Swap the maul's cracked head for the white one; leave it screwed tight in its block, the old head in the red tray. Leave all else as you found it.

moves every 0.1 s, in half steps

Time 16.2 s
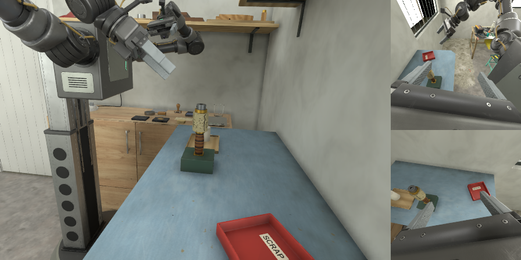C518 R485508381575566503520481404110e378451352 L461480476493543410404521518110e496478585

hold
B500500495
B500500481
B500500463
R496500496 B500500448
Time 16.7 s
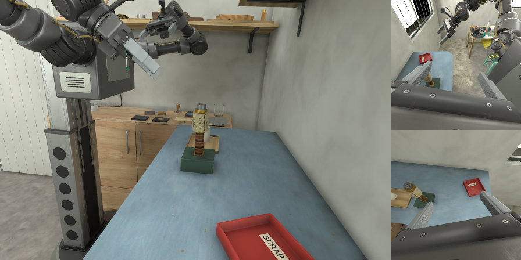C518 R476508374575566497513481403110e370451353 L460480471486543411405521525110e500478579

B500500440
B500500436
L497500499 B500500439
B500500449
L502500504 B500500462
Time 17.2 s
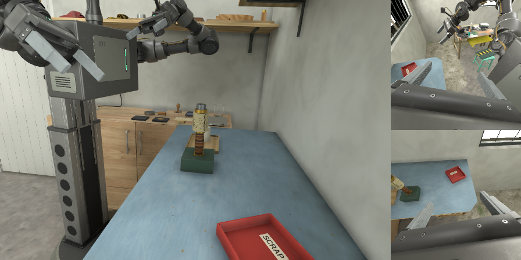C518 R446508357573566481492481402110e337451360 L451480454467543416413521545110e515478550

B500500479
R504500503
hold
R504500503
L501500502
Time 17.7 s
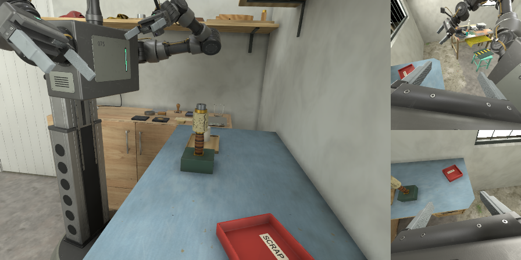C518 R443508356573566479489481402110e332451361 L450480453465543417414521547110e517478546

hold
hold
R502510495510508493500 L507512505506496504460
R506520490522516485500 L517524512512492505460
R510526488527520482500 L526536516517490507460
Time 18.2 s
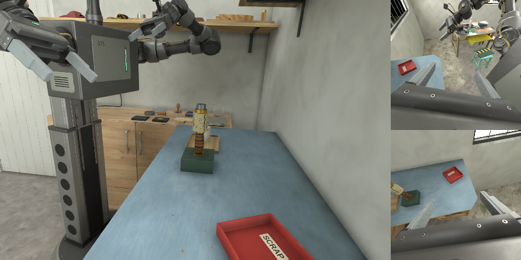C518 R444511355576563480482492402110e331455360 L452483455467546418412516544086e517478547

R509526487530520483500 L529542519521486510465
R510526488530520483500 L532548520523484511500
R512526492530520483500 L533548522523484511500
R513526494530522485500 L534548523523482511500
R513524494531520487500 L536548523522482509500
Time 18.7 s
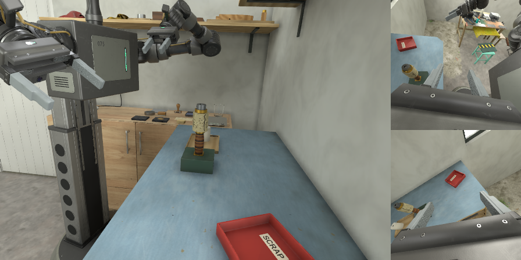C518 R447518352581556482465522409110e330466356 L461496460474559424405500533058e517480553

R514526497531520487500 L535548521522482509500
R515524499532520489500 L533546522521480507500e497488521
R518524505533518490500 L533546522521480507500e495478527
R520522508533518490500 L533546522521480507500e497484521
R522522514534520492500 L534546523521478507500e498492514
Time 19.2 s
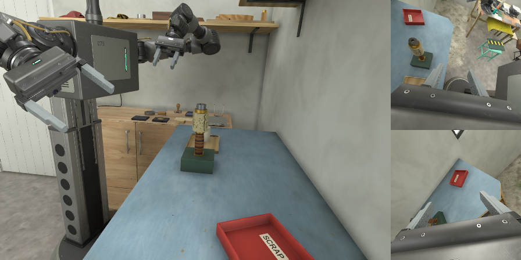C518 R451524353583553484454551427110e333472352 L470508466481572433402488514058e517478559

R526522516533520495500 L534546523519478506500e495486516
R529522523535518498500 L535546521518478505500e495482518
R533518531534518501500 L533546522518478505500e496488511
R534516537532518506500 L530542521518478505500e496486506
R535514539529518508500 L529538519515480504500e495482509
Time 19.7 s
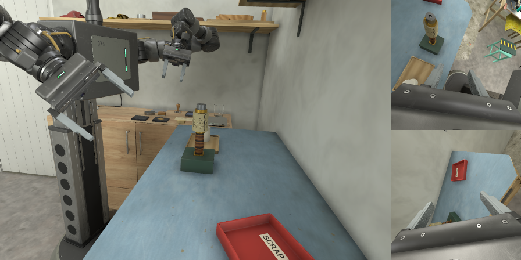C518 R459529360580558487443568454110e345486344 L478520471490581442402483492058e516475562

R531510536523516511500e624632467 L526534516513482503500e496486506
R528504533516512510500 L521528514510486502500
R526500534510508511500e617540489 L517522512507488501500
R524500535511508513500e594490491 L514520511507488501500e499496498
R524498535511508513460e572454493 L512518512507488501500e496490497
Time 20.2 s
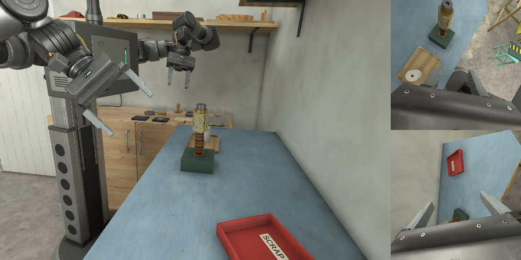C518 R467530369573567488433568469110e373504339 L483526474496585448404482479058e516473563

R521498534510506511460e561436497 L512518512507490501500e496488502
R521498534508506512460e561430501 L514518511507490501500e497488504
R522498536507506514460e563430507 L515518508507490501500e498488501
R523496538507506514466e565434510 L515518508507490501500e499492498
R525498541508508516500e571436516 L517522512507488501500e499494498
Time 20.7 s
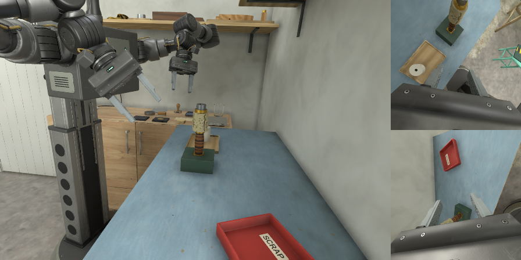C518 R473530378565576490424562478060e389487339 L487531477499589454407483469058e515471563

R537496557513510522500e598420532 L522530518509482500500e498498496
R548494579514514529500e621402551 L529540522511476499500e503504492
R554492587516516532500e624396570 L534544523513474500500e499496489
R556492591514518533500e612398583 L537546524513474500500e498488487
R553490590514518533500e601404595 L534544523513472498500e500490487
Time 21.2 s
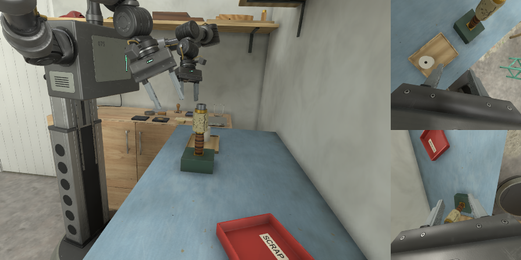C518 R486528398541591493409541497056e418463353 L495542482508593464416487448058e515469561

R551490589514518533500e592410604 L531544522512472496500e499494485
R552490588511518532500e584418615 L533542522512472496500e498492483
R554490587510518533500e580428626 L536544523512472496500e499496480
R555490589510520533500e578454626 L535544525511472495500e500496478
R551490584509518531500e575480619 L532542524509474496500e499494476
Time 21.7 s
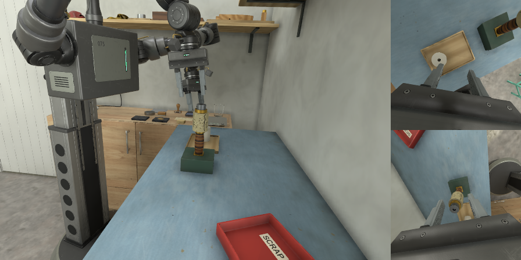C518 R499526421511599498402512517056e440444384 L504554488519595477431496428058e515469556

R542492571506516526500e561492606 L527536518506478495500e499498480
R528494548504512518500e540492585 L520526513506482495500
R514496524502506508500 L510514506
R504496507
L499498498500500500500
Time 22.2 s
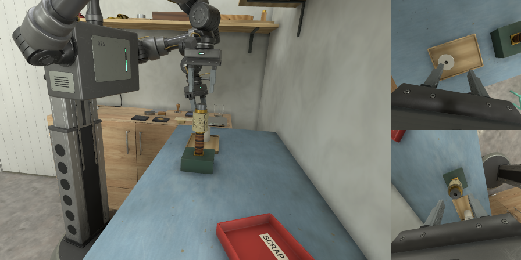C518 R505525430500600500403500523056e449442402 L507558490523596482439500421058e515469553

hold
R500500500500500500494 L500500500
R501512502
R501528502
R503544501
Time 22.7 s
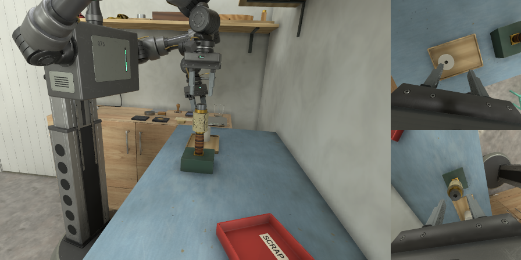C518 R505528430500600500403500523050e450444401 L507558490523596482439500421058e515469553

R503552501
R503548501
R501536502
R499520503
hold
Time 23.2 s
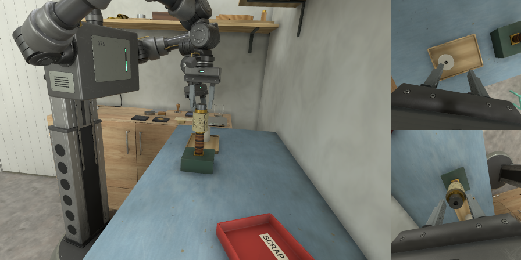C518 R505538431500600500403500523050e454450400 L507558490523596482439500421058e515469553

hold
R499498498501500502469
hold
R500500500500500500500
hold
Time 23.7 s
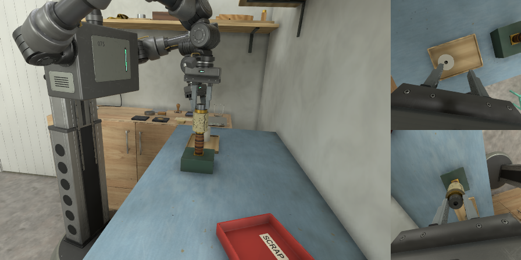C518 R505538430500600500403500523031e454450400 L507558490523596482439500421058e515469553

hold
hold
hold
R500500500500472500500
R500500500500428500500
R500500500500396500500e492476515
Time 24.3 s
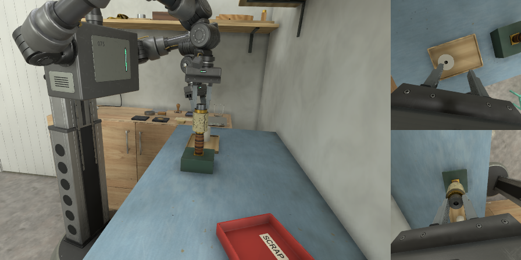C518 R505538430500600500400500491031e453449400 L507558490523596482439500421058e515469553

R500500500500388500500
R498500501500386500500
R498500501500386500500
R499500498500386500500
R499500498500386500500e496496502
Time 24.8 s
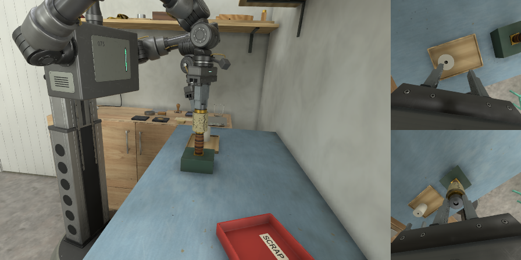C518 R506538430500600500456500410031e451444404 L507558490523596482439500421058e515469553

R500500500500388500500
R500500500500386500500e501502497
R499500498500386500500
R497500499500386500500e500502496
R497500499500388500500e502506495
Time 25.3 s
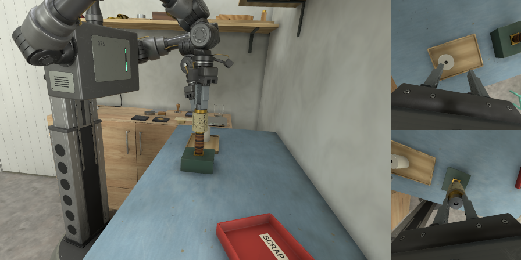C518 R505537430501600500553500415031e451443404 L507558490523596482439500421058e515469553

R498500501501388502500
R500500500501386502500e499498503
R498500501501386502500e501500502
R497500499500386500500e501502497
R497500499501388502500e501498502
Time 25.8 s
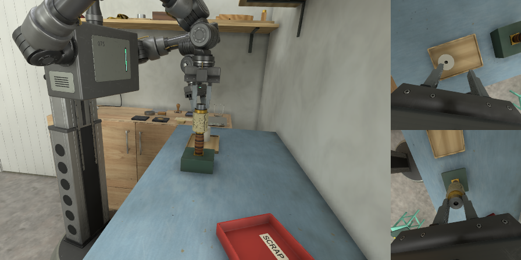C518 R505537430501600500600499500031e451443404 L507558490523596482439500421058e515469553

R499500498501386502500e501502502
R500500500498386501510
R500500500498414501508
R500500500499460503500
R500498500501490502500
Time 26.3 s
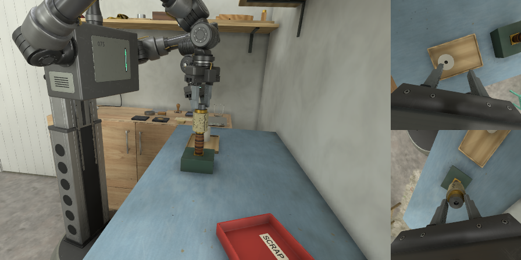C518 R505537431500600500577500564039e451442406 L507558490523596482439500421058e515469553

hold
hold
hold
hold
R500500500500546500500
R500500500500592500500
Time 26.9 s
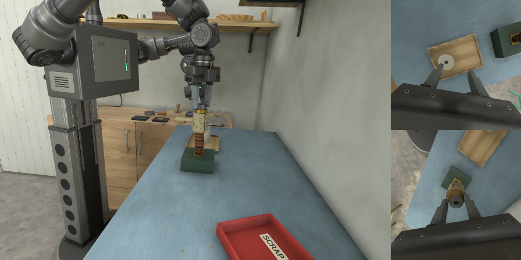C518 R505537430500600500584500555039e451442406 L507558490523596482439500421058e515469553

R499502498500612500500
R500502500500614500500
R500500500500616500500
R498500501498616501500
R498500501498614501500
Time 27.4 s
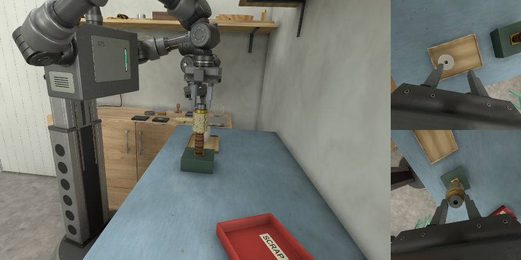C518 R505538430500600500591500458039e453449400 L507558490523596482439500421058e515469553

R500500500500614500500
R500500500500616500500
R500500500500614500500e503506496
R500500500500614500500e501498502
R498498501500614500500e499494503
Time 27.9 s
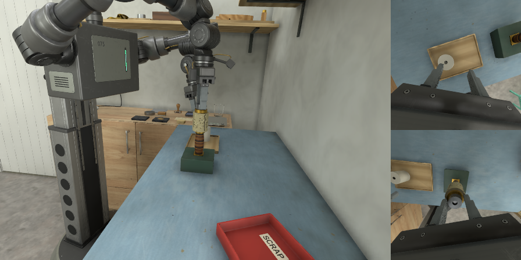C518 R506537430500600500510501401039e454452398 L507558490523596482439500421058e515469553

R498500501500614500500e500500500
R500500500498614501500e502500504
R500502500498614501500e503504501
R500500500500616500500e500500500
R500500500500614500500e499502498
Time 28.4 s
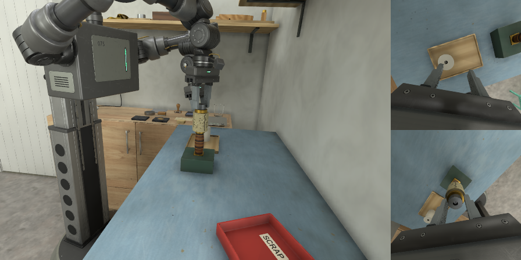C518 R505538430500600500420500439039e454452398 L507558490523596482439500421058e515469553

R500498500500616500500e500500500
R498500501500616500500e499496503
R500500500500616500500e498496501
R500500500500614500500e501500502
R500500500500614500500e502502499
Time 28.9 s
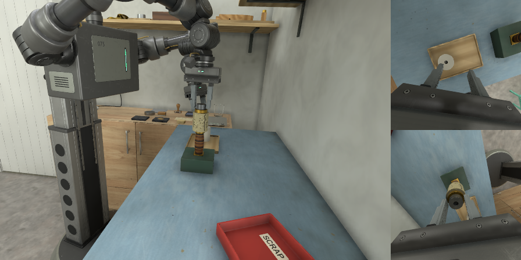C518 R505538430500600500407500537039e454452398 L507558490523596482439500421058e515469553

R500500500500616500500e500500500
R500500500500616500500e502502499
R498500501500616500500e500500500
R498500501500614500500e500502500
R500500500500614500500
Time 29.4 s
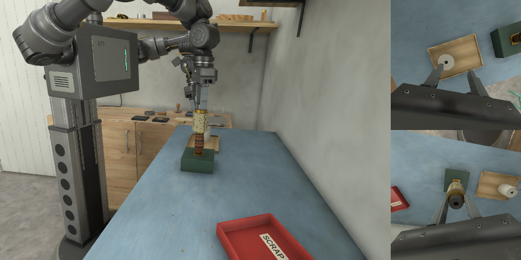C518 R505538430500600500484500599039e454452398 L507559490523596482439500421058e515469553

R500500500500606500500
R499500498501568502500
R499500498500528500500
hold
R499500503500500500480
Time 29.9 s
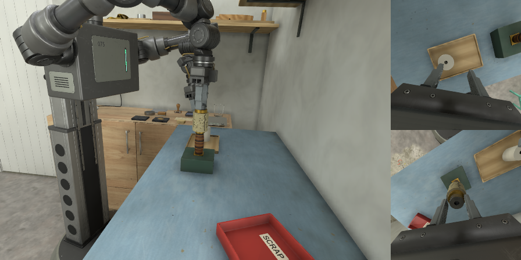C518 R505538430500600500535500594039e455456397 L507558490523596482439500421058e515469553

hold
R500500500
hold
R499500498500492500500
R499500498500454500500e496484504
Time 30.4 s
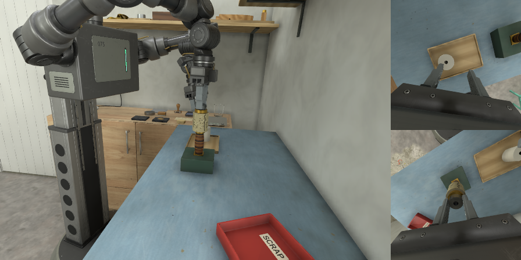C518 R505538430500600500533500594031e455456397 L507558490523596482439500421058e515469553

R500500500500412500500
R500500500500390500500
R500500500500386500500e491476513
R500500500500386500500
R500500500500386500500
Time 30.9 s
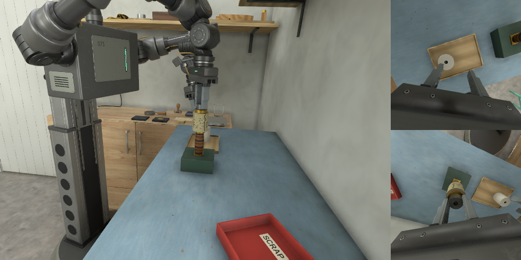C518 R505538430500600500446500584031e453450400 L507558490523596482439500421058e515469553

R500500500500386500500
R499500498500384500500e491474518
R499500498500384500500
R499500498500386500500
R500500500500386500500e498492510
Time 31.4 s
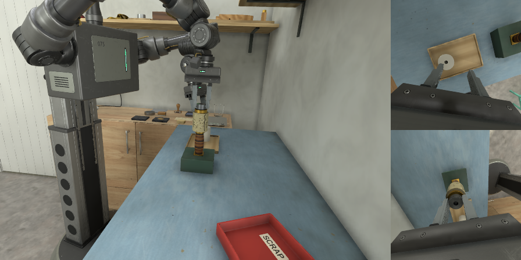C518 R505538430500600501400500497031e451444404 L507558490523596482439500421058e515469553

R500500500500384500500e501500502
R498500501500386500500e503500501
R497500499500384500500e502500499
R497500499500386500500e502502499
R499500498500388500500
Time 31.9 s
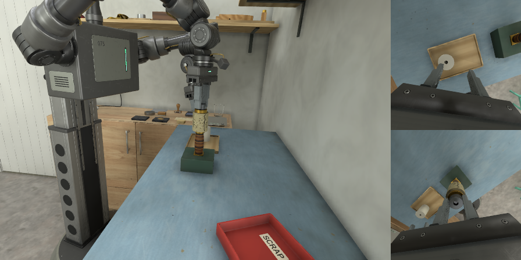C518 R505537431500600500451500413031e451444404 L507558490523596482439500421058e515469553

R499500498500384500500e501502502
R500500500500384500500e503502501
R500500500500384500500e503502501
R499500498500386500500e500500500
R497500499500384500500e498500501
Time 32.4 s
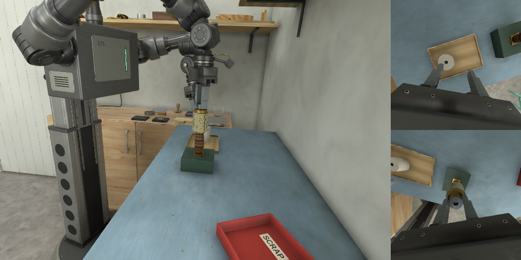C518 R506537430500600501549501413031e451444404 L507558490523596482439500421058e515469553

R498500501500386500500e500502500
R498500501500386500500e501500502
R499500498500386500500e501500502
R499500498500386500500e502502499
R499500498500384500500
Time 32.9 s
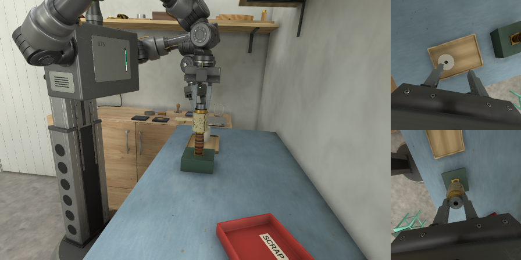C518 R505537430500600500600500497031e451444404 L507558490523596482439500421058e515469553

R500500500500384500500
R500500500500392500510
R500500500500430500508
R499500498500472500500
hold
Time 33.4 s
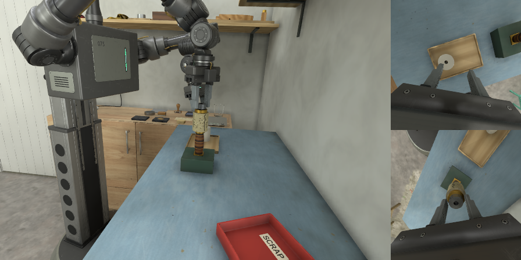C518 R505537430500600501577500564039e450441407 L507558490523596482439500421058e515469553

hold
hold
hold
hold
hold
R500500500500544500500
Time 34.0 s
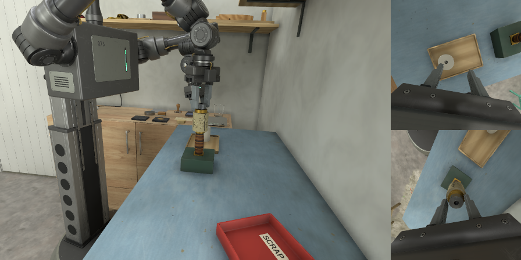C518 R505537430500600500579500562039e450441407 L507558490523596482439500421058e515469553

R500500500500590500500
R500500500500614500500
R500500500500616500500
R500500500500614500500
R500500500500616500500
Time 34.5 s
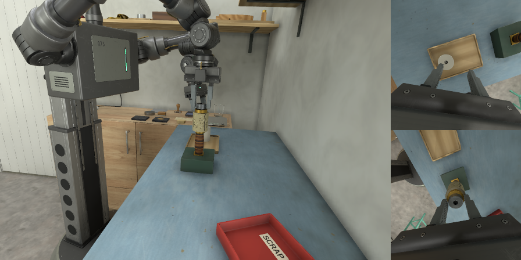C518 R506537430500600500594500467039e452446402 L507558490523596482439500421058e515469553

R498500501498614501500
R498500501498612501500
R500500500500616500500
R500500500500614500500
R500500500500614500500e503506496
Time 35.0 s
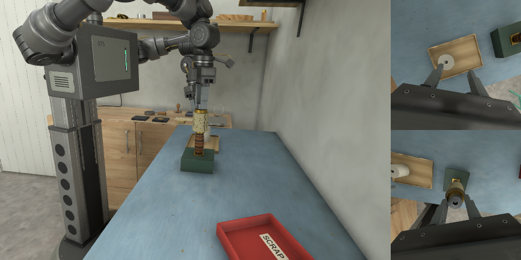C518 R505537430500600500520500402039e454452398 L507558490523596482439500421058e515469553

R500500500500614500500e501498502
R498498501500614500500e499496503
R498500501500616500500e499498503
R500500500500614500500e499498503
R500500500500614500500e501500502
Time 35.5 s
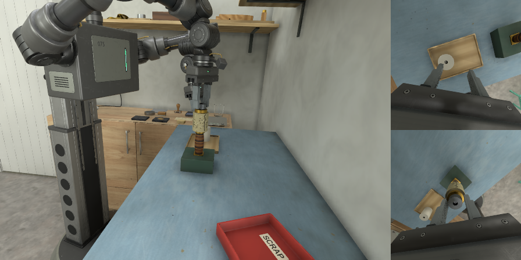C518 R505537430500600500427500431039e454452398 L507558490523596482439500421058e515469553

R500500500500616500500e502502499
R500500500500616500500e501498502
R500500500500616500500
R500500500500616500500e501500502
R500500500500616500500e501500502
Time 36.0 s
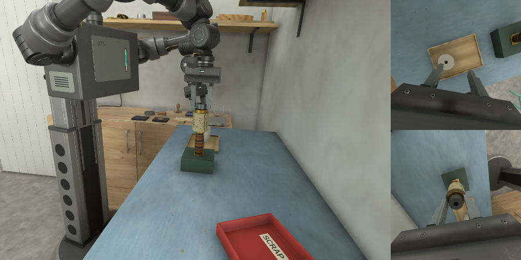C518 R506538430500600500404500528039e454453398 L507558490523596482439500421058e515469553

R498498501500614500500e498492505
R498500501500614500500
R500500500500616500500e501498502
R500500500501614502500
R500498500500614500500e500500500
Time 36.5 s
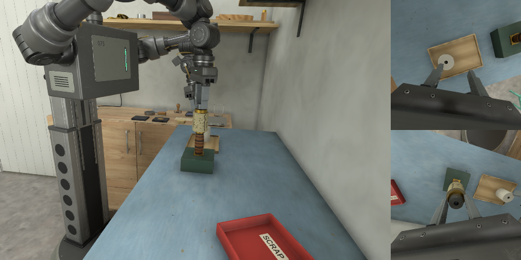C518 R505537431500600500474500597039e454452398 L507558490523596482439500421058e515469553

R500500500500614500500e499502498
R500500500500606500500
R498500501500570500500
R499500498500528500500
hold
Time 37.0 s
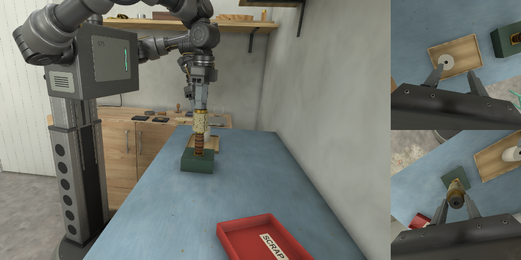C518 R505537430500600500535500594039e455454397 L507558490523596482439500421058e515469553

R500500500500500500480
hold
hold
hold
hold
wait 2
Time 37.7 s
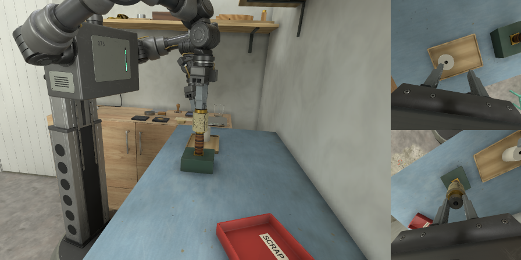C518 R505537430500600500535500594031e455454397 L507558490523596482439500421058e515469553

hold
R500500500500492500500
R500500500500454500500e493486504
R500498500500412500500
R498498501500390500500
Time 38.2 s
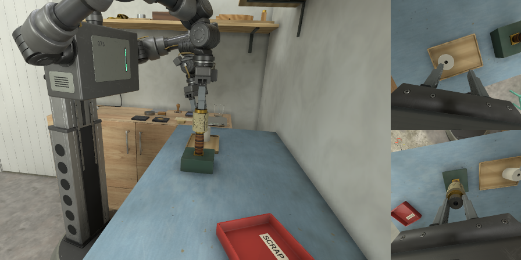C518 R506537430500600500494500600031e454452399 L507558490523596482439500421058e515469553

R498498501500386500500e492476511
R499498498500384500500
R499498498500386500500e492476515
R500498500500386500500
R498498501500388500500e492474520
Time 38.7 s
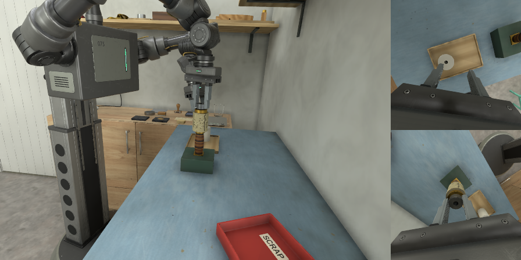C518 R506537430500600500411500546031e452446402 L507558490523596482439500421058e515469553

R498498501500386500500
R499498498500386500500e495490509
R499498498500386500500e501500502
R499498498500384500500
R497498499500384500500e501500502
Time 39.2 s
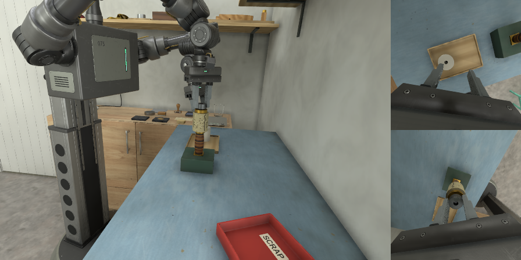C518 R506537430500600501415501448031e451443404 L507558490523596482439500421058e515469553

R498498501498384501500e501502502 L498500501
R500498500498386501500e504502503
R499498498498386501500e502500504
R497498499500386500500
R497498499500386500500e499498503
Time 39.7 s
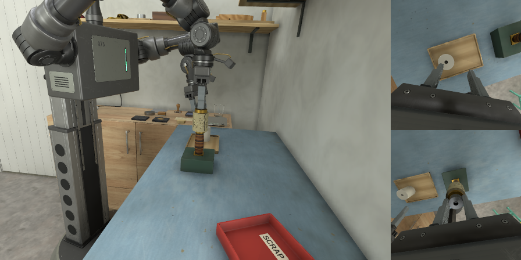C518 R505537430500600501500501400031e451443404 L507558490523596482439500421058e515469553

R499498498498386501500e501500502
R500498500498384501500e503502501
R500498500500384500500e501500502
R498498501500386500500
R499498498500386500500e498498501
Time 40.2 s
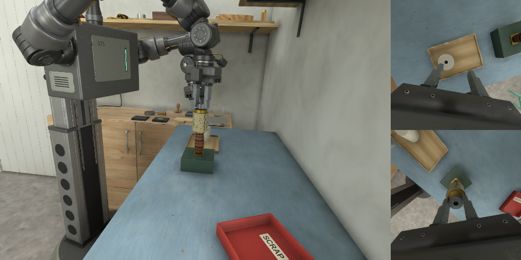C518 R505537430500600500586500448031e451443405 L507558490523596482439500421058e515469553

R500498500500384500500e499500498
R499498498500386500500e499502498
R498498501500384500500e500500500
R498498501500384500500
R500498500500392500510
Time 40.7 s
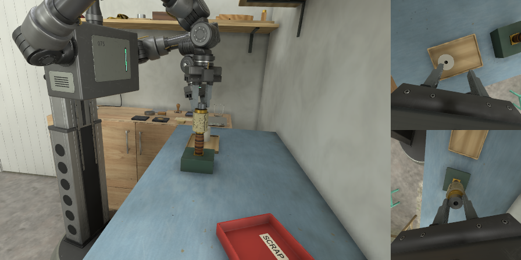C518 R506537430500600500589500547031e451443405 L507558490523596482439500421058e515469553

R498498501500430500508
hold
R499500498500496500500
hold
hold
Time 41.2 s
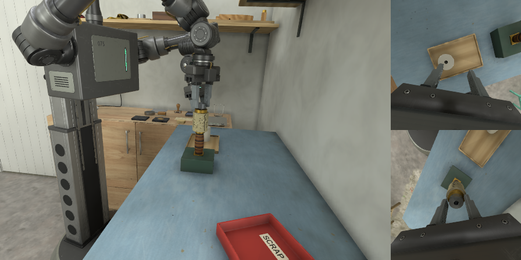C518 R505537430500600500577500564039e450441406 L507558490523596482439500421058e515469553

hold
hold
R500500500500546500500
R500500500500592500500
R500500500500614500500
R500500500500614500500
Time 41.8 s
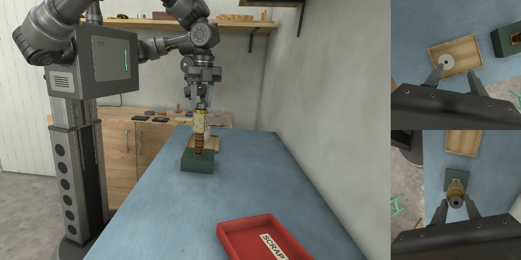C518 R505537430500600500598500518039e452444404 L507558490523596482439500421058e515469553

R500500500500614500500
R498500501500614500500
R498500501500616500500
R500500500500614500500
R500500500500614500500
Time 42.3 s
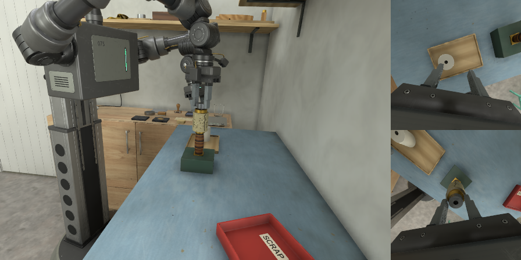C518 R505537430500600500567500425039e454451399 L507558490523596482439500421058e515469553

R500500500500616500500e504508498
R500500500498614501500e502500504
R501498502500616500500e500496504
R499500503500614500500
R499500498500616500500e500500500
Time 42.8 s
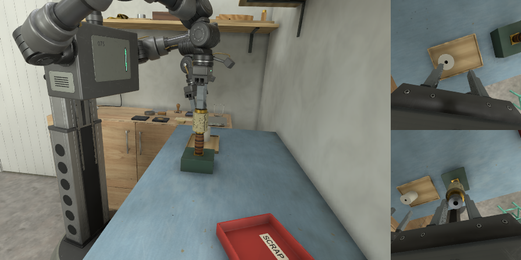C518 R505537431500600500469500405039e454452398 L507558491523596482439500421058e515469553

R499500498500614500500e500498500
R500498500500614500500e499496503
R498500501500614500500e499496503
R500500500500612500500e499498503
R500500500500616500500e501500502
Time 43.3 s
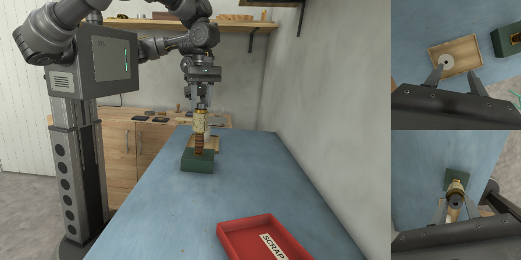C518 R505537430500600500403500477039e454452398 L507558490523596482439500421058e515469553

R500500500500614500500e502504499
R500500500500614500500e500500500
R498500501501614502500e500502500
R498500501500614500500e500500500
R500500500500614500500e503502501
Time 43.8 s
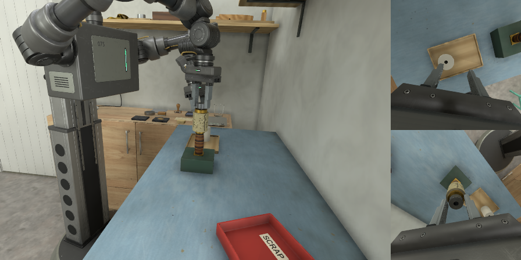C518 R505537430500600500430500571039e454452398 L507558490523596482439500421058e515469553

R500500500500616500500e498496501
R500500500500616500500
R500498500500614500500e504512494
R500500500500606500500
R500500500500570500500
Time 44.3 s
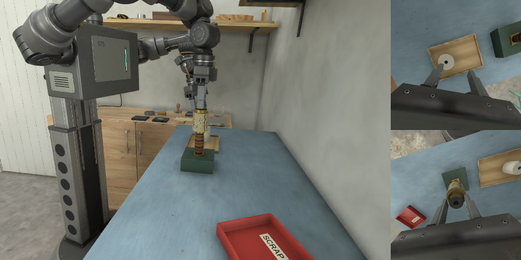C518 R506537430500600500523500597039e455454398 L507558490523596482439500421058e515469553

R498500501500528500500
hold
R500500500500500500480
R500500500
hold
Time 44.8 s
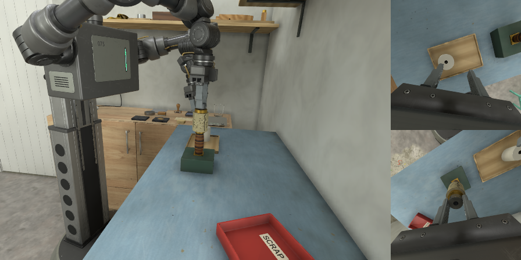C518 R505537430500600500535500594031e455455397 L507558490523596482439500421058e515469553

hold
R499500498500492500500
R499500498500454500500e496486504
R499500498500412500500
R500500500500390500500
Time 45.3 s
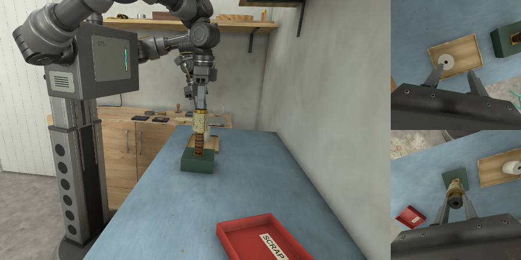C518 R505537430500600500504500600031e454453398 L507558490523596482439500421058e515469553

R500500500500386500500e494478514
R500500500500384500500
R498500501500384500500
R500500500500384500500e492476515
R499500498500386500500
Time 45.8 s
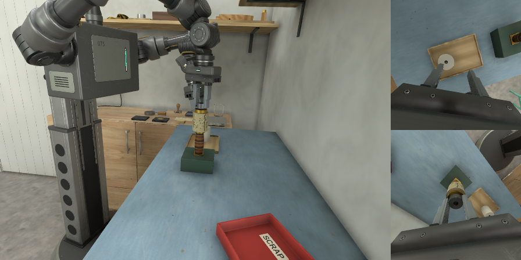C518 R506537431500600500417500555031e452447401 L507558490523596482439500421058e515469553

R499500498500386500500
R499500498500386500500
R500500500500386500500
R500500500500384500500e500498504
R498500501498386501500e503504501
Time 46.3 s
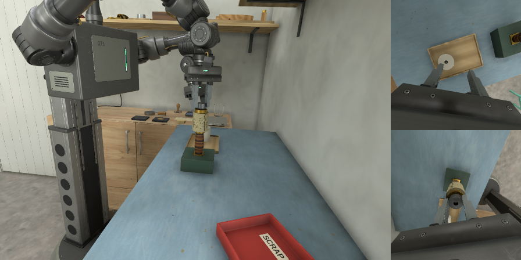C518 R506537430500600500409500458031e451443404 L507558490523596482439500421058e515469553

R499500498500384500500e502502499
R499500498500384500500e500500500
R497500499500384500500e499498503
R497500499500384500500e501500502
R500500500500386500500e501500502
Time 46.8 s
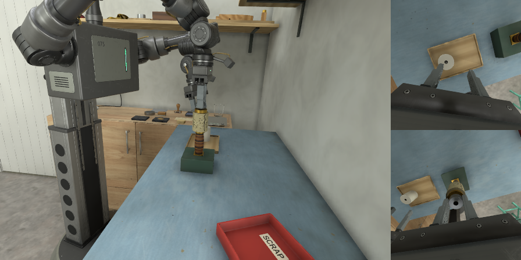C518 R505537430500600501490501401031e451443404 L507558490523596482439500421058e515469553

R500500500500386500500e501500502
R499500498500384500500e501500502
R499500498500384500500e501500502
R499500498500386500500e502502499
R500500500500386500500e501500502
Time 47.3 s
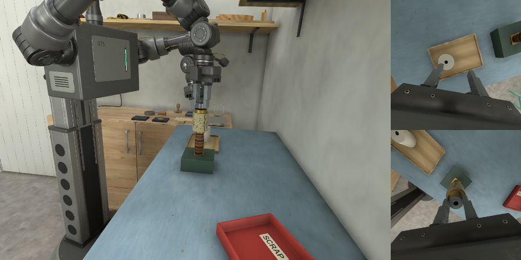C518 R505537430500600500580500440031e451443404 L507558491523596482439500421058e515469553

R500500500500386500500e501500502
R499500498500386500500e500500500
R499500498500384500500e498498501
R500500500500386500500
R500500500500394500510
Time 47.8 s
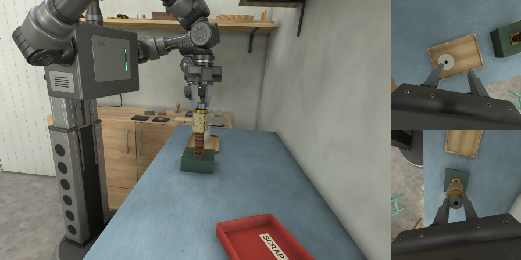C518 R506537430500600500593500538031e451442405 L507558490523596482439500421058e515469553

R498500501500430500508
hold
R499500498
R499500498500500500500
hold
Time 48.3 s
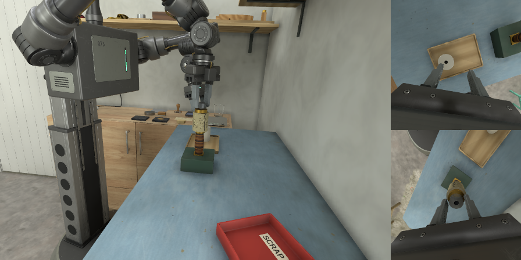C518 R505537430500600500577500564039e450441407 L507558490523596482439500421058e515469553

hold
R501498502
hold
R500500500
R500500500500524500500
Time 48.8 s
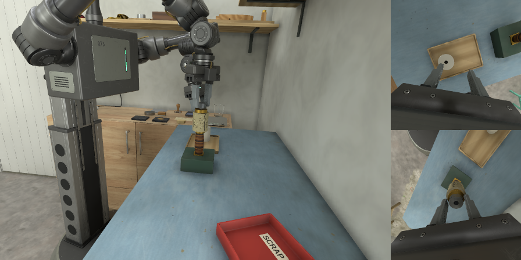C518 R505537430500600500578500563039e450441407 L507558490523596482439500421058e515469553

R500500500500568500500
R500500500500600500500
R499500498500610500500
R500500500500612500500
R500500500500612500500
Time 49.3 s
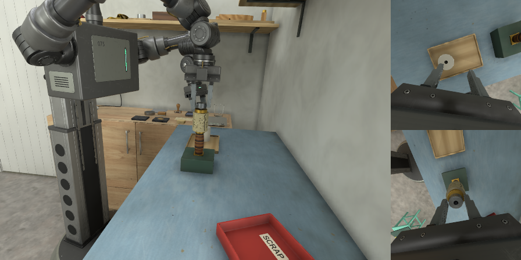C518 R506537430500600500598500478039e452445402 L507558490523596482439500421058e515469553

R500500500500612500500
R498500501500610500500
R500500500498612501500
R500500500498614501500
R500500500500612500500e500504496
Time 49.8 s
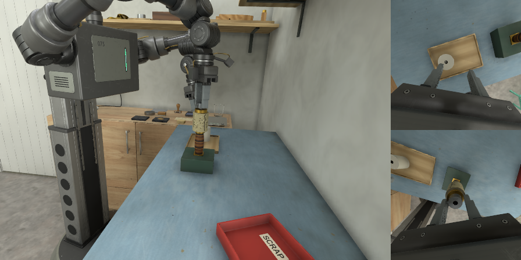C518 R506537430500600500534500406039e454452399 L507558490523596482439500421058e515469553

R498500501500610500500
R498498501500610500500e499496503
R498500501500614500500
R500500500500612500500e499496503
R500502500500614500500
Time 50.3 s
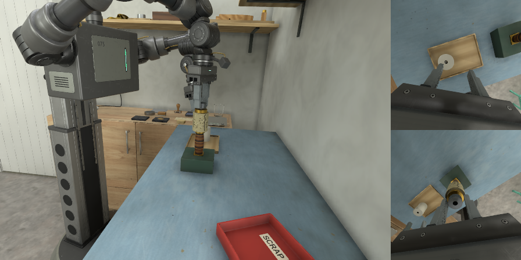C518 R505537430500600500439500421039e454452398 L507558490523596482439500421058e515469553

R500498500500612500500e500496504
R500500500500612500500e501500502
R500498500500614500500e500494504
R498500501500612500500
R500500500500612500500e501498502
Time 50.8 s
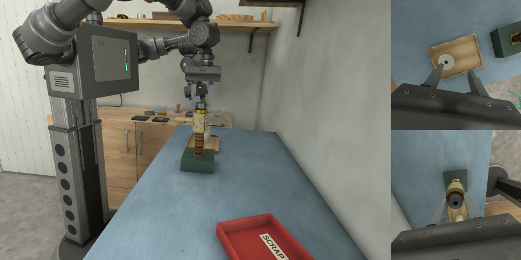C518 R505537431500600500400500509039e454452398 L507558490523596482439500421058e515469553

R500502500500614500500e501500502
R500500500500612500500e498494505
R498500501501612502500e500502500
R500498500500612500500e498498501
R499500498500614500500
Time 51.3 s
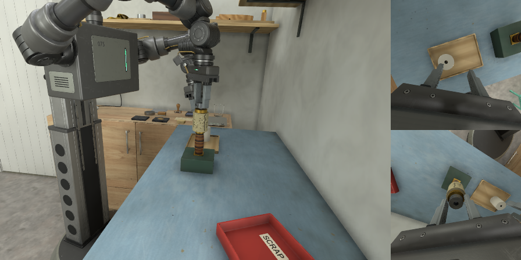C518 R505537430500600500454500589039e454452399 L507558490523596482439500421058e515469553

R499500498500588500500e503506496
R500500500500546500500
hold
hold
R498500501500500500480
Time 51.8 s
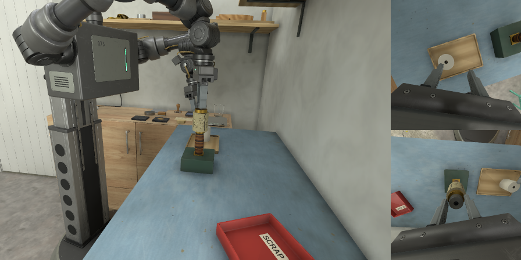C518 R505537431500600500483500599039e454452398 L507558490523596482439500421058e515469553

hold
R499500498
hold
R500500500500476500500
R500500500500432500500
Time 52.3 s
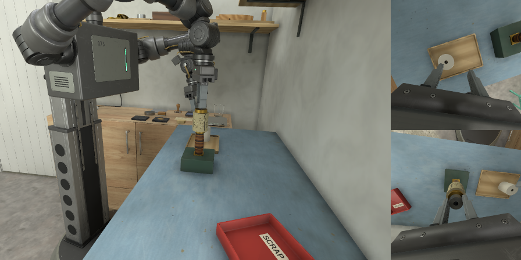C518 R505537430500600500472500596031e454452398 L507558490523596482439500421058e515469553

R500498500500400500500
R500498500500388500500e493476512
R500498500500386500500
R500498500500386500500
R500498500500388500500e491476518
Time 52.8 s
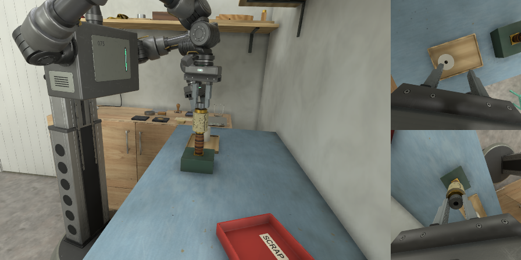C518 R505537430500600500404500529031e453447401 L507558490523596482439500421058e515469553

R500498500500388500500
R498498501500388500500
R497498499500388500500e495488509
R497498499500388500500e497494504
R497498499500388500500e499498503
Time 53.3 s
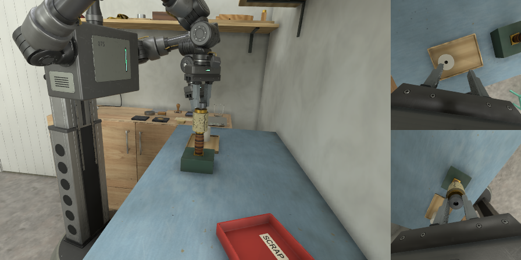C518 R506537430500600500424500435031e451443404 L507558490523596482439500421058e515469553

R499498498500388500500e502502499
R500498500500388500500
R500498500500388500500e501500502
R498498501500388500500e500502500
R497498499500388500500e500500500
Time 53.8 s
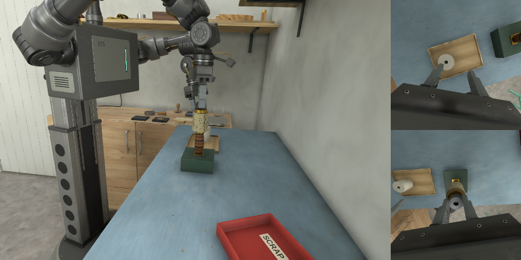C518 R506537431500600500515500401031e451443404 L507558490523596482439500421058e515469553

R497498499500388500500e500500500
R497498499500388500500
R499498498500388500500e499498503
R500498500500388500500e501498502
R500498500500388500500e502500499
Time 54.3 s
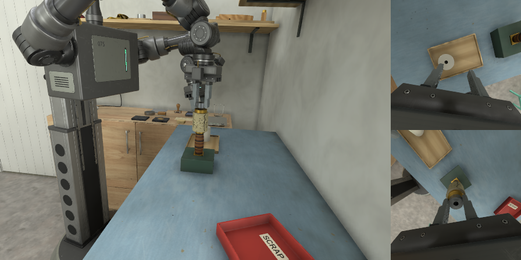C518 R505536430500600500591500459030e451443405 L507558490523596482439500421058e515469553

R500498500500386500500e500498500
R497498499500386500500e498498501
R498498501500386500500
R500498500500388500500
R500492500500412500500
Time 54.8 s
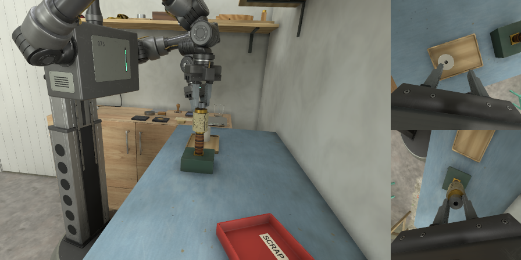C518 R506536430500600500584500555030e450441407 L507558490523596482439500421058e515469553

R499482498500454500500
R498476501
R500474500
R500480500
R500490500
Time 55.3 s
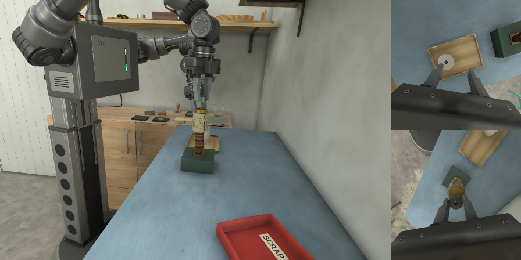C518 R505531430500600500577500564030e448437408 L507558490523596482439500421058e515469553

hold
hold
R497498479500510500500
R492498457500520500500 L499498498
R488500435500528500500 L498492492
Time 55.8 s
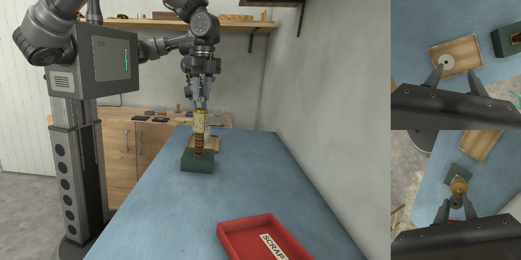C518 R505531425500600500582500557030e447437406 L507558490523596482439500421058e515469553

R485502420500534500500 L498484483500502500500
R485506416500538500500e481518436 L500472473500506500500
R487510419500538500500e484526432 L498464465500508500500
R489518428500538500500e490536434 L498454456500508500500
R489524432500538500500e490538440 L498450452500508500500
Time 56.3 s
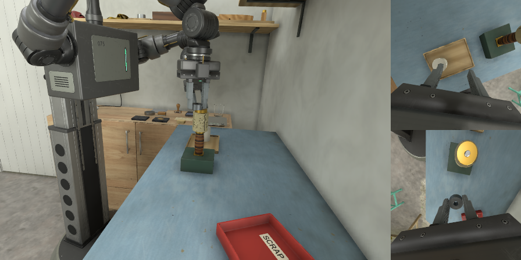C518 R501534405500600501597500526030e443442390 L507549482522596481435500424058e513463548

R488534439500536500500e494546443 L498450450500510500500
R490540443498536501500e495546449 L497452448500510500500
R490548449498538501500 L498456445500510500500
R493556454500538500500 L498458443498510501500
R493564459500538500500e499560458 L499462440497510499500
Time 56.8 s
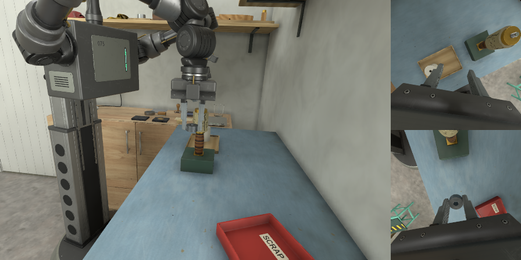C518 R499546391500600500600501493030e442454377 L507538467520596479428500430058e509456539

R494570461499538498500e500566460 L500466437499510498500
R493576463499538498500 L498472432500510500500
R494578465500536500500 L497476430500510500500
R495580467500538500500 L497482430499510498500
R496580469500538500500 L499486431499510498500
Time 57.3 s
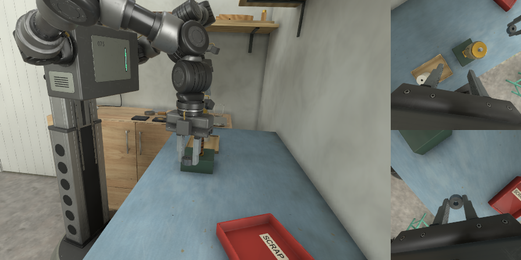C518 R497566381500600500591501459030e442470369 L506531450519595477422500437058e504453526

R494586470499536498500 L499492429497510499500
R495592471499530498500 L497496430497510499500
R496588482500520500500 L497498435499510498500
R498574492500510500500 L498498443500508500500
R499550498 L499500458498506501500
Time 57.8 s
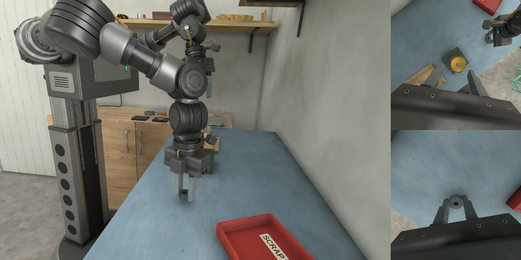C518 R496588376500600500582501442030e444486367 L506530433517595475417500444058e498454512

R498530501500500500514 L500500473497504499500
R499512503500500500500 L498498487
L498498496
hold
hold
hold
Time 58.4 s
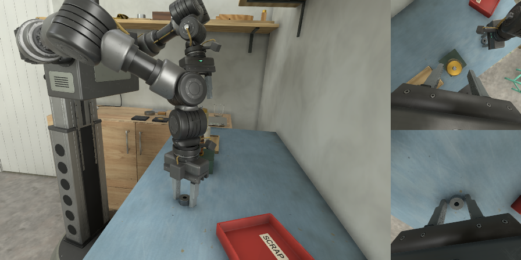C518 R496591376500600500582500442044e444489367 L505530430517595474417500445058e497455509

R500482500500504500500 L500514500
R501464502500508500500 L501528502
R501448502500518500500 L501536502
R500442500500528500500 L501536502
R500444500500530500500 L501530502
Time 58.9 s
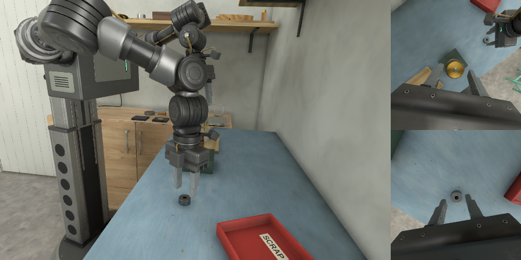C518 R496581376500600500574500433044e442484366 L506537430517595474417500445058e498459508

R498454501500526500500 L500522500
R500472500 L500510500
R500490500500506500500
hold
L500500500500500500471
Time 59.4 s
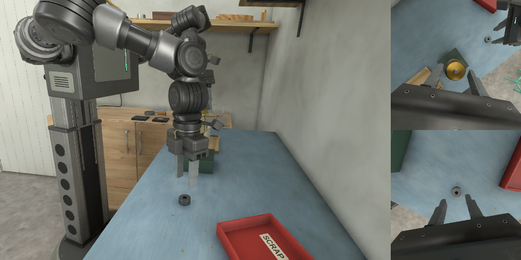C518 R496575376500600500565500424044e441480365 L506540430517595474417500445058e499461508

hold
hold
hold
hold
hold
L500496500
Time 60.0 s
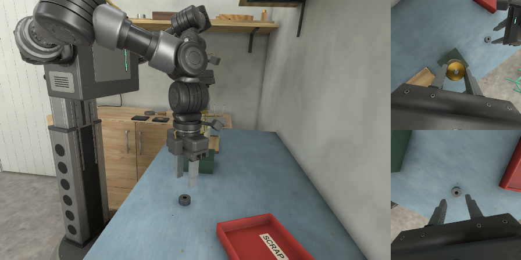C518 R496575376500600500565500424044e441480365 L506540430517595474417500445041e499461508

L500480500
L500464500e488470504
L498454501
L498454501
L498470501
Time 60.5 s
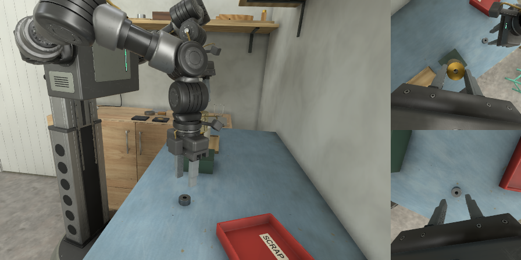C518 R496575376500600500565500424044e441480365 L506532430517595474417500445041e497455509

L501488502
hold
hold
hold
R502484508499504498500 L502498521500498500500
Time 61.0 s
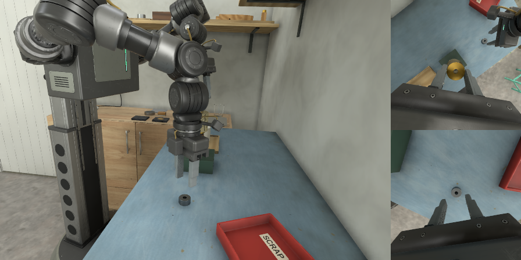C518 R496575376500600500565500424044e441480365 L506530430517595474417500445041e496454509

R504466516500508496500 L505500547500496500500
R505442529500514491500 L510500580500492500500
R507426537499520489500 L513506603500490500500
R509414540501524488500 L512518610501488502500
R508412543503524487500e484448504 L511534604501486502500
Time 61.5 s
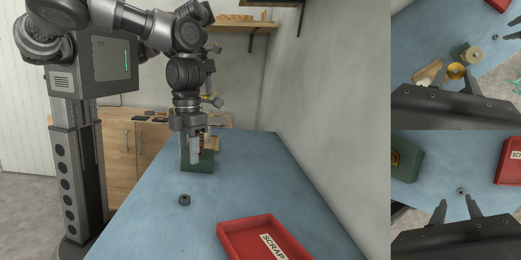C518 R498560383508600500553495416044e438472364 L508532450519595475421500439041e505454526

R508414543503524487500 L512556592502486499500
R509416545503526487500 L512576579502486499500
R511422553505526487500e491444518 L508590561500486500500
R513428563506528486500e496444524 L506600548501488502500
R515440575506528486500e505456529 L505606538500490500500
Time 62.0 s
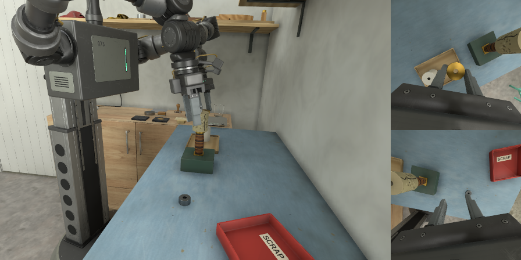C518 R501539396520598500532493405044e435458367 L511552469521595478429500430041e513466539

R514452582506528486500 L503608530500490500500
R515466589507526488500 L503610519e514578493
R516478590509526487530 L500608509500496500500e511576490
R517488594509524487500 L500598504e507570492
R515496589507522488500 L501580502
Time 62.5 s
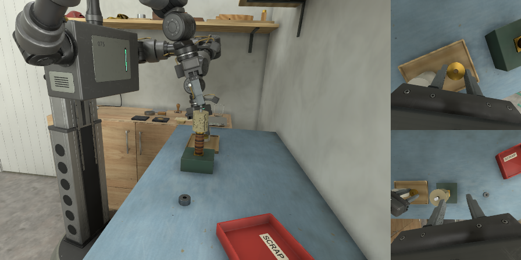C518 R505531419532595500508497400056e441453377 L512580474523595480433500426041e517486538

R511498572506518490500 L500556500
R506500548504512494500 L498532501499500498513
R503500523503506496500 L497514499
hold
R500498500
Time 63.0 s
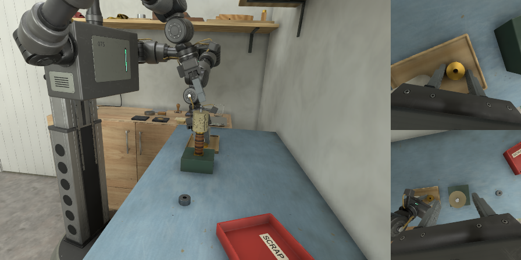C518 R507531431537593499498500400074e446453384 L511589474523595479433500426054e517493538

hold
hold
hold
R500512500 L502482499
R499524498 L502460499
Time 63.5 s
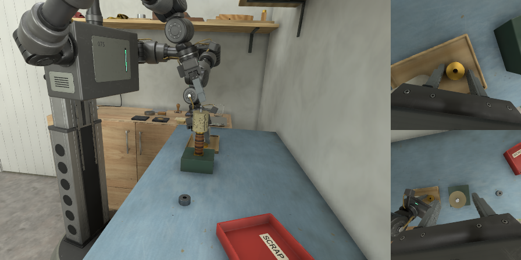C518 R507531431537593499498500400074e446453383 L512588474523595479433500426054e517492538

R499534498 L500432500500496500500
R500538500 L499414503500492500500
R498540501 L503410519500488500500
R498540501 L503420538499486498521e494432534
R499534503 L507454568499486498500e499458556
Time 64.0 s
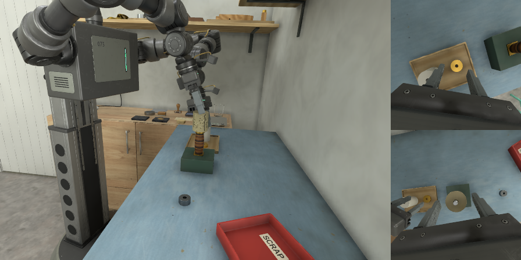C518 R507541430537593499498500400074e449460383 L512568477525595480439500421054e516477542

R501532502 L510486589500488500500e503484579
R501524502 L510504584500490500500e503500574
R501518502 L508504561500494500500
L502502530
hold
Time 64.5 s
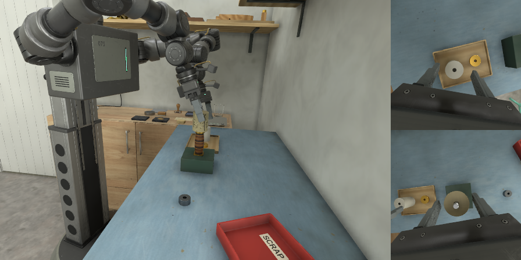C518 R507547431537593499498500400074e451463382 L514566495527595482445500417075e516475558

L499500498
R499500498500500500465
hold
hold
hold
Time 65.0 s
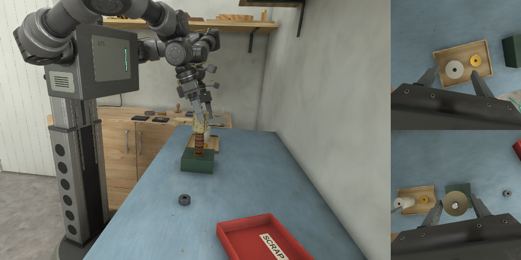C518 R507547431537593499498500400057e451463382 L514566495527595482445500417075e516475558

hold
hold
hold
hold
R500482500
R500466500 L498502501
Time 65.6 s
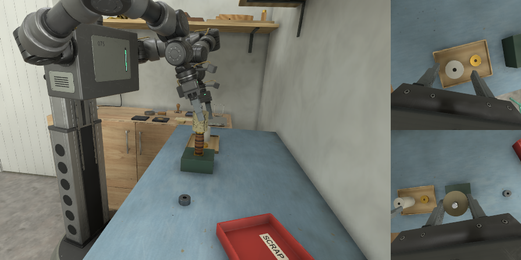C518 R507546431537593499498500400051e450463382 L514566494527595482445500417075e516475557

R500450500 L498512501
R498446501 L499522503
R501442502 L501534502
R500444500e483460506 L501540502
R500444500e481460507 L500540500
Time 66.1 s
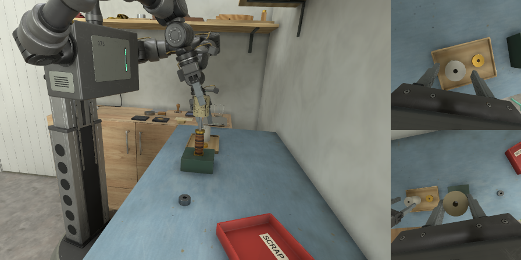C518 R507532431537593499498500400051e447454383 L514573495527595482445500417075e517481557

R500446500e481462507 L500534500
R498450501e481460512 L498526501
R498458501e480458514 L498518501
R498474501e487472509
R500490500e495488503 L500502500
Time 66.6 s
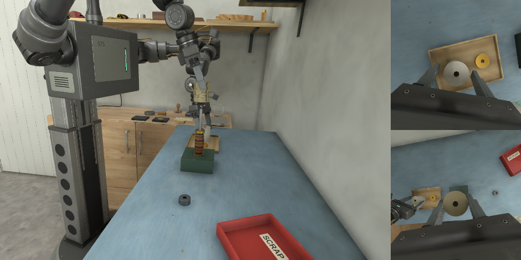C518 R507521431537593499498500400051e442445386 L514579495527595482445500417075e518486556

hold
L500500500500500500465
hold
hold
hold
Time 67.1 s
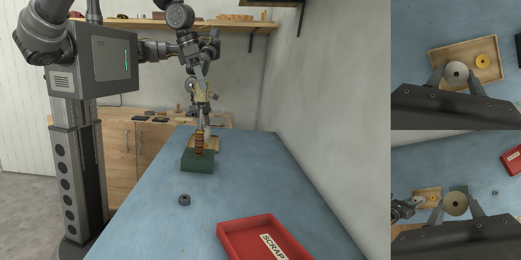C518 R507521431537593499498500400051e442444386 L514579495527595482445500417052e518486557

hold
hold
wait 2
R505498479500502500500 L500486500
R512498456500506500500 L499470498
R521500425500512500500 L497452495500502500500
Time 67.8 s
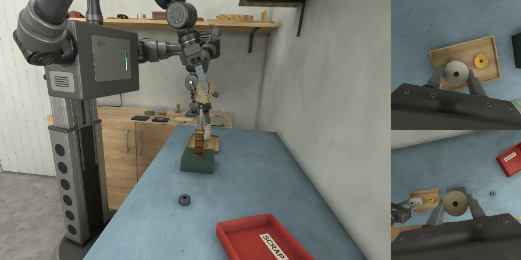C518 R509521425536593498495500400051e441445384 L514575495527595482444500417051e518484557

R525502405500514500500 L497438490500506500500
R530504394500516500500 L496428478500510500500
R529512392500516500500 L494424465500512500500e487438482
R529522396500516500500 L492426457500512500500
R529530396500516500500 L492426453500510500500
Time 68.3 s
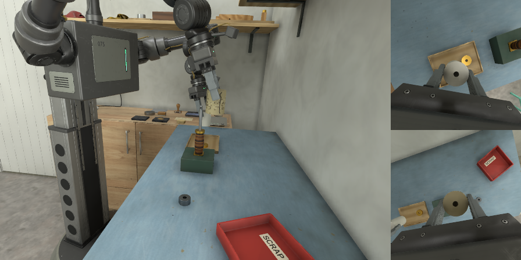C518 R516525398535593494481500402051e438451375 L513557487525595480437500422051e515470554

R528538399500516500500 L492426453500510500500
R529546401500518500500e505534482 L492424453500512500500
R527554406497518499500e513536489 L490424453500512500500
R527558411497516499500e515544490 L490424453500512500500
R525564412499516498500e515548490 L491428451500512500500
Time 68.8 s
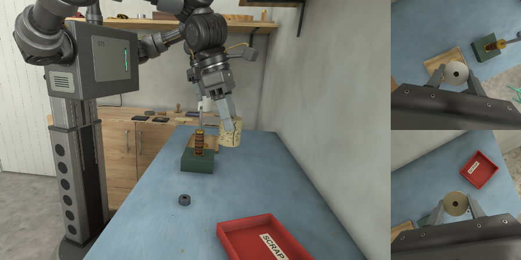C518 R523538373533594488467500406051e440461371 L511537475523595477429500429051e510457547

R525564412499516498500 L491430446500512500500
R524562412499516498500 L490436440500512500500
R525562414499516498500 L489442436500512500500
R527564415499514498500 L488452430499512498500
R525568421499514498500 L488460426497512499500
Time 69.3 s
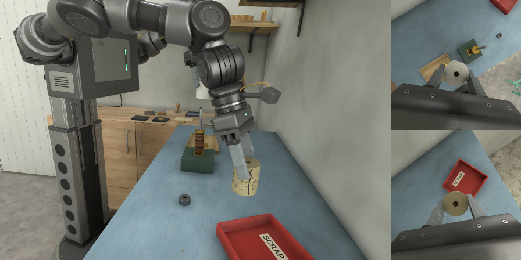C518 R530555349532593484454500411051e447475372 L508523458521595475422500437051e504448536

R523578433499512498500 L488470421498512501500e472482438
R517588449499510498500 L488478421500512500500
R511588472 L488486430499510498500
R505580488 L489492447499508498500
R503554501 L494496470
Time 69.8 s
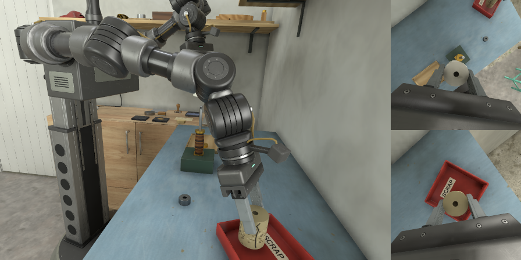C518 R533577339532593482449501414051e455496379 L505519440518595473417500444051e497445521

R500532504497500499515 L495498485
R500512504 L498498496
hold
hold
R500500500
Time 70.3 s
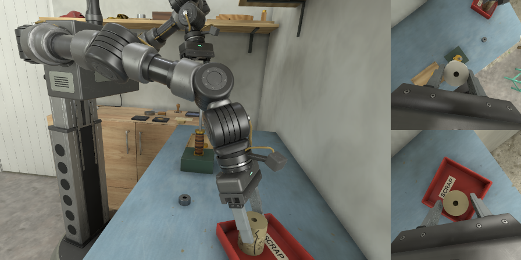C518 R533579340532593481449500414066e455499380 L505519439518595473417500444051e497446519

hold
hold
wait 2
L500500482494500496500
L502504463490500494500
L503510456490500494500
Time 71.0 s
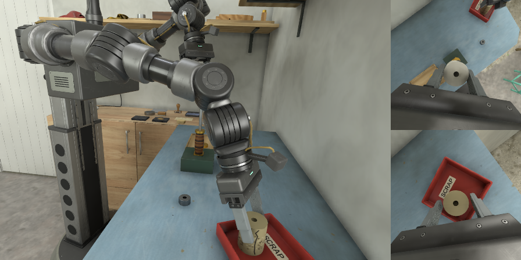C518 R533579340532593481449500414066e455499380 L505519436520593470417500444051e496447517

L504514462491500495500
L503516479494500496500
L499516494
L499514503
L499514503
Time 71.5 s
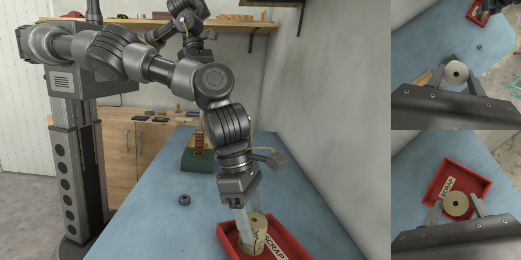C518 R533579340532593481449500414066e455499380 L506523431523591466417500445051e497450514

L501514502
L498514501
L499512503
L497512504
L499514503
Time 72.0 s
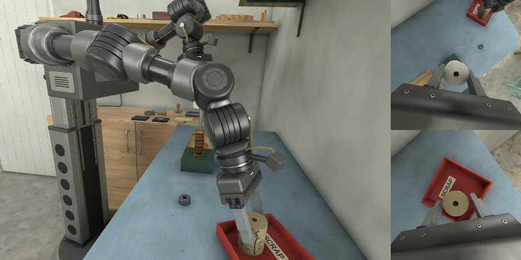C518 R533579340532593481449500414066e455499380 L506527431523591466417500444051e498452514

L498514501
L498508501
hold
hold
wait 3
L498496501
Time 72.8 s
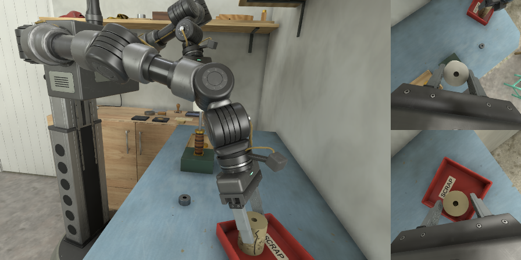C518 R533579340532593481449500414066e455499380 L505529431523591466417500444051e499454514

hold
hold
hold
R500482500 L500502500504500503500
R498462501501498502500 L501506497510500506500
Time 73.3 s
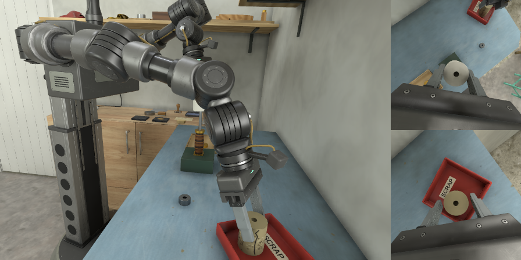C518 R533577340532593481449500414066e455498380 L506529431521592468417500444051e499453513

R494438505502490508500 L502510495510500506500
R483432515500480513500e506458508 L502510495509500505500
R461450539500474518500e482450478 L502518499
R437476562501472520500 L501524502501500502500
R425492573501472520500 L498530501
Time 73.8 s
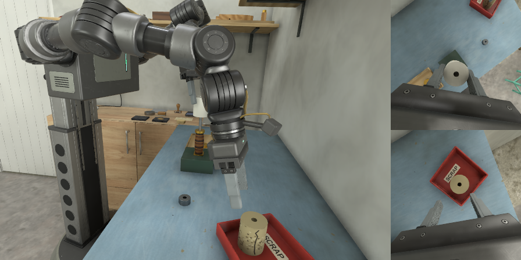C518 R524566349522596486467494406066e451486375 L506534430518594472417500445051e497456509

R422496577502472517500 L500528500
R419502580504470518500 L500530500
R421502579504470518500 L498530501
R425508577506470517500 L498530501
R427518574506470517500 L501528502
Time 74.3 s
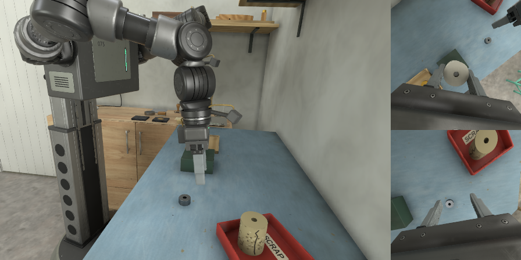C518 R504566369511599493494494400066e440479364 L506542430518594472417500445051e499461508

R439542557507470519500 L501522502
R458560541508470516484 L500516500
R476564523507476514500 L500512500
R490552512504482509500 L500510500500500500515
R496530504 L498506501
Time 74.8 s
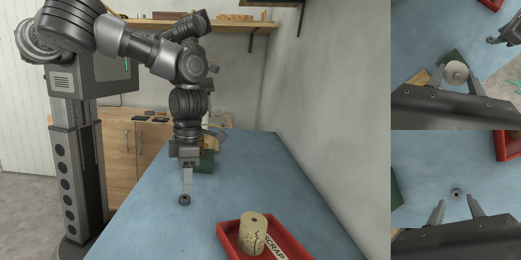C518 R496580376500600500516500401050e441484364 L506546430518594472417500445051e500464508

R496510502501498502500
hold
L500496500
L502480499
R502500499 L501456502
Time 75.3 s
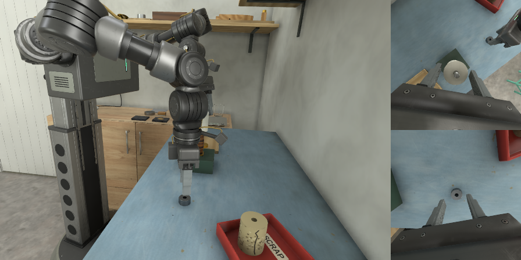C518 R496580376500600500516500401050e442485365 L506544430518594472417500445066e500463508

L500426504501496502500
L500408513503492501500
L503426547502492499500e497444544
L509462585500492500500e520462577
L517496610501490502500
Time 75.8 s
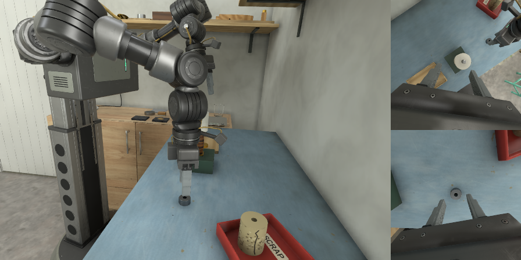C518 R496580376500600500516500401050e442485365 L507528442520595474421500439066e499452517

L517520616501490502500
L514544605501490502500
L509566591501490502500
L506588571503490501500
L504602554503490501492
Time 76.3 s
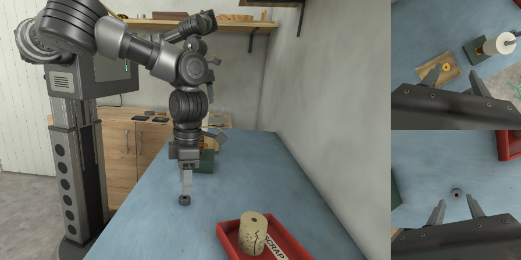C518 R496580376500600500516500401050e442485365 L510544465521595477426500432066e510459537

L503610538501492502500e525564510
L505612529500492500500e522572500
L503612525500492500500e521580497
L501610524500492500500e518582500
L501590520500494500500
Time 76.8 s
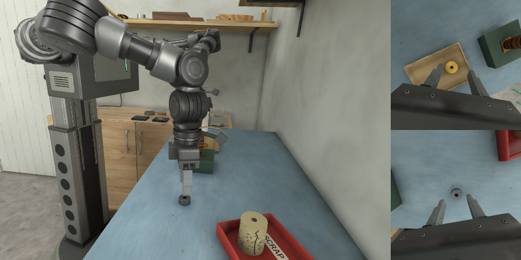C518 R496580376500600500516500401050e442485365 L511573473522595479431500427058e516478538

L503564514500496500500
L502532508
hold
L498500501
hold
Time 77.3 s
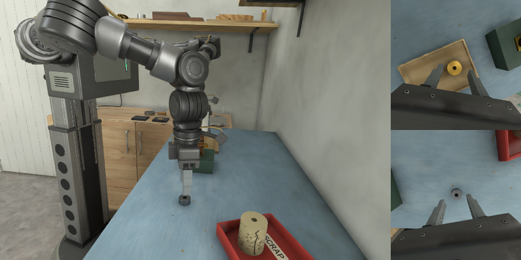C518 R496580376500600500516500401050e442485365 L511579474523595479432500426058e517485539

hold
hold
L500500500
hold
L499500498
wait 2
L501500502
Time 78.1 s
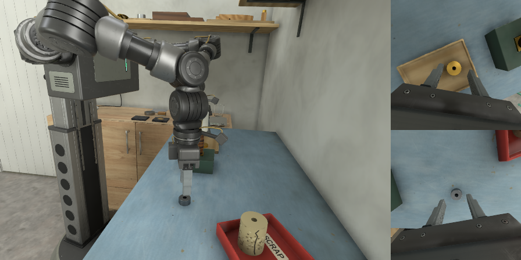C518 R496580376500600500516500401050e442485365 L511579474523595479432500426058e516485538

hold
R500508500 L501508502
R499522498 L500520500
R499534498 L500532500
R499542498 L503538501
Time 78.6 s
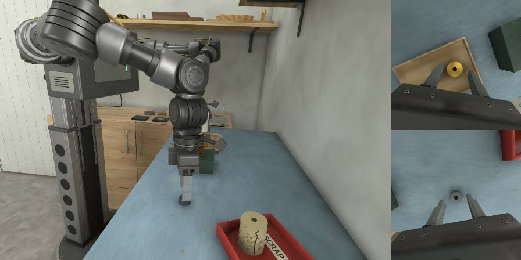C518 R496585376500600500516500401050e442488365 L512584474523595479432500426058e517488538

R499540498 L503536501
R500528500 L501526502
R501516502 L498516501
hold
hold
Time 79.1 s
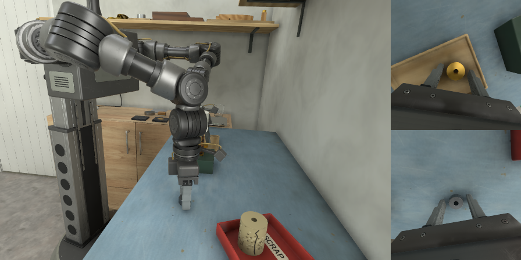C518 R496590376500600500516500401050e443492365 L512589474523595479432500426058e517493538

hold
R500500500500500500469 L500500500500498500471
hold
hold
hold
hold
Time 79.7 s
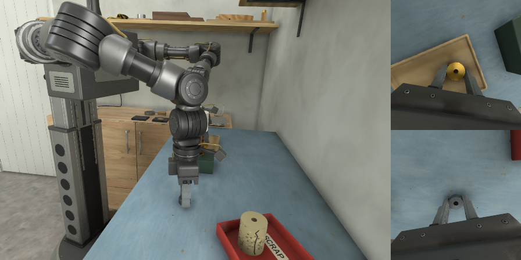C518 R496590376500600500516500401031e443492365 L512589474523595479433500426041e517493538

hold
R498490501500498500500 L500490500
R498476501500496500500 L500476500
R500464500500488500500 L500456500500502500500
R500460500500476500500 L497438499500504500500
R498462501500468500500e496464500 L496422493500508500500e494434501
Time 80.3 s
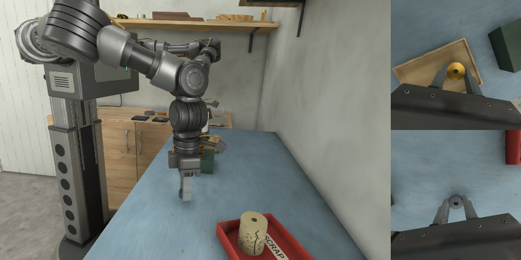C518 R496585376500600500525500403031e442488365 L512581474522595479432500427041e517487539

R500464500500464500500e496466500 L497412486500508500500
R500466500500462500500e496468502 L495406480500508500500
R500466500500462500500e497466504 L494406479500508500500
R500464500500462500500e497468504 L494406479500508500500
R498464501500464500500 L495406480500508500500
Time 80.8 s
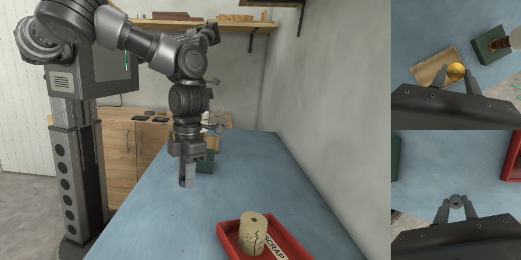C518 R496576376500600500555500417031e441479365 L511557469521595477427500432041e513468539

R498466501500464500500 L495408476500508500500
R500466500500462500500 L493410468502510499500
R500466500500462500500 L491416455500510500500
R500464500500464500500 L488426444500510500500
R498466501501464502500 L486440431500510500500
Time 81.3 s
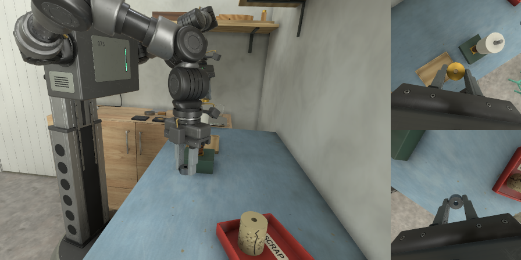C518 R496567376500600500580500439031e440472366 L509535459519595476421500438041e507455534

R501468502500464500500e496484502 L483456421500510500500
R500474504500464500500e495492498 L484472423499508498500
R502480508500462500500 L486484431499508498500
R504486516500462500500 L488492448
R503494523500464500500 L494496470
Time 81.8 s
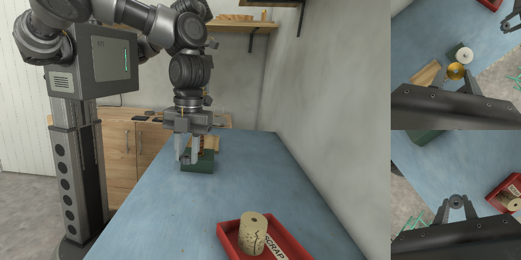C518 R496561377500600500595500469031e440469367 L505528441517595475417500444041e500451519

R502498521500474500500 L498500487
R502498513500488500500
hold
hold
R499500498500500500500
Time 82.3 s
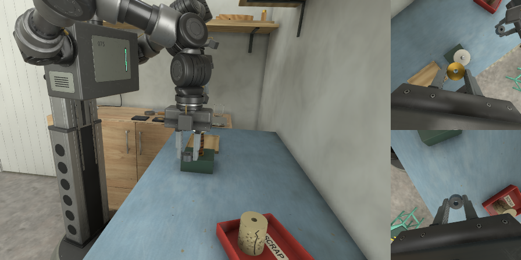C518 R497561380500600500598500481031e440468368 L505528440518595474417500444041e500452517

hold
L499498498
L503500483495500498500
L505504464491500495500
L505510455490500494500
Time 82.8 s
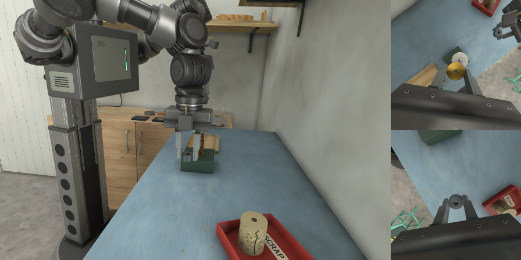C518 R497561380500600500598500481031e440468368 L505529436519594471417500444041e499453516

L506514457490500494500
L503516474
L501514493
L501514502499500498500
L499514503
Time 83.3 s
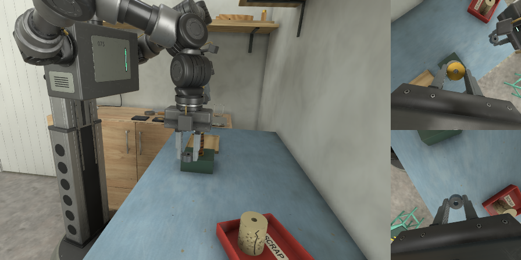C518 R497561380500600500598500481031e440468368 L506533430522592467417500444041e499456512

L498514501
L498514501
L498514501
L497514504e502504499
L497514504e502504499
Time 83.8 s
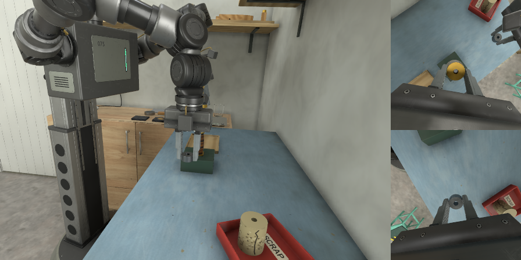C518 R497561380500600500598500481031e440468368 L506537430522592467417500444041e500458512

L499514503e502504499
hold
hold
hold
hold
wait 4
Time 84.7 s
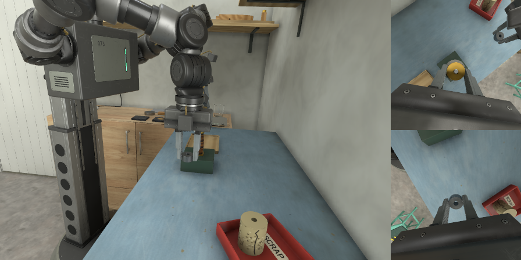C518 R497561380500600500598500481031e441468368 L506539431522592467417500444041e500459511

L500504500507500505500
L499508498514500511513
L499508498513500509500
hold
hold
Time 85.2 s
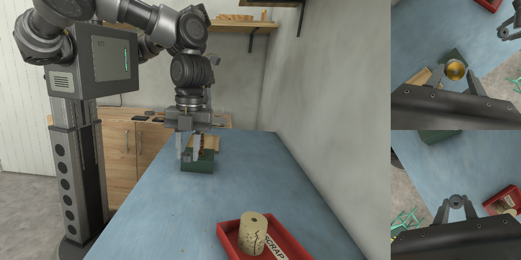C518 R497561380500600500598500481031e441468368 L506540430517595475417500444054e498460508

R500494504500498500500 L501496502
R501480511500494500500 L501480502
R502460517500488500500 L500460504500498500500
R505432529500478500500 L501444524500494500500
R506412539500472500500 L501440551500488500500
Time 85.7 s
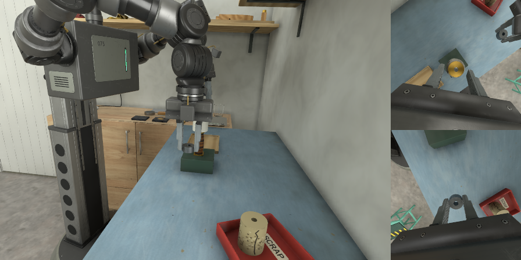C518 R497553383500600500599500490031e440463370 L506533432517595475418500443054e497455510

R506400548500468500500 L501460584500486500500
R507402555500466500500 L502488608501486502500
R510410562498464501500 L505514618501486502500
R513422572500464500500 L505528614501486502500
R514438582501464502500 L504542607503484501500e529514582
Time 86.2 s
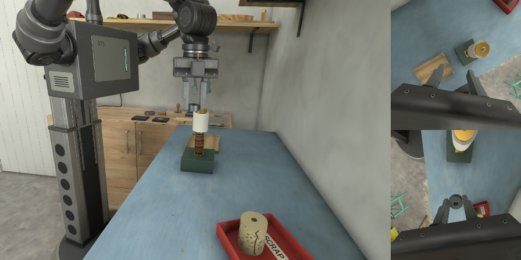C518 R500530398501600500598499521031e440447381 L507531458520595477426500433054e505452531

R513454589501464502500 L503552601503484501500e526520574
R515470598500464500500 L502566595503486501500e527536565
R517482603500466500500 L501576589501486502500e527544558
R517494597500470500500 L503584583501486502500
R517498583500476500500 L504582576500486500500
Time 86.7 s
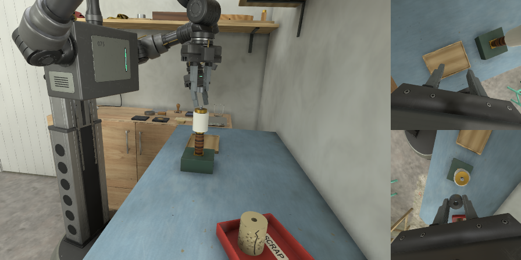C518 R504522423500600500587500549031e447442398 L508548482522596481435500424054e512462548

R509500554500484500500 L501568560500490500500
R503500528 L498548541502492499500
R500500509502498499500 L498524519
hold
hold
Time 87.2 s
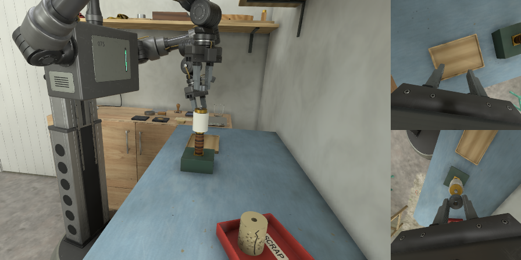C518 R505522431500600500583500556031e449442403 L508559491524596483440500420054e515470554

hold
L501500502
hold
hold
hold
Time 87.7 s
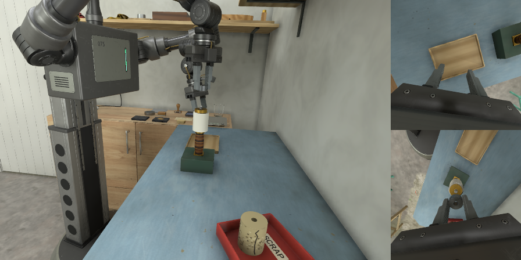C518 R505523431500600500583500556031e449442403 L508559491524596483440500420054e515470554

L500500500
hold
hold
R500518500 L500500500
R500538500
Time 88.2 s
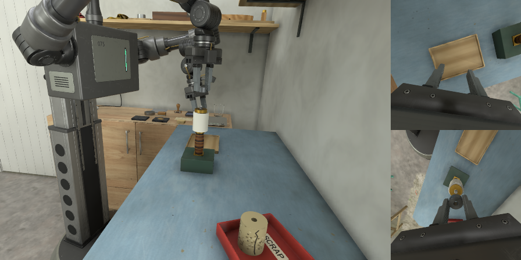C518 R505525431500600500583500556031e450442403 L508559491524596483440500420054e515470554

R500544500
R500538500
R498526501
R498518501
R498516501
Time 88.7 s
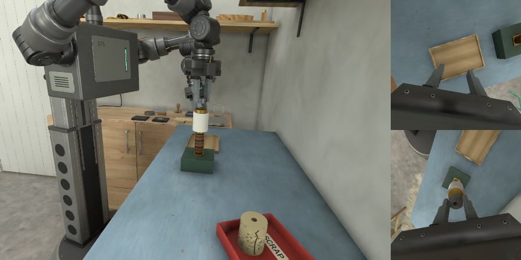C518 R505533431500600500583500556031e452447401 L508559491524596483440500420054e515470554

R500516500
R500516500
R500514500
R498510501
hold
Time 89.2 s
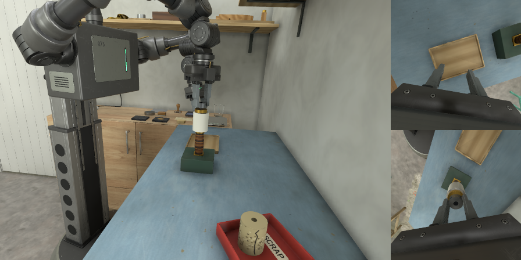C518 R505536431500600500583500556031e453450400 L508559491524596483440500420054e515470554

hold
R500500500
hold
R500500500500524500500
R500500500500566500500
R500500500500598500500e505514493
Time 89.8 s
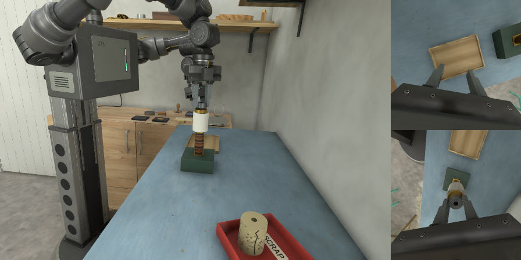C518 R505536431500600500596500529031e454451399 L508559491524596483440500420054e515470554

R500500500500610500500e502502499
R500500500500612500500
R500500500500610500500e501500502
R500500500500610500500e500500500
R500500500500610500500e499496503
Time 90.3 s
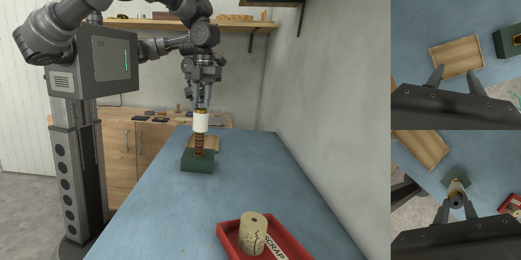C518 R506537431500600500576500436031e454452399 L508559491524596483440500420054e515470554

R500500500500612500500e499502498
R500500500500612500500e498498501
R500500500500612500500
R500500500500610500500e500498500
R499500498500612500500
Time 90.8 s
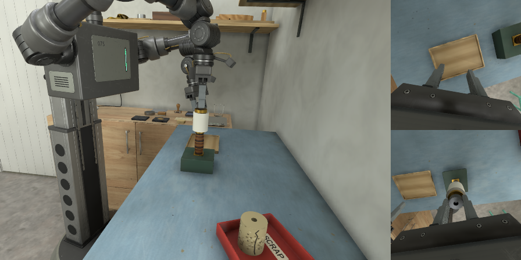C518 R506537431500600500488500401031e454452399 L508559491524596483440500420054e515470554

R499500498500610500500e498496501
R499500498500612500500
R500500500500610500500e498496501
R500500500500612500500
R500500500500610500500e498496501
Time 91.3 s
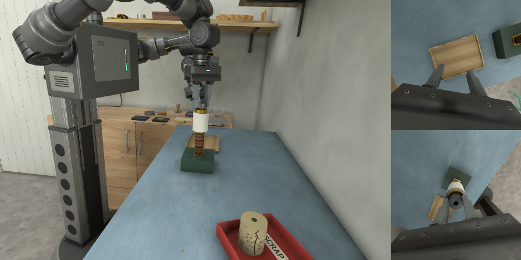C518 R506537431500600500410500456031e454452398 L508559491524596483440500420054e515470554

R499500498500610500500e497498499
R497500499500612500500e498496501
R498500501500612500500e501504497
R498500501500610500500e501498502
R500500500500610500500e500502500
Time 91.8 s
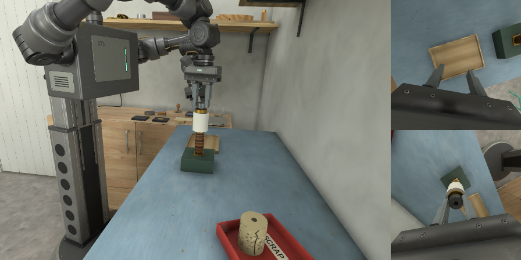C518 R505537430500600500414500552031e454452398 L508559491524596483440500420054e515470554

R498500501500610500500e499498503
R498500501500612500500e500502500
R498500501500612500500e500498500
R500500500500610500500
R500500500500610500500e504510496
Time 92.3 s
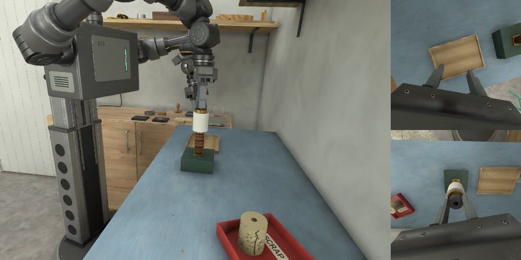C518 R505537431500600500497500600031e454452398 L508559491524596483440500420054e515470554

R500502500500586500510e502504499
R498502501500546500508
hold
R500500500
hold
hold
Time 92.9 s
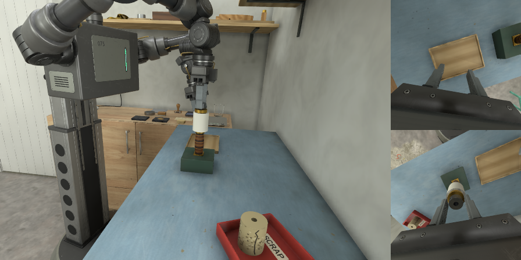C518 R505537431500600500527500596039e454453398 L508559491524596483440500420054e515470554

hold
R500498500500454500500
R500498500500408500500
R500500500500386500500e491476513
R500500500500384500500
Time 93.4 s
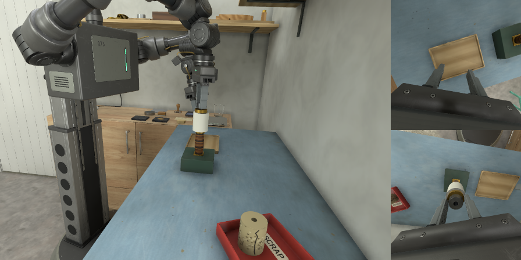C518 R505537431500600500465500594039e454450399 L508559491524596483440500420054e515470554

R498498501500386500500
R500498500500388500500e492474515
R500500500500386500500
R500500500500386500500
R500500500500386500500
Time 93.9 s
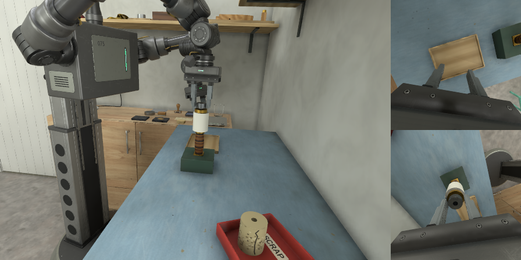C518 R505537431500600500402500519039e452445403 L508559491524596483440500420054e515470554

R500498500500384500500e495490507
R500498500500384500500e497498499
R500498500500388500500
R499500498500386500500e499500498
R500500500500386500500e500504496
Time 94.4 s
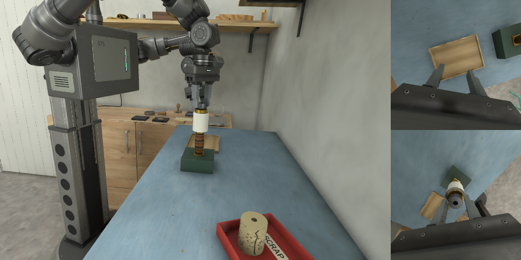C518 R505537431500600500433500425039e451443405 L508559491524596483440500420054e515470554

R500500500502384499500
R500500500500386500500e499500498
R500500500500386500500
R500500500500386500500e499502498
R500498500500386500500e498500496
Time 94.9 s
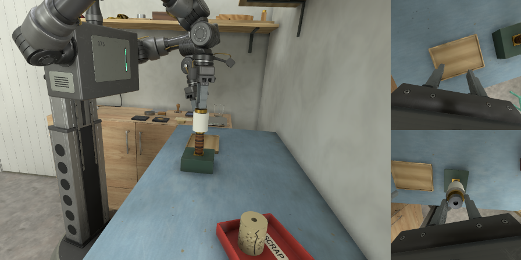C518 R505537431500600500529500404039e451443405 L508559491524596483440500420054e515470554

R500500500500386500500
R500500500500386500500e499500498
R500498500500384500500
R500500500500384500500e500502496
R500498500500384500500e500502496
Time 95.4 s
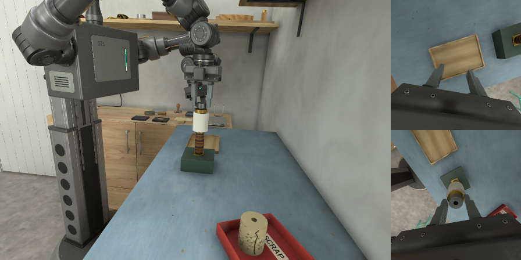C518 R506537431500600500597500475039e451442405 L508559491524596483440500420054e515470554

R500500500500384500500
R500500500500384500500e500500500
R498500501500386500500
R500500500500394500500
R500498500500432500500
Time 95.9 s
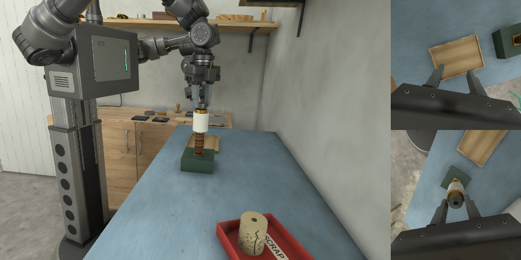C518 R506537431500600500574500567039e451441406 L508559491524596483440500420054e515470554

R500498500500474500500
hold
R499500498500500500480
hold
hold
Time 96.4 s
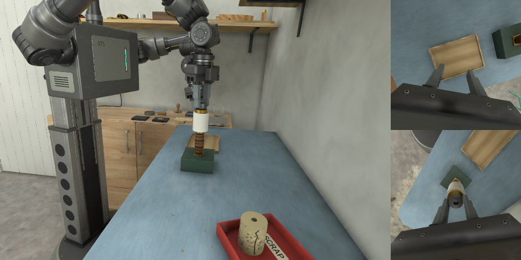C518 R506537431500600500571500571031e450441407 L508559491524596483440500420054e515470554

hold
R500500500500508500500
R500500500500546500500
R500500500500588500500
R500500500500612500500
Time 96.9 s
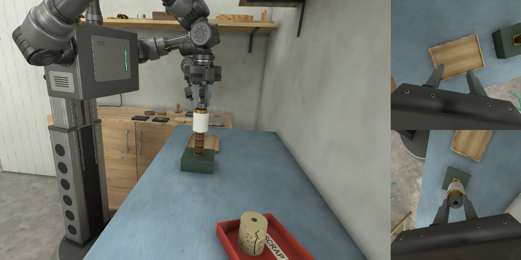C518 R506537431500600500593500536031e451443405 L508559491524596483440500420054e515470554

R500500500500616500500
R498500501500616500500
R498500501500614500500
R500500500500614500500
R501500502500614500500
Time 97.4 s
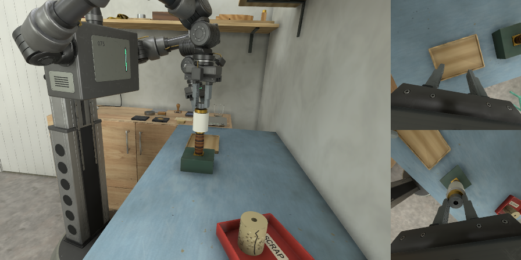C518 R506537430500600500579500438031e453449400 L508559491524596483440500420054e515470554

R501500502500614500500
R500500500502612499500e501508493
R500500500502616499500
R500500500500616500500e497498499
R500500500500614500500
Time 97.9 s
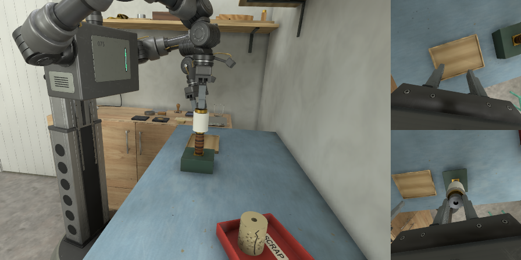C518 R506537431500600500489500401031e454452399 L508559491524596483440500420054e515470554

R500500500500616500500e498496501
R500500500500616500500
R500500500500614500500e498496501
R500500500500614500500e498496501
R500500500500614500500e499496503
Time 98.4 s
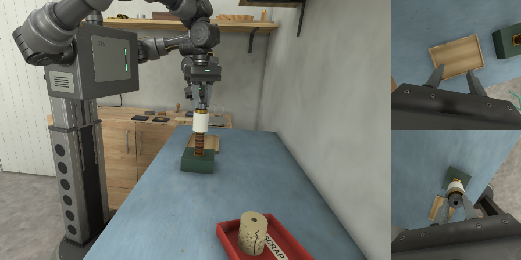C518 R506537431500600500409500459031e454452399 L508559491524596483440500420054e515470554

R500500500500616500500e502502499
R500500500500616500500e500500500
R500500500500614500500e500500500
R500500500500614500500e500500500
R500500500500614500500e501504497
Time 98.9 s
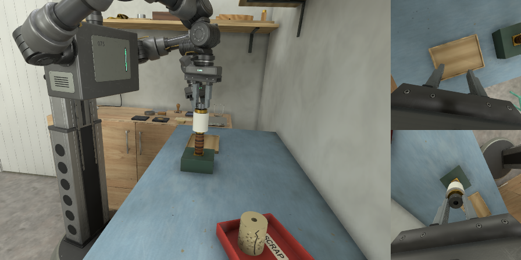C518 R506537431500600500418500557031e454452399 L508559491524596483440500420054e515470554

R500500500500616500500e500500500
R499500498500614500500e498496501
R499500498500616500500e500498500
R500500500500616500500
R500500500500606500510
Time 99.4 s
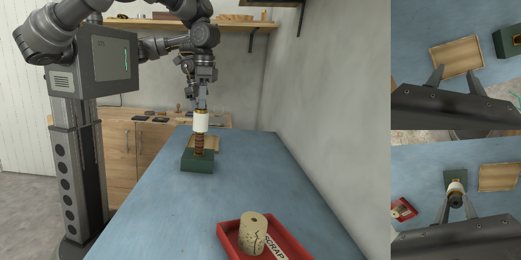C518 R506537431500600500505500600031e454453398 L508559491524596483440500420054e515470554

R500500500500570500508
R498500501500528500500
hold
hold
hold
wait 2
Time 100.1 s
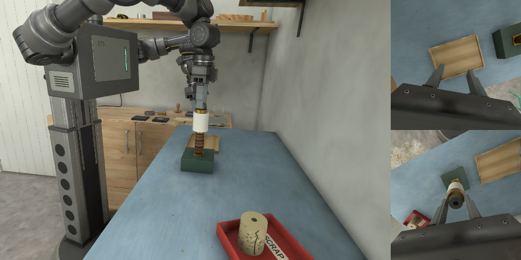C518 R506537431500600500526500596039e455455397 L508559491524596483440500420054e515470554

hold
R500500500500454500500e495486507
R500500500500408500500
R500498500500386500500
R500498500500386500500e493476512
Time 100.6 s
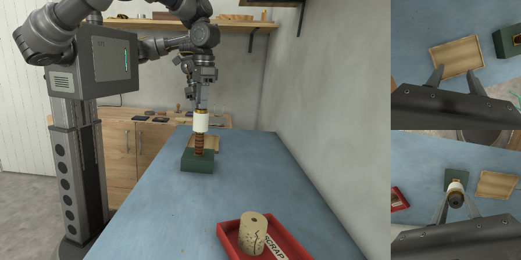C518 R506537431500600500466500594039e454452399 L508559491524596483440500420054e515470554

R500500500500386500500
R500500500500384500500
R498500501500384500500e492476515
R498500501500386500500
R499500498500386500500
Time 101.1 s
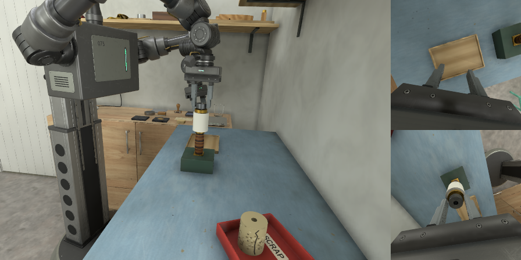C518 R506537431500600500402500519039e452446403 L508559491524596483440500420054e515470554

R499500498500386500500
R500498500500386500500e495488509
R500498500500386500500e498498501
R500500500500386500500
R500500500500386500500e499500498
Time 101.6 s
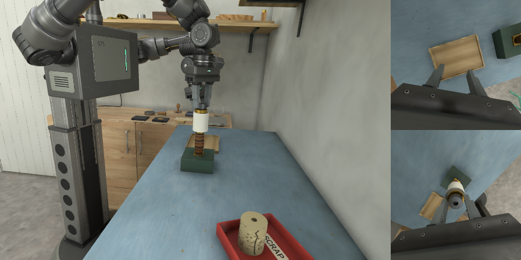C518 R506537430500600500433499426039e451443405 L508559491524596483440500420054e515470554

R500500500502384499500e500502496
R500500500502384499500e500504496
R500500500500386500500e499502498
R500498500500386500500e501502497
R500500500500386500500
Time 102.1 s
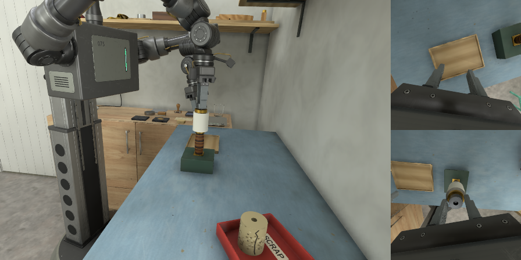C518 R506537431500600500529500404039e451444404 L508559491524596483440500420054e515470554

R500500500500384500500e499500498
R498500501500386500500
R500500500500388500500e499502498
R500498500500386500500e500502496
R500500500500386500500
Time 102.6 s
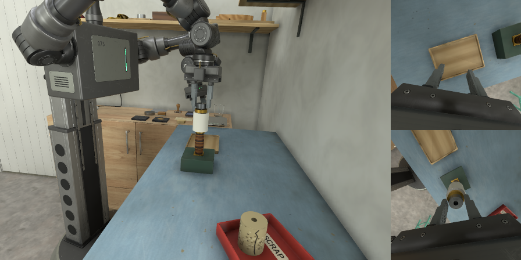C518 R506537431500600500597500476039e451443405 L508559491524596483440500420054e515470554

R500500500500386500500e499500498
R498500501500386500500
R500500500500386500500
R500498500500392500500
R498500501500432500500
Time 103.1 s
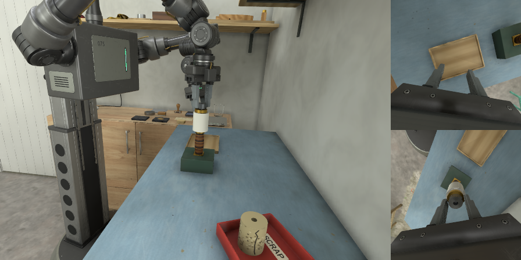C518 R506537431500600500575500566039e451441407 L508559491524596483440500420054e515470554

R498500501500472500500
hold
R501500497500500500480
hold
hold
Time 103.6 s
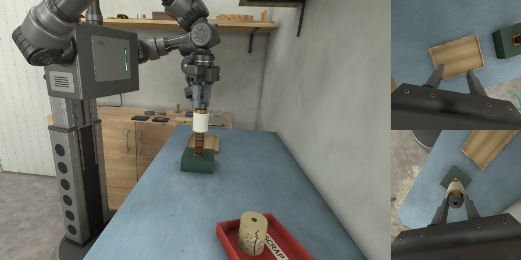C518 R506537430500600500571500571031e450440408 L508559491524596483440500420054e515470554

hold
hold
hold
R498500501500508500500
R498500501500546500500
R498500501500588500500
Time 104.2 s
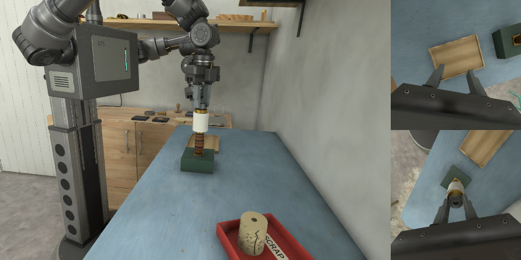C518 R506537430500600500579500561030e450441407 L508559491524596483440500420054e515470554

R500500500500610500500
R500500500500614500500
R501500502502614499500
R501500502502614499500
R501500502500616500500
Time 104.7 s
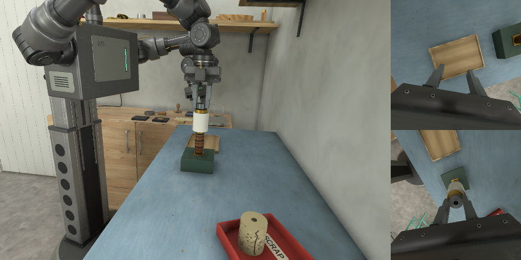C518 R506537430500600500594500465030e453447402 L508559491524596483440500420054e515470554

R501500502500614500500
R501500502502616499500
R501500502502614499500
R500500500500614500500e502508495
R500500500500614500500e499500498
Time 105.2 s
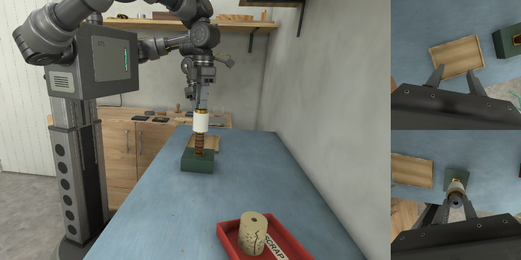C518 R505537431500600500519500402030e454452399 L508559491524596483440500420054e515470554

R501500502499616498500e498496501
R500500500500616500500e498498501
R502500499500616500500e498496501
R502500499500614500500e499500498
R500500500499616498500e500500500
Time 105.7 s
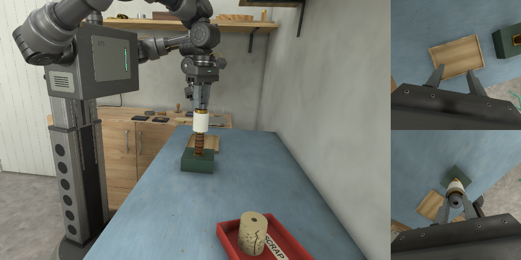C518 R506537431500600500426500433030e454452399 L508559491524596483440500420054e515470554

R500500500499614498500e499502498
R502500499500616500500e500500500
R502500499500616500500e502502499
R500500500500616500500e500500500
R499500498500614500500e498496501
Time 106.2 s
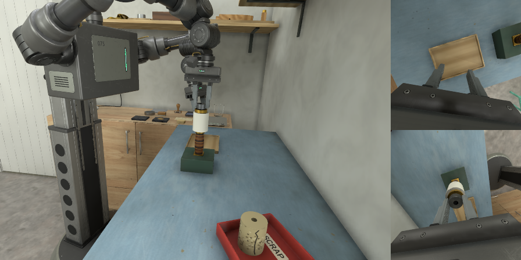C518 R506537431500600500404500530030e454452399 L508559491524596483440500420054e515470554

R499500498500614500500e500498500
R499500498500616500500e500500500
R499500498500614500500e500502500
R500500500500616500500e501500502
R500500500500616500500e502502499
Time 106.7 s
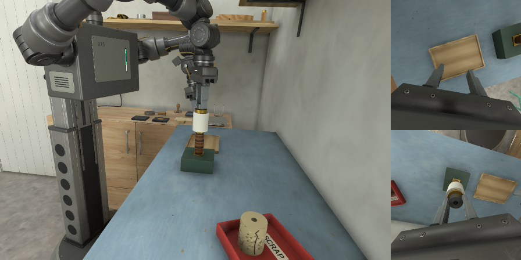C518 R506537431500600500476500597030e454452399 L508559491524596483440500420054e515470554

R498500501500606500510
R498500501500568500509
R498500501500528500500
hold
hold
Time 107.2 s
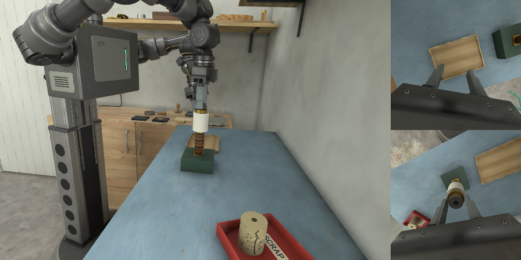C518 R506537431500600500527500596039e455454398 L508559491524596483440500420054e515470554

hold
hold
R502500499500454500500
R500500500500408500500e493478512
R498498501500388500500
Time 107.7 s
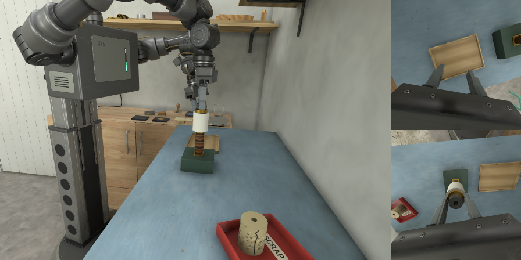C518 R506538431500600500485500599039e454452399 L508559491524596483440500420054e515470554

R498498501500386500500
R500498500500386500500
R502500499500386500500e493474517
R500500500500384500500
R500498500500384500500
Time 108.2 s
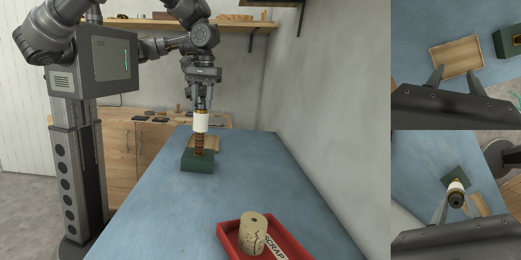C518 R506537431500600500408500538039e452446403 L508559491524596483440500420054e515470554

R498500501500386500500
R500500500500386500500e495490507
R500500500500384500500e498500501
R499498498500386500500
R499500498500386500500e499498498
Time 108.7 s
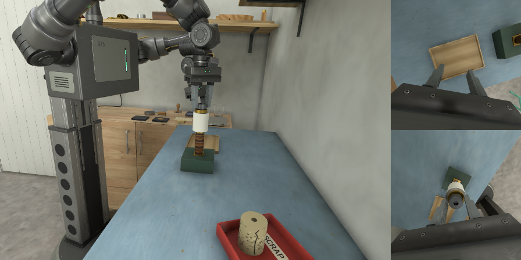C518 R506537430500600500419500441039e451444405 L508559491524596483440500420054e515470554

R500500500500384500500e500502496
R501500502502386499500
R500500500500386500500e499500498
R500498500499386498500
R500500500500384500500e499502498
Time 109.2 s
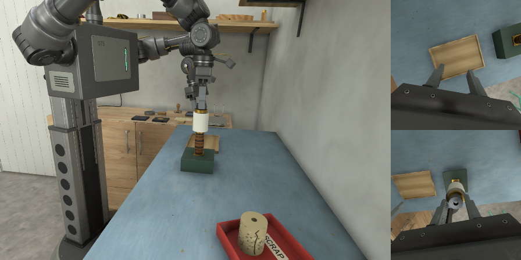C518 R506537430500600500508500400039e451443405 L508559491524596483440500420054e515470554

R500500500500384500500e501504497
R498500501500386500500
R500498500500386500500e499500498
R500500500500386500500
R500500500500386500500e501502497
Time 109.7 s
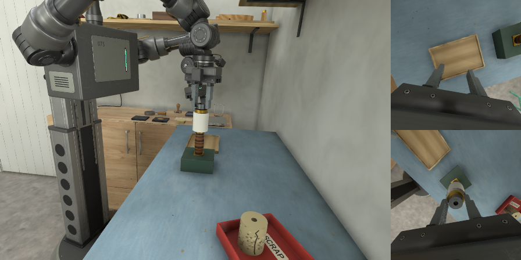C518 R506537431500600500590500456039e451443405 L508559491524596483440500420054e515470554

R500500500500384500500e501502497
R498500501500386500500
R500500500500386500500e500500500
R500498500500384500500
R499500498500392500500
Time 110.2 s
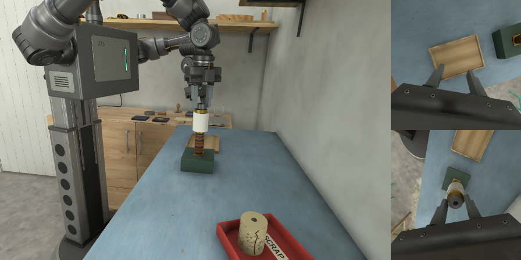C518 R506537431500600500584500554039e451443405 L508559491524596483440500420054e515470554

R500500500500432500500
R498500501500472500500
hold
R499500498500500500480
R500500500
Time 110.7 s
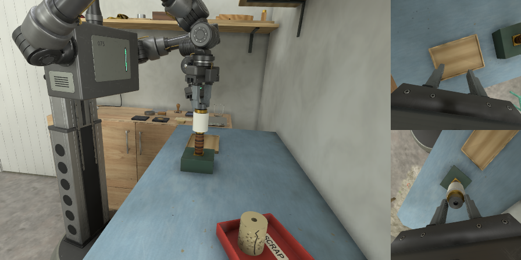C518 R506537431500600500571500571039e451441406 L508559491524596483440500420054e515470554

hold
hold
hold
hold
R500500500500508500500
R500500500500546500500
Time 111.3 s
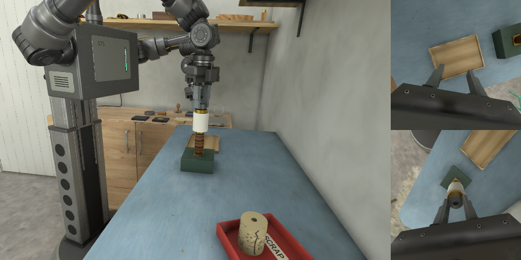C518 R506537431500600500574500567030e451441407 L508559491524596483440500420054e515470554

R500500500500588500500
R500500500500610500500
R500500500500616500500
R500500500500616500500
R500500500500616500500
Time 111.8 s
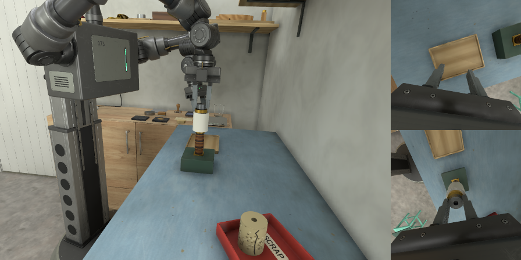C518 R506537431500600500597500476030e453447402 L508559491524596483440500420054e515470554

R500500500500616500500
R500500500500614500500
R500500500502614499500
R500500500502614499500e503512492
R501500502500616500500e501504497
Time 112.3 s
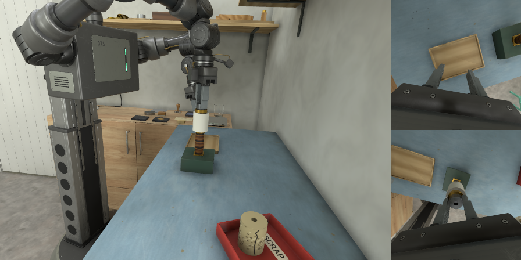C518 R506537430500600500529500404030e454452399 L508559491524596483440500420054e515470554

R501500502500616500500e498496501
R500500500500614500500
R500500500500614500500e497498499
R500500500500616500500
R500500500499614498500e498496501
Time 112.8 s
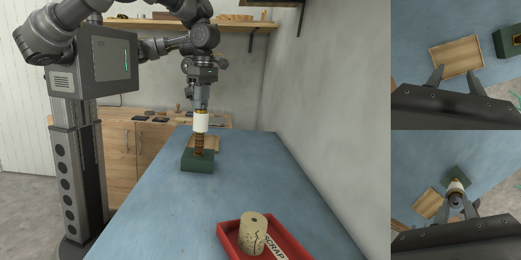C518 R506538431500600500433500426030e455453399 L508559491524596483440500420054e515470554

R500500500499614498500
R500500500500614500500e498496501
R500500500500614500500e498496501
R500500500500614500500e497494504
R500500500500614500500e500502500
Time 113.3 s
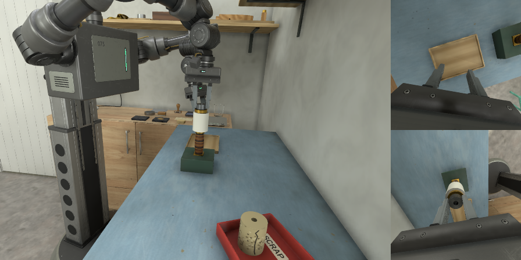C518 R506538431500600500402500519030e454452399 L508559491524596483440500420054e515470554

R500500500500614500500e500500500
R500500500500616500500e501502497
R500500500500616500500e500500500
R500500500500614500500e502502499
R500500500500614500500e500500500
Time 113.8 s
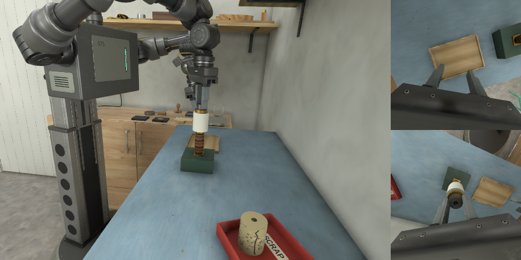C518 R506538431500600500465500594030e454452398 L508559491524596483440500420054e515470554

R500500500500616500500
R500500500500610500510
R500500500500568500509e503508496
R500500500500526500500
R498498501
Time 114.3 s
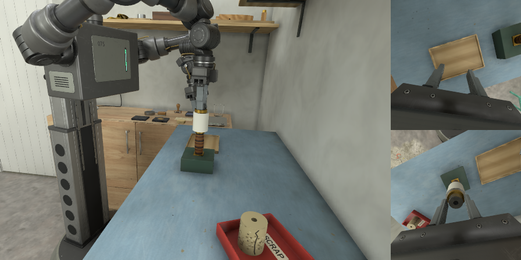C518 R506538431500600500526500596039e455454398 L508559491524596483440500420054e515470554

R498498501500500500500
hold
hold
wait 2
R498500501500454500500
R500500500500408500500
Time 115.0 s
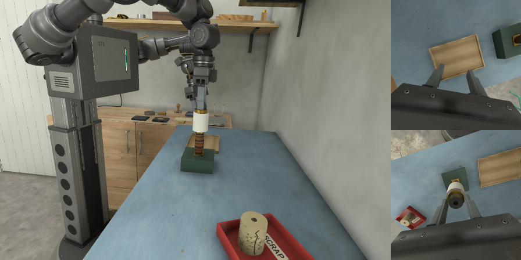C518 R506538431500600500505500600039e455454398 L508559491524596483440500420054e515470554

R500500500500386500500
R500500500500384500500e492474515
R500500500500384500500
R498498501500384500500
R498498501500384500500
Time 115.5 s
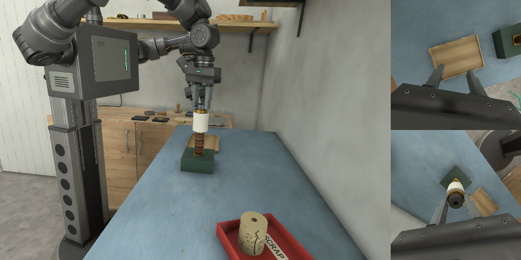C518 R506538431500600500416500555039e453448401 L508559491524596483440500420054e515470554

R500500500500384500500e491474518
R500500500500384500500
R500500500500384500500e494486510
R500500500500382500500
R499500498500384500500e498498501
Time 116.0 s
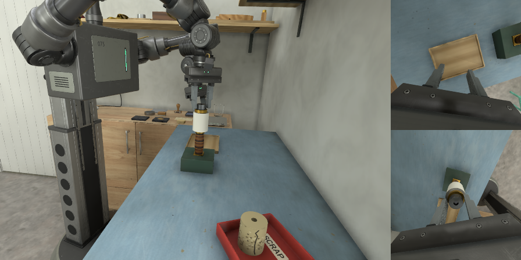C518 R506538431500600500411500455039e452444405 L508559491524596483440500420054e515470554

R500498500500384500500e500502496
R500500500500382500500
R500500500500384500500e499500498
R498500501502384499500e500506491
R500500500502386499500e499502494
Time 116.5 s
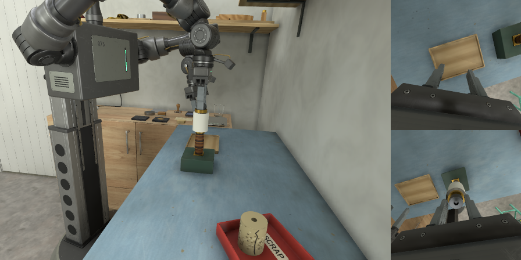C518 R506538431500600500494500400039e452444404 L508559491524596483440500420054e515470554

R499500498500384500500e500500500
R500498500500382500500e501498502
R501498502500390500500e499502498
R500500500499430498500
hold
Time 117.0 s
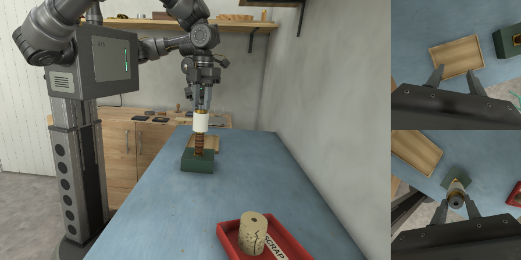C518 R506538431500600500570500429039e452444404 L508559491524596483440500420054e515470554

R499500498500496500500
R500498500500500500480
hold
hold
hold
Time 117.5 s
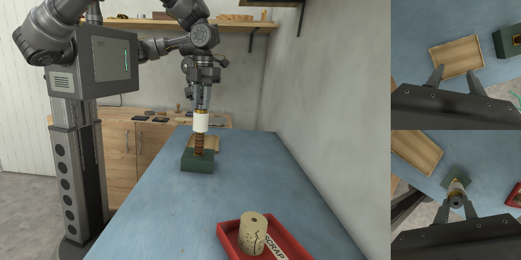C518 R506538431500600500570500429031e451444404 L508559491524596483440500420054e515470554

R500500500500508500500
R500500500500542500500
R500500500500580500500
R500500500500602500500
R500500500500606500500
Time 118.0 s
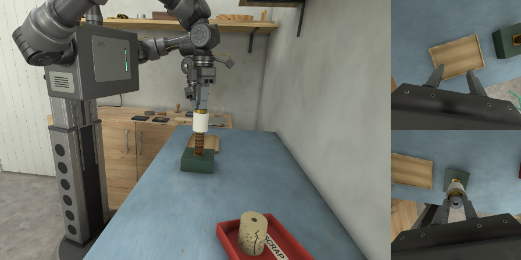C518 R506538431500600500521500402031e453447402 L508559491524596483440500420054e515470554

R500500500502606499500
R500500500502606499500
R500500500500606500500
R500500500500606500500e506518490
R500500500502606499500e500502496
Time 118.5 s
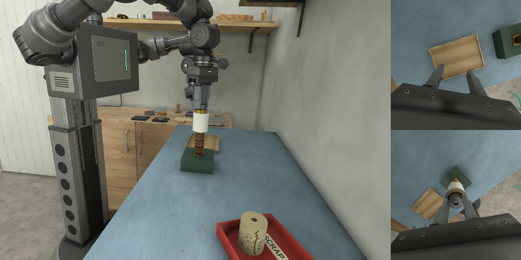C518 R506538431500600500432500426031e454453399 L508559491524596483440500420054e515470554

R500500500502608499500
R500500500500606500500e498498501
R500500500500602500500
R500500500500586500500e499498498
R500500500500566500500e497492504
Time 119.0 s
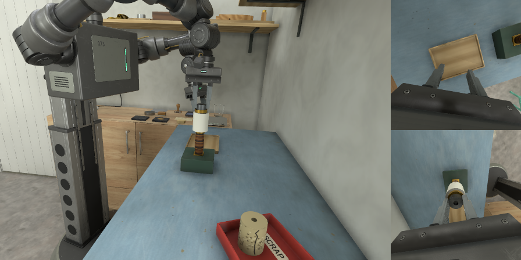C518 R506538430500600500400500503031e455453398 L508559491524596483440500420054e515470554

R500500500500556500500
R500500500500554500500
R500500500500554500500e501502497
R500500500500554500500e497492504
R500500500500556500500
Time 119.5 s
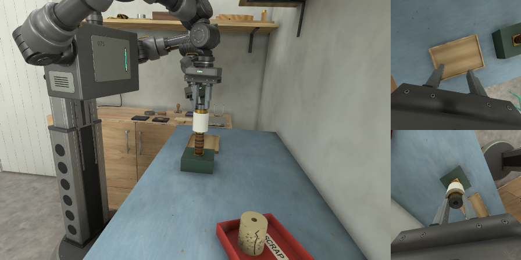C518 R506538431500600500412500548031e454452399 L508559491524596483440500420054e515470554

R500500500500558500500
R500500500500556500500e502502499
R500500500500556500500e498492505
R500500500500556500500
R500500500500556500500
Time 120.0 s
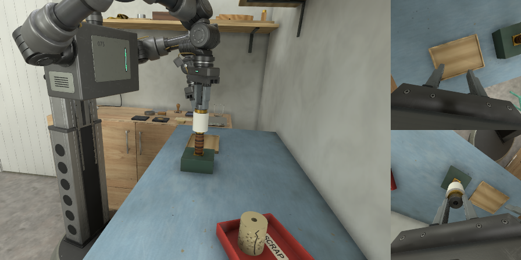C518 R506538431500600500445500583031e454452399 L508559491524596483440500420054e515470554

R500500500500556500500e503506496
R500500500500554500500e500500500
R499500498500536500500
hold
R500500500
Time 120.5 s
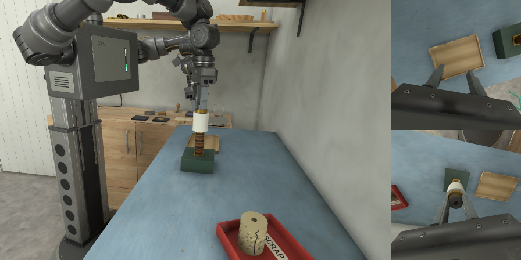C518 R506538431500600500472500596031e454453398 L508559491524596483440500420054e515470554

hold
hold
R500500500500502500517
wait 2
R500500500500500500500
R500488500
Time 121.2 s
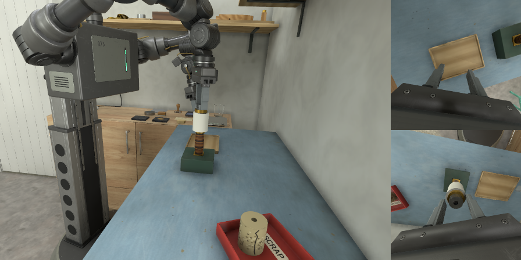C518 R506538431500600500473500596048e455453398 L508559491524596483440500420054e515470554

R498466501e489472510
R488446490499500494500e467446496
R468440471497500486500e443440461
R445452447495500476500e423454420
R429478433495500467500e409474393
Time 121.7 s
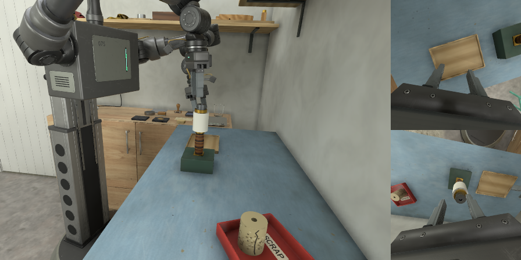C518 R500526425510600498473505596048e444442391 L508559492524596482440500420054e515470554

R431498432496500469500e414492398 L498498496500500500500
R445502447497500475500e431500423
R467502469496500484500e455502453
R487500491e480500481
R497500499e496500496
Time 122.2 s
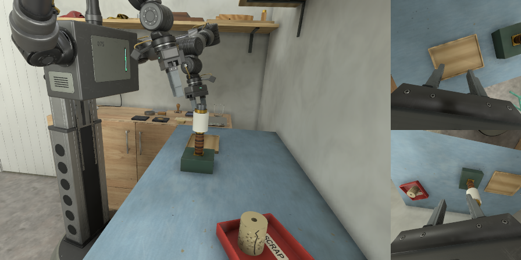C518 R488526414529595495475513596048e428441374 L508559491524596482440500420054e515470554

Re500498500
hold
hold
hold
hold
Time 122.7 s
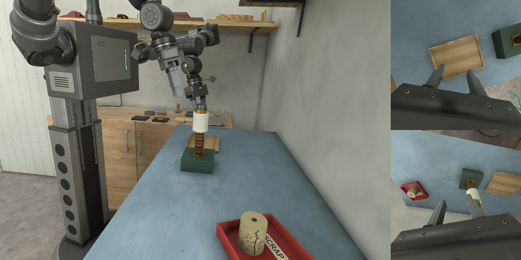C518 R488526414529596495475513596048e429441374 L508559491524596483440500420054e515470554

hold
hold
R500500500
hold
hold
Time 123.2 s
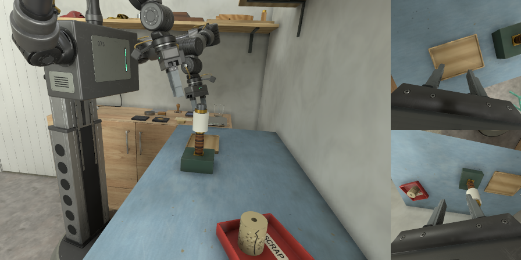C518 R488526414529596495475513596048e429441374 L508559491524596482440500420054e515470554

hold
hold
hold
hold
hold
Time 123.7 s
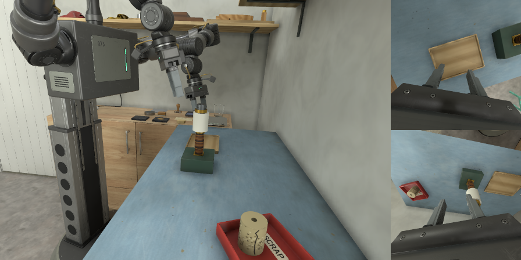C518 R488526414529596495475513596048e429441374 L508559491524596482440500420054e515470554

done
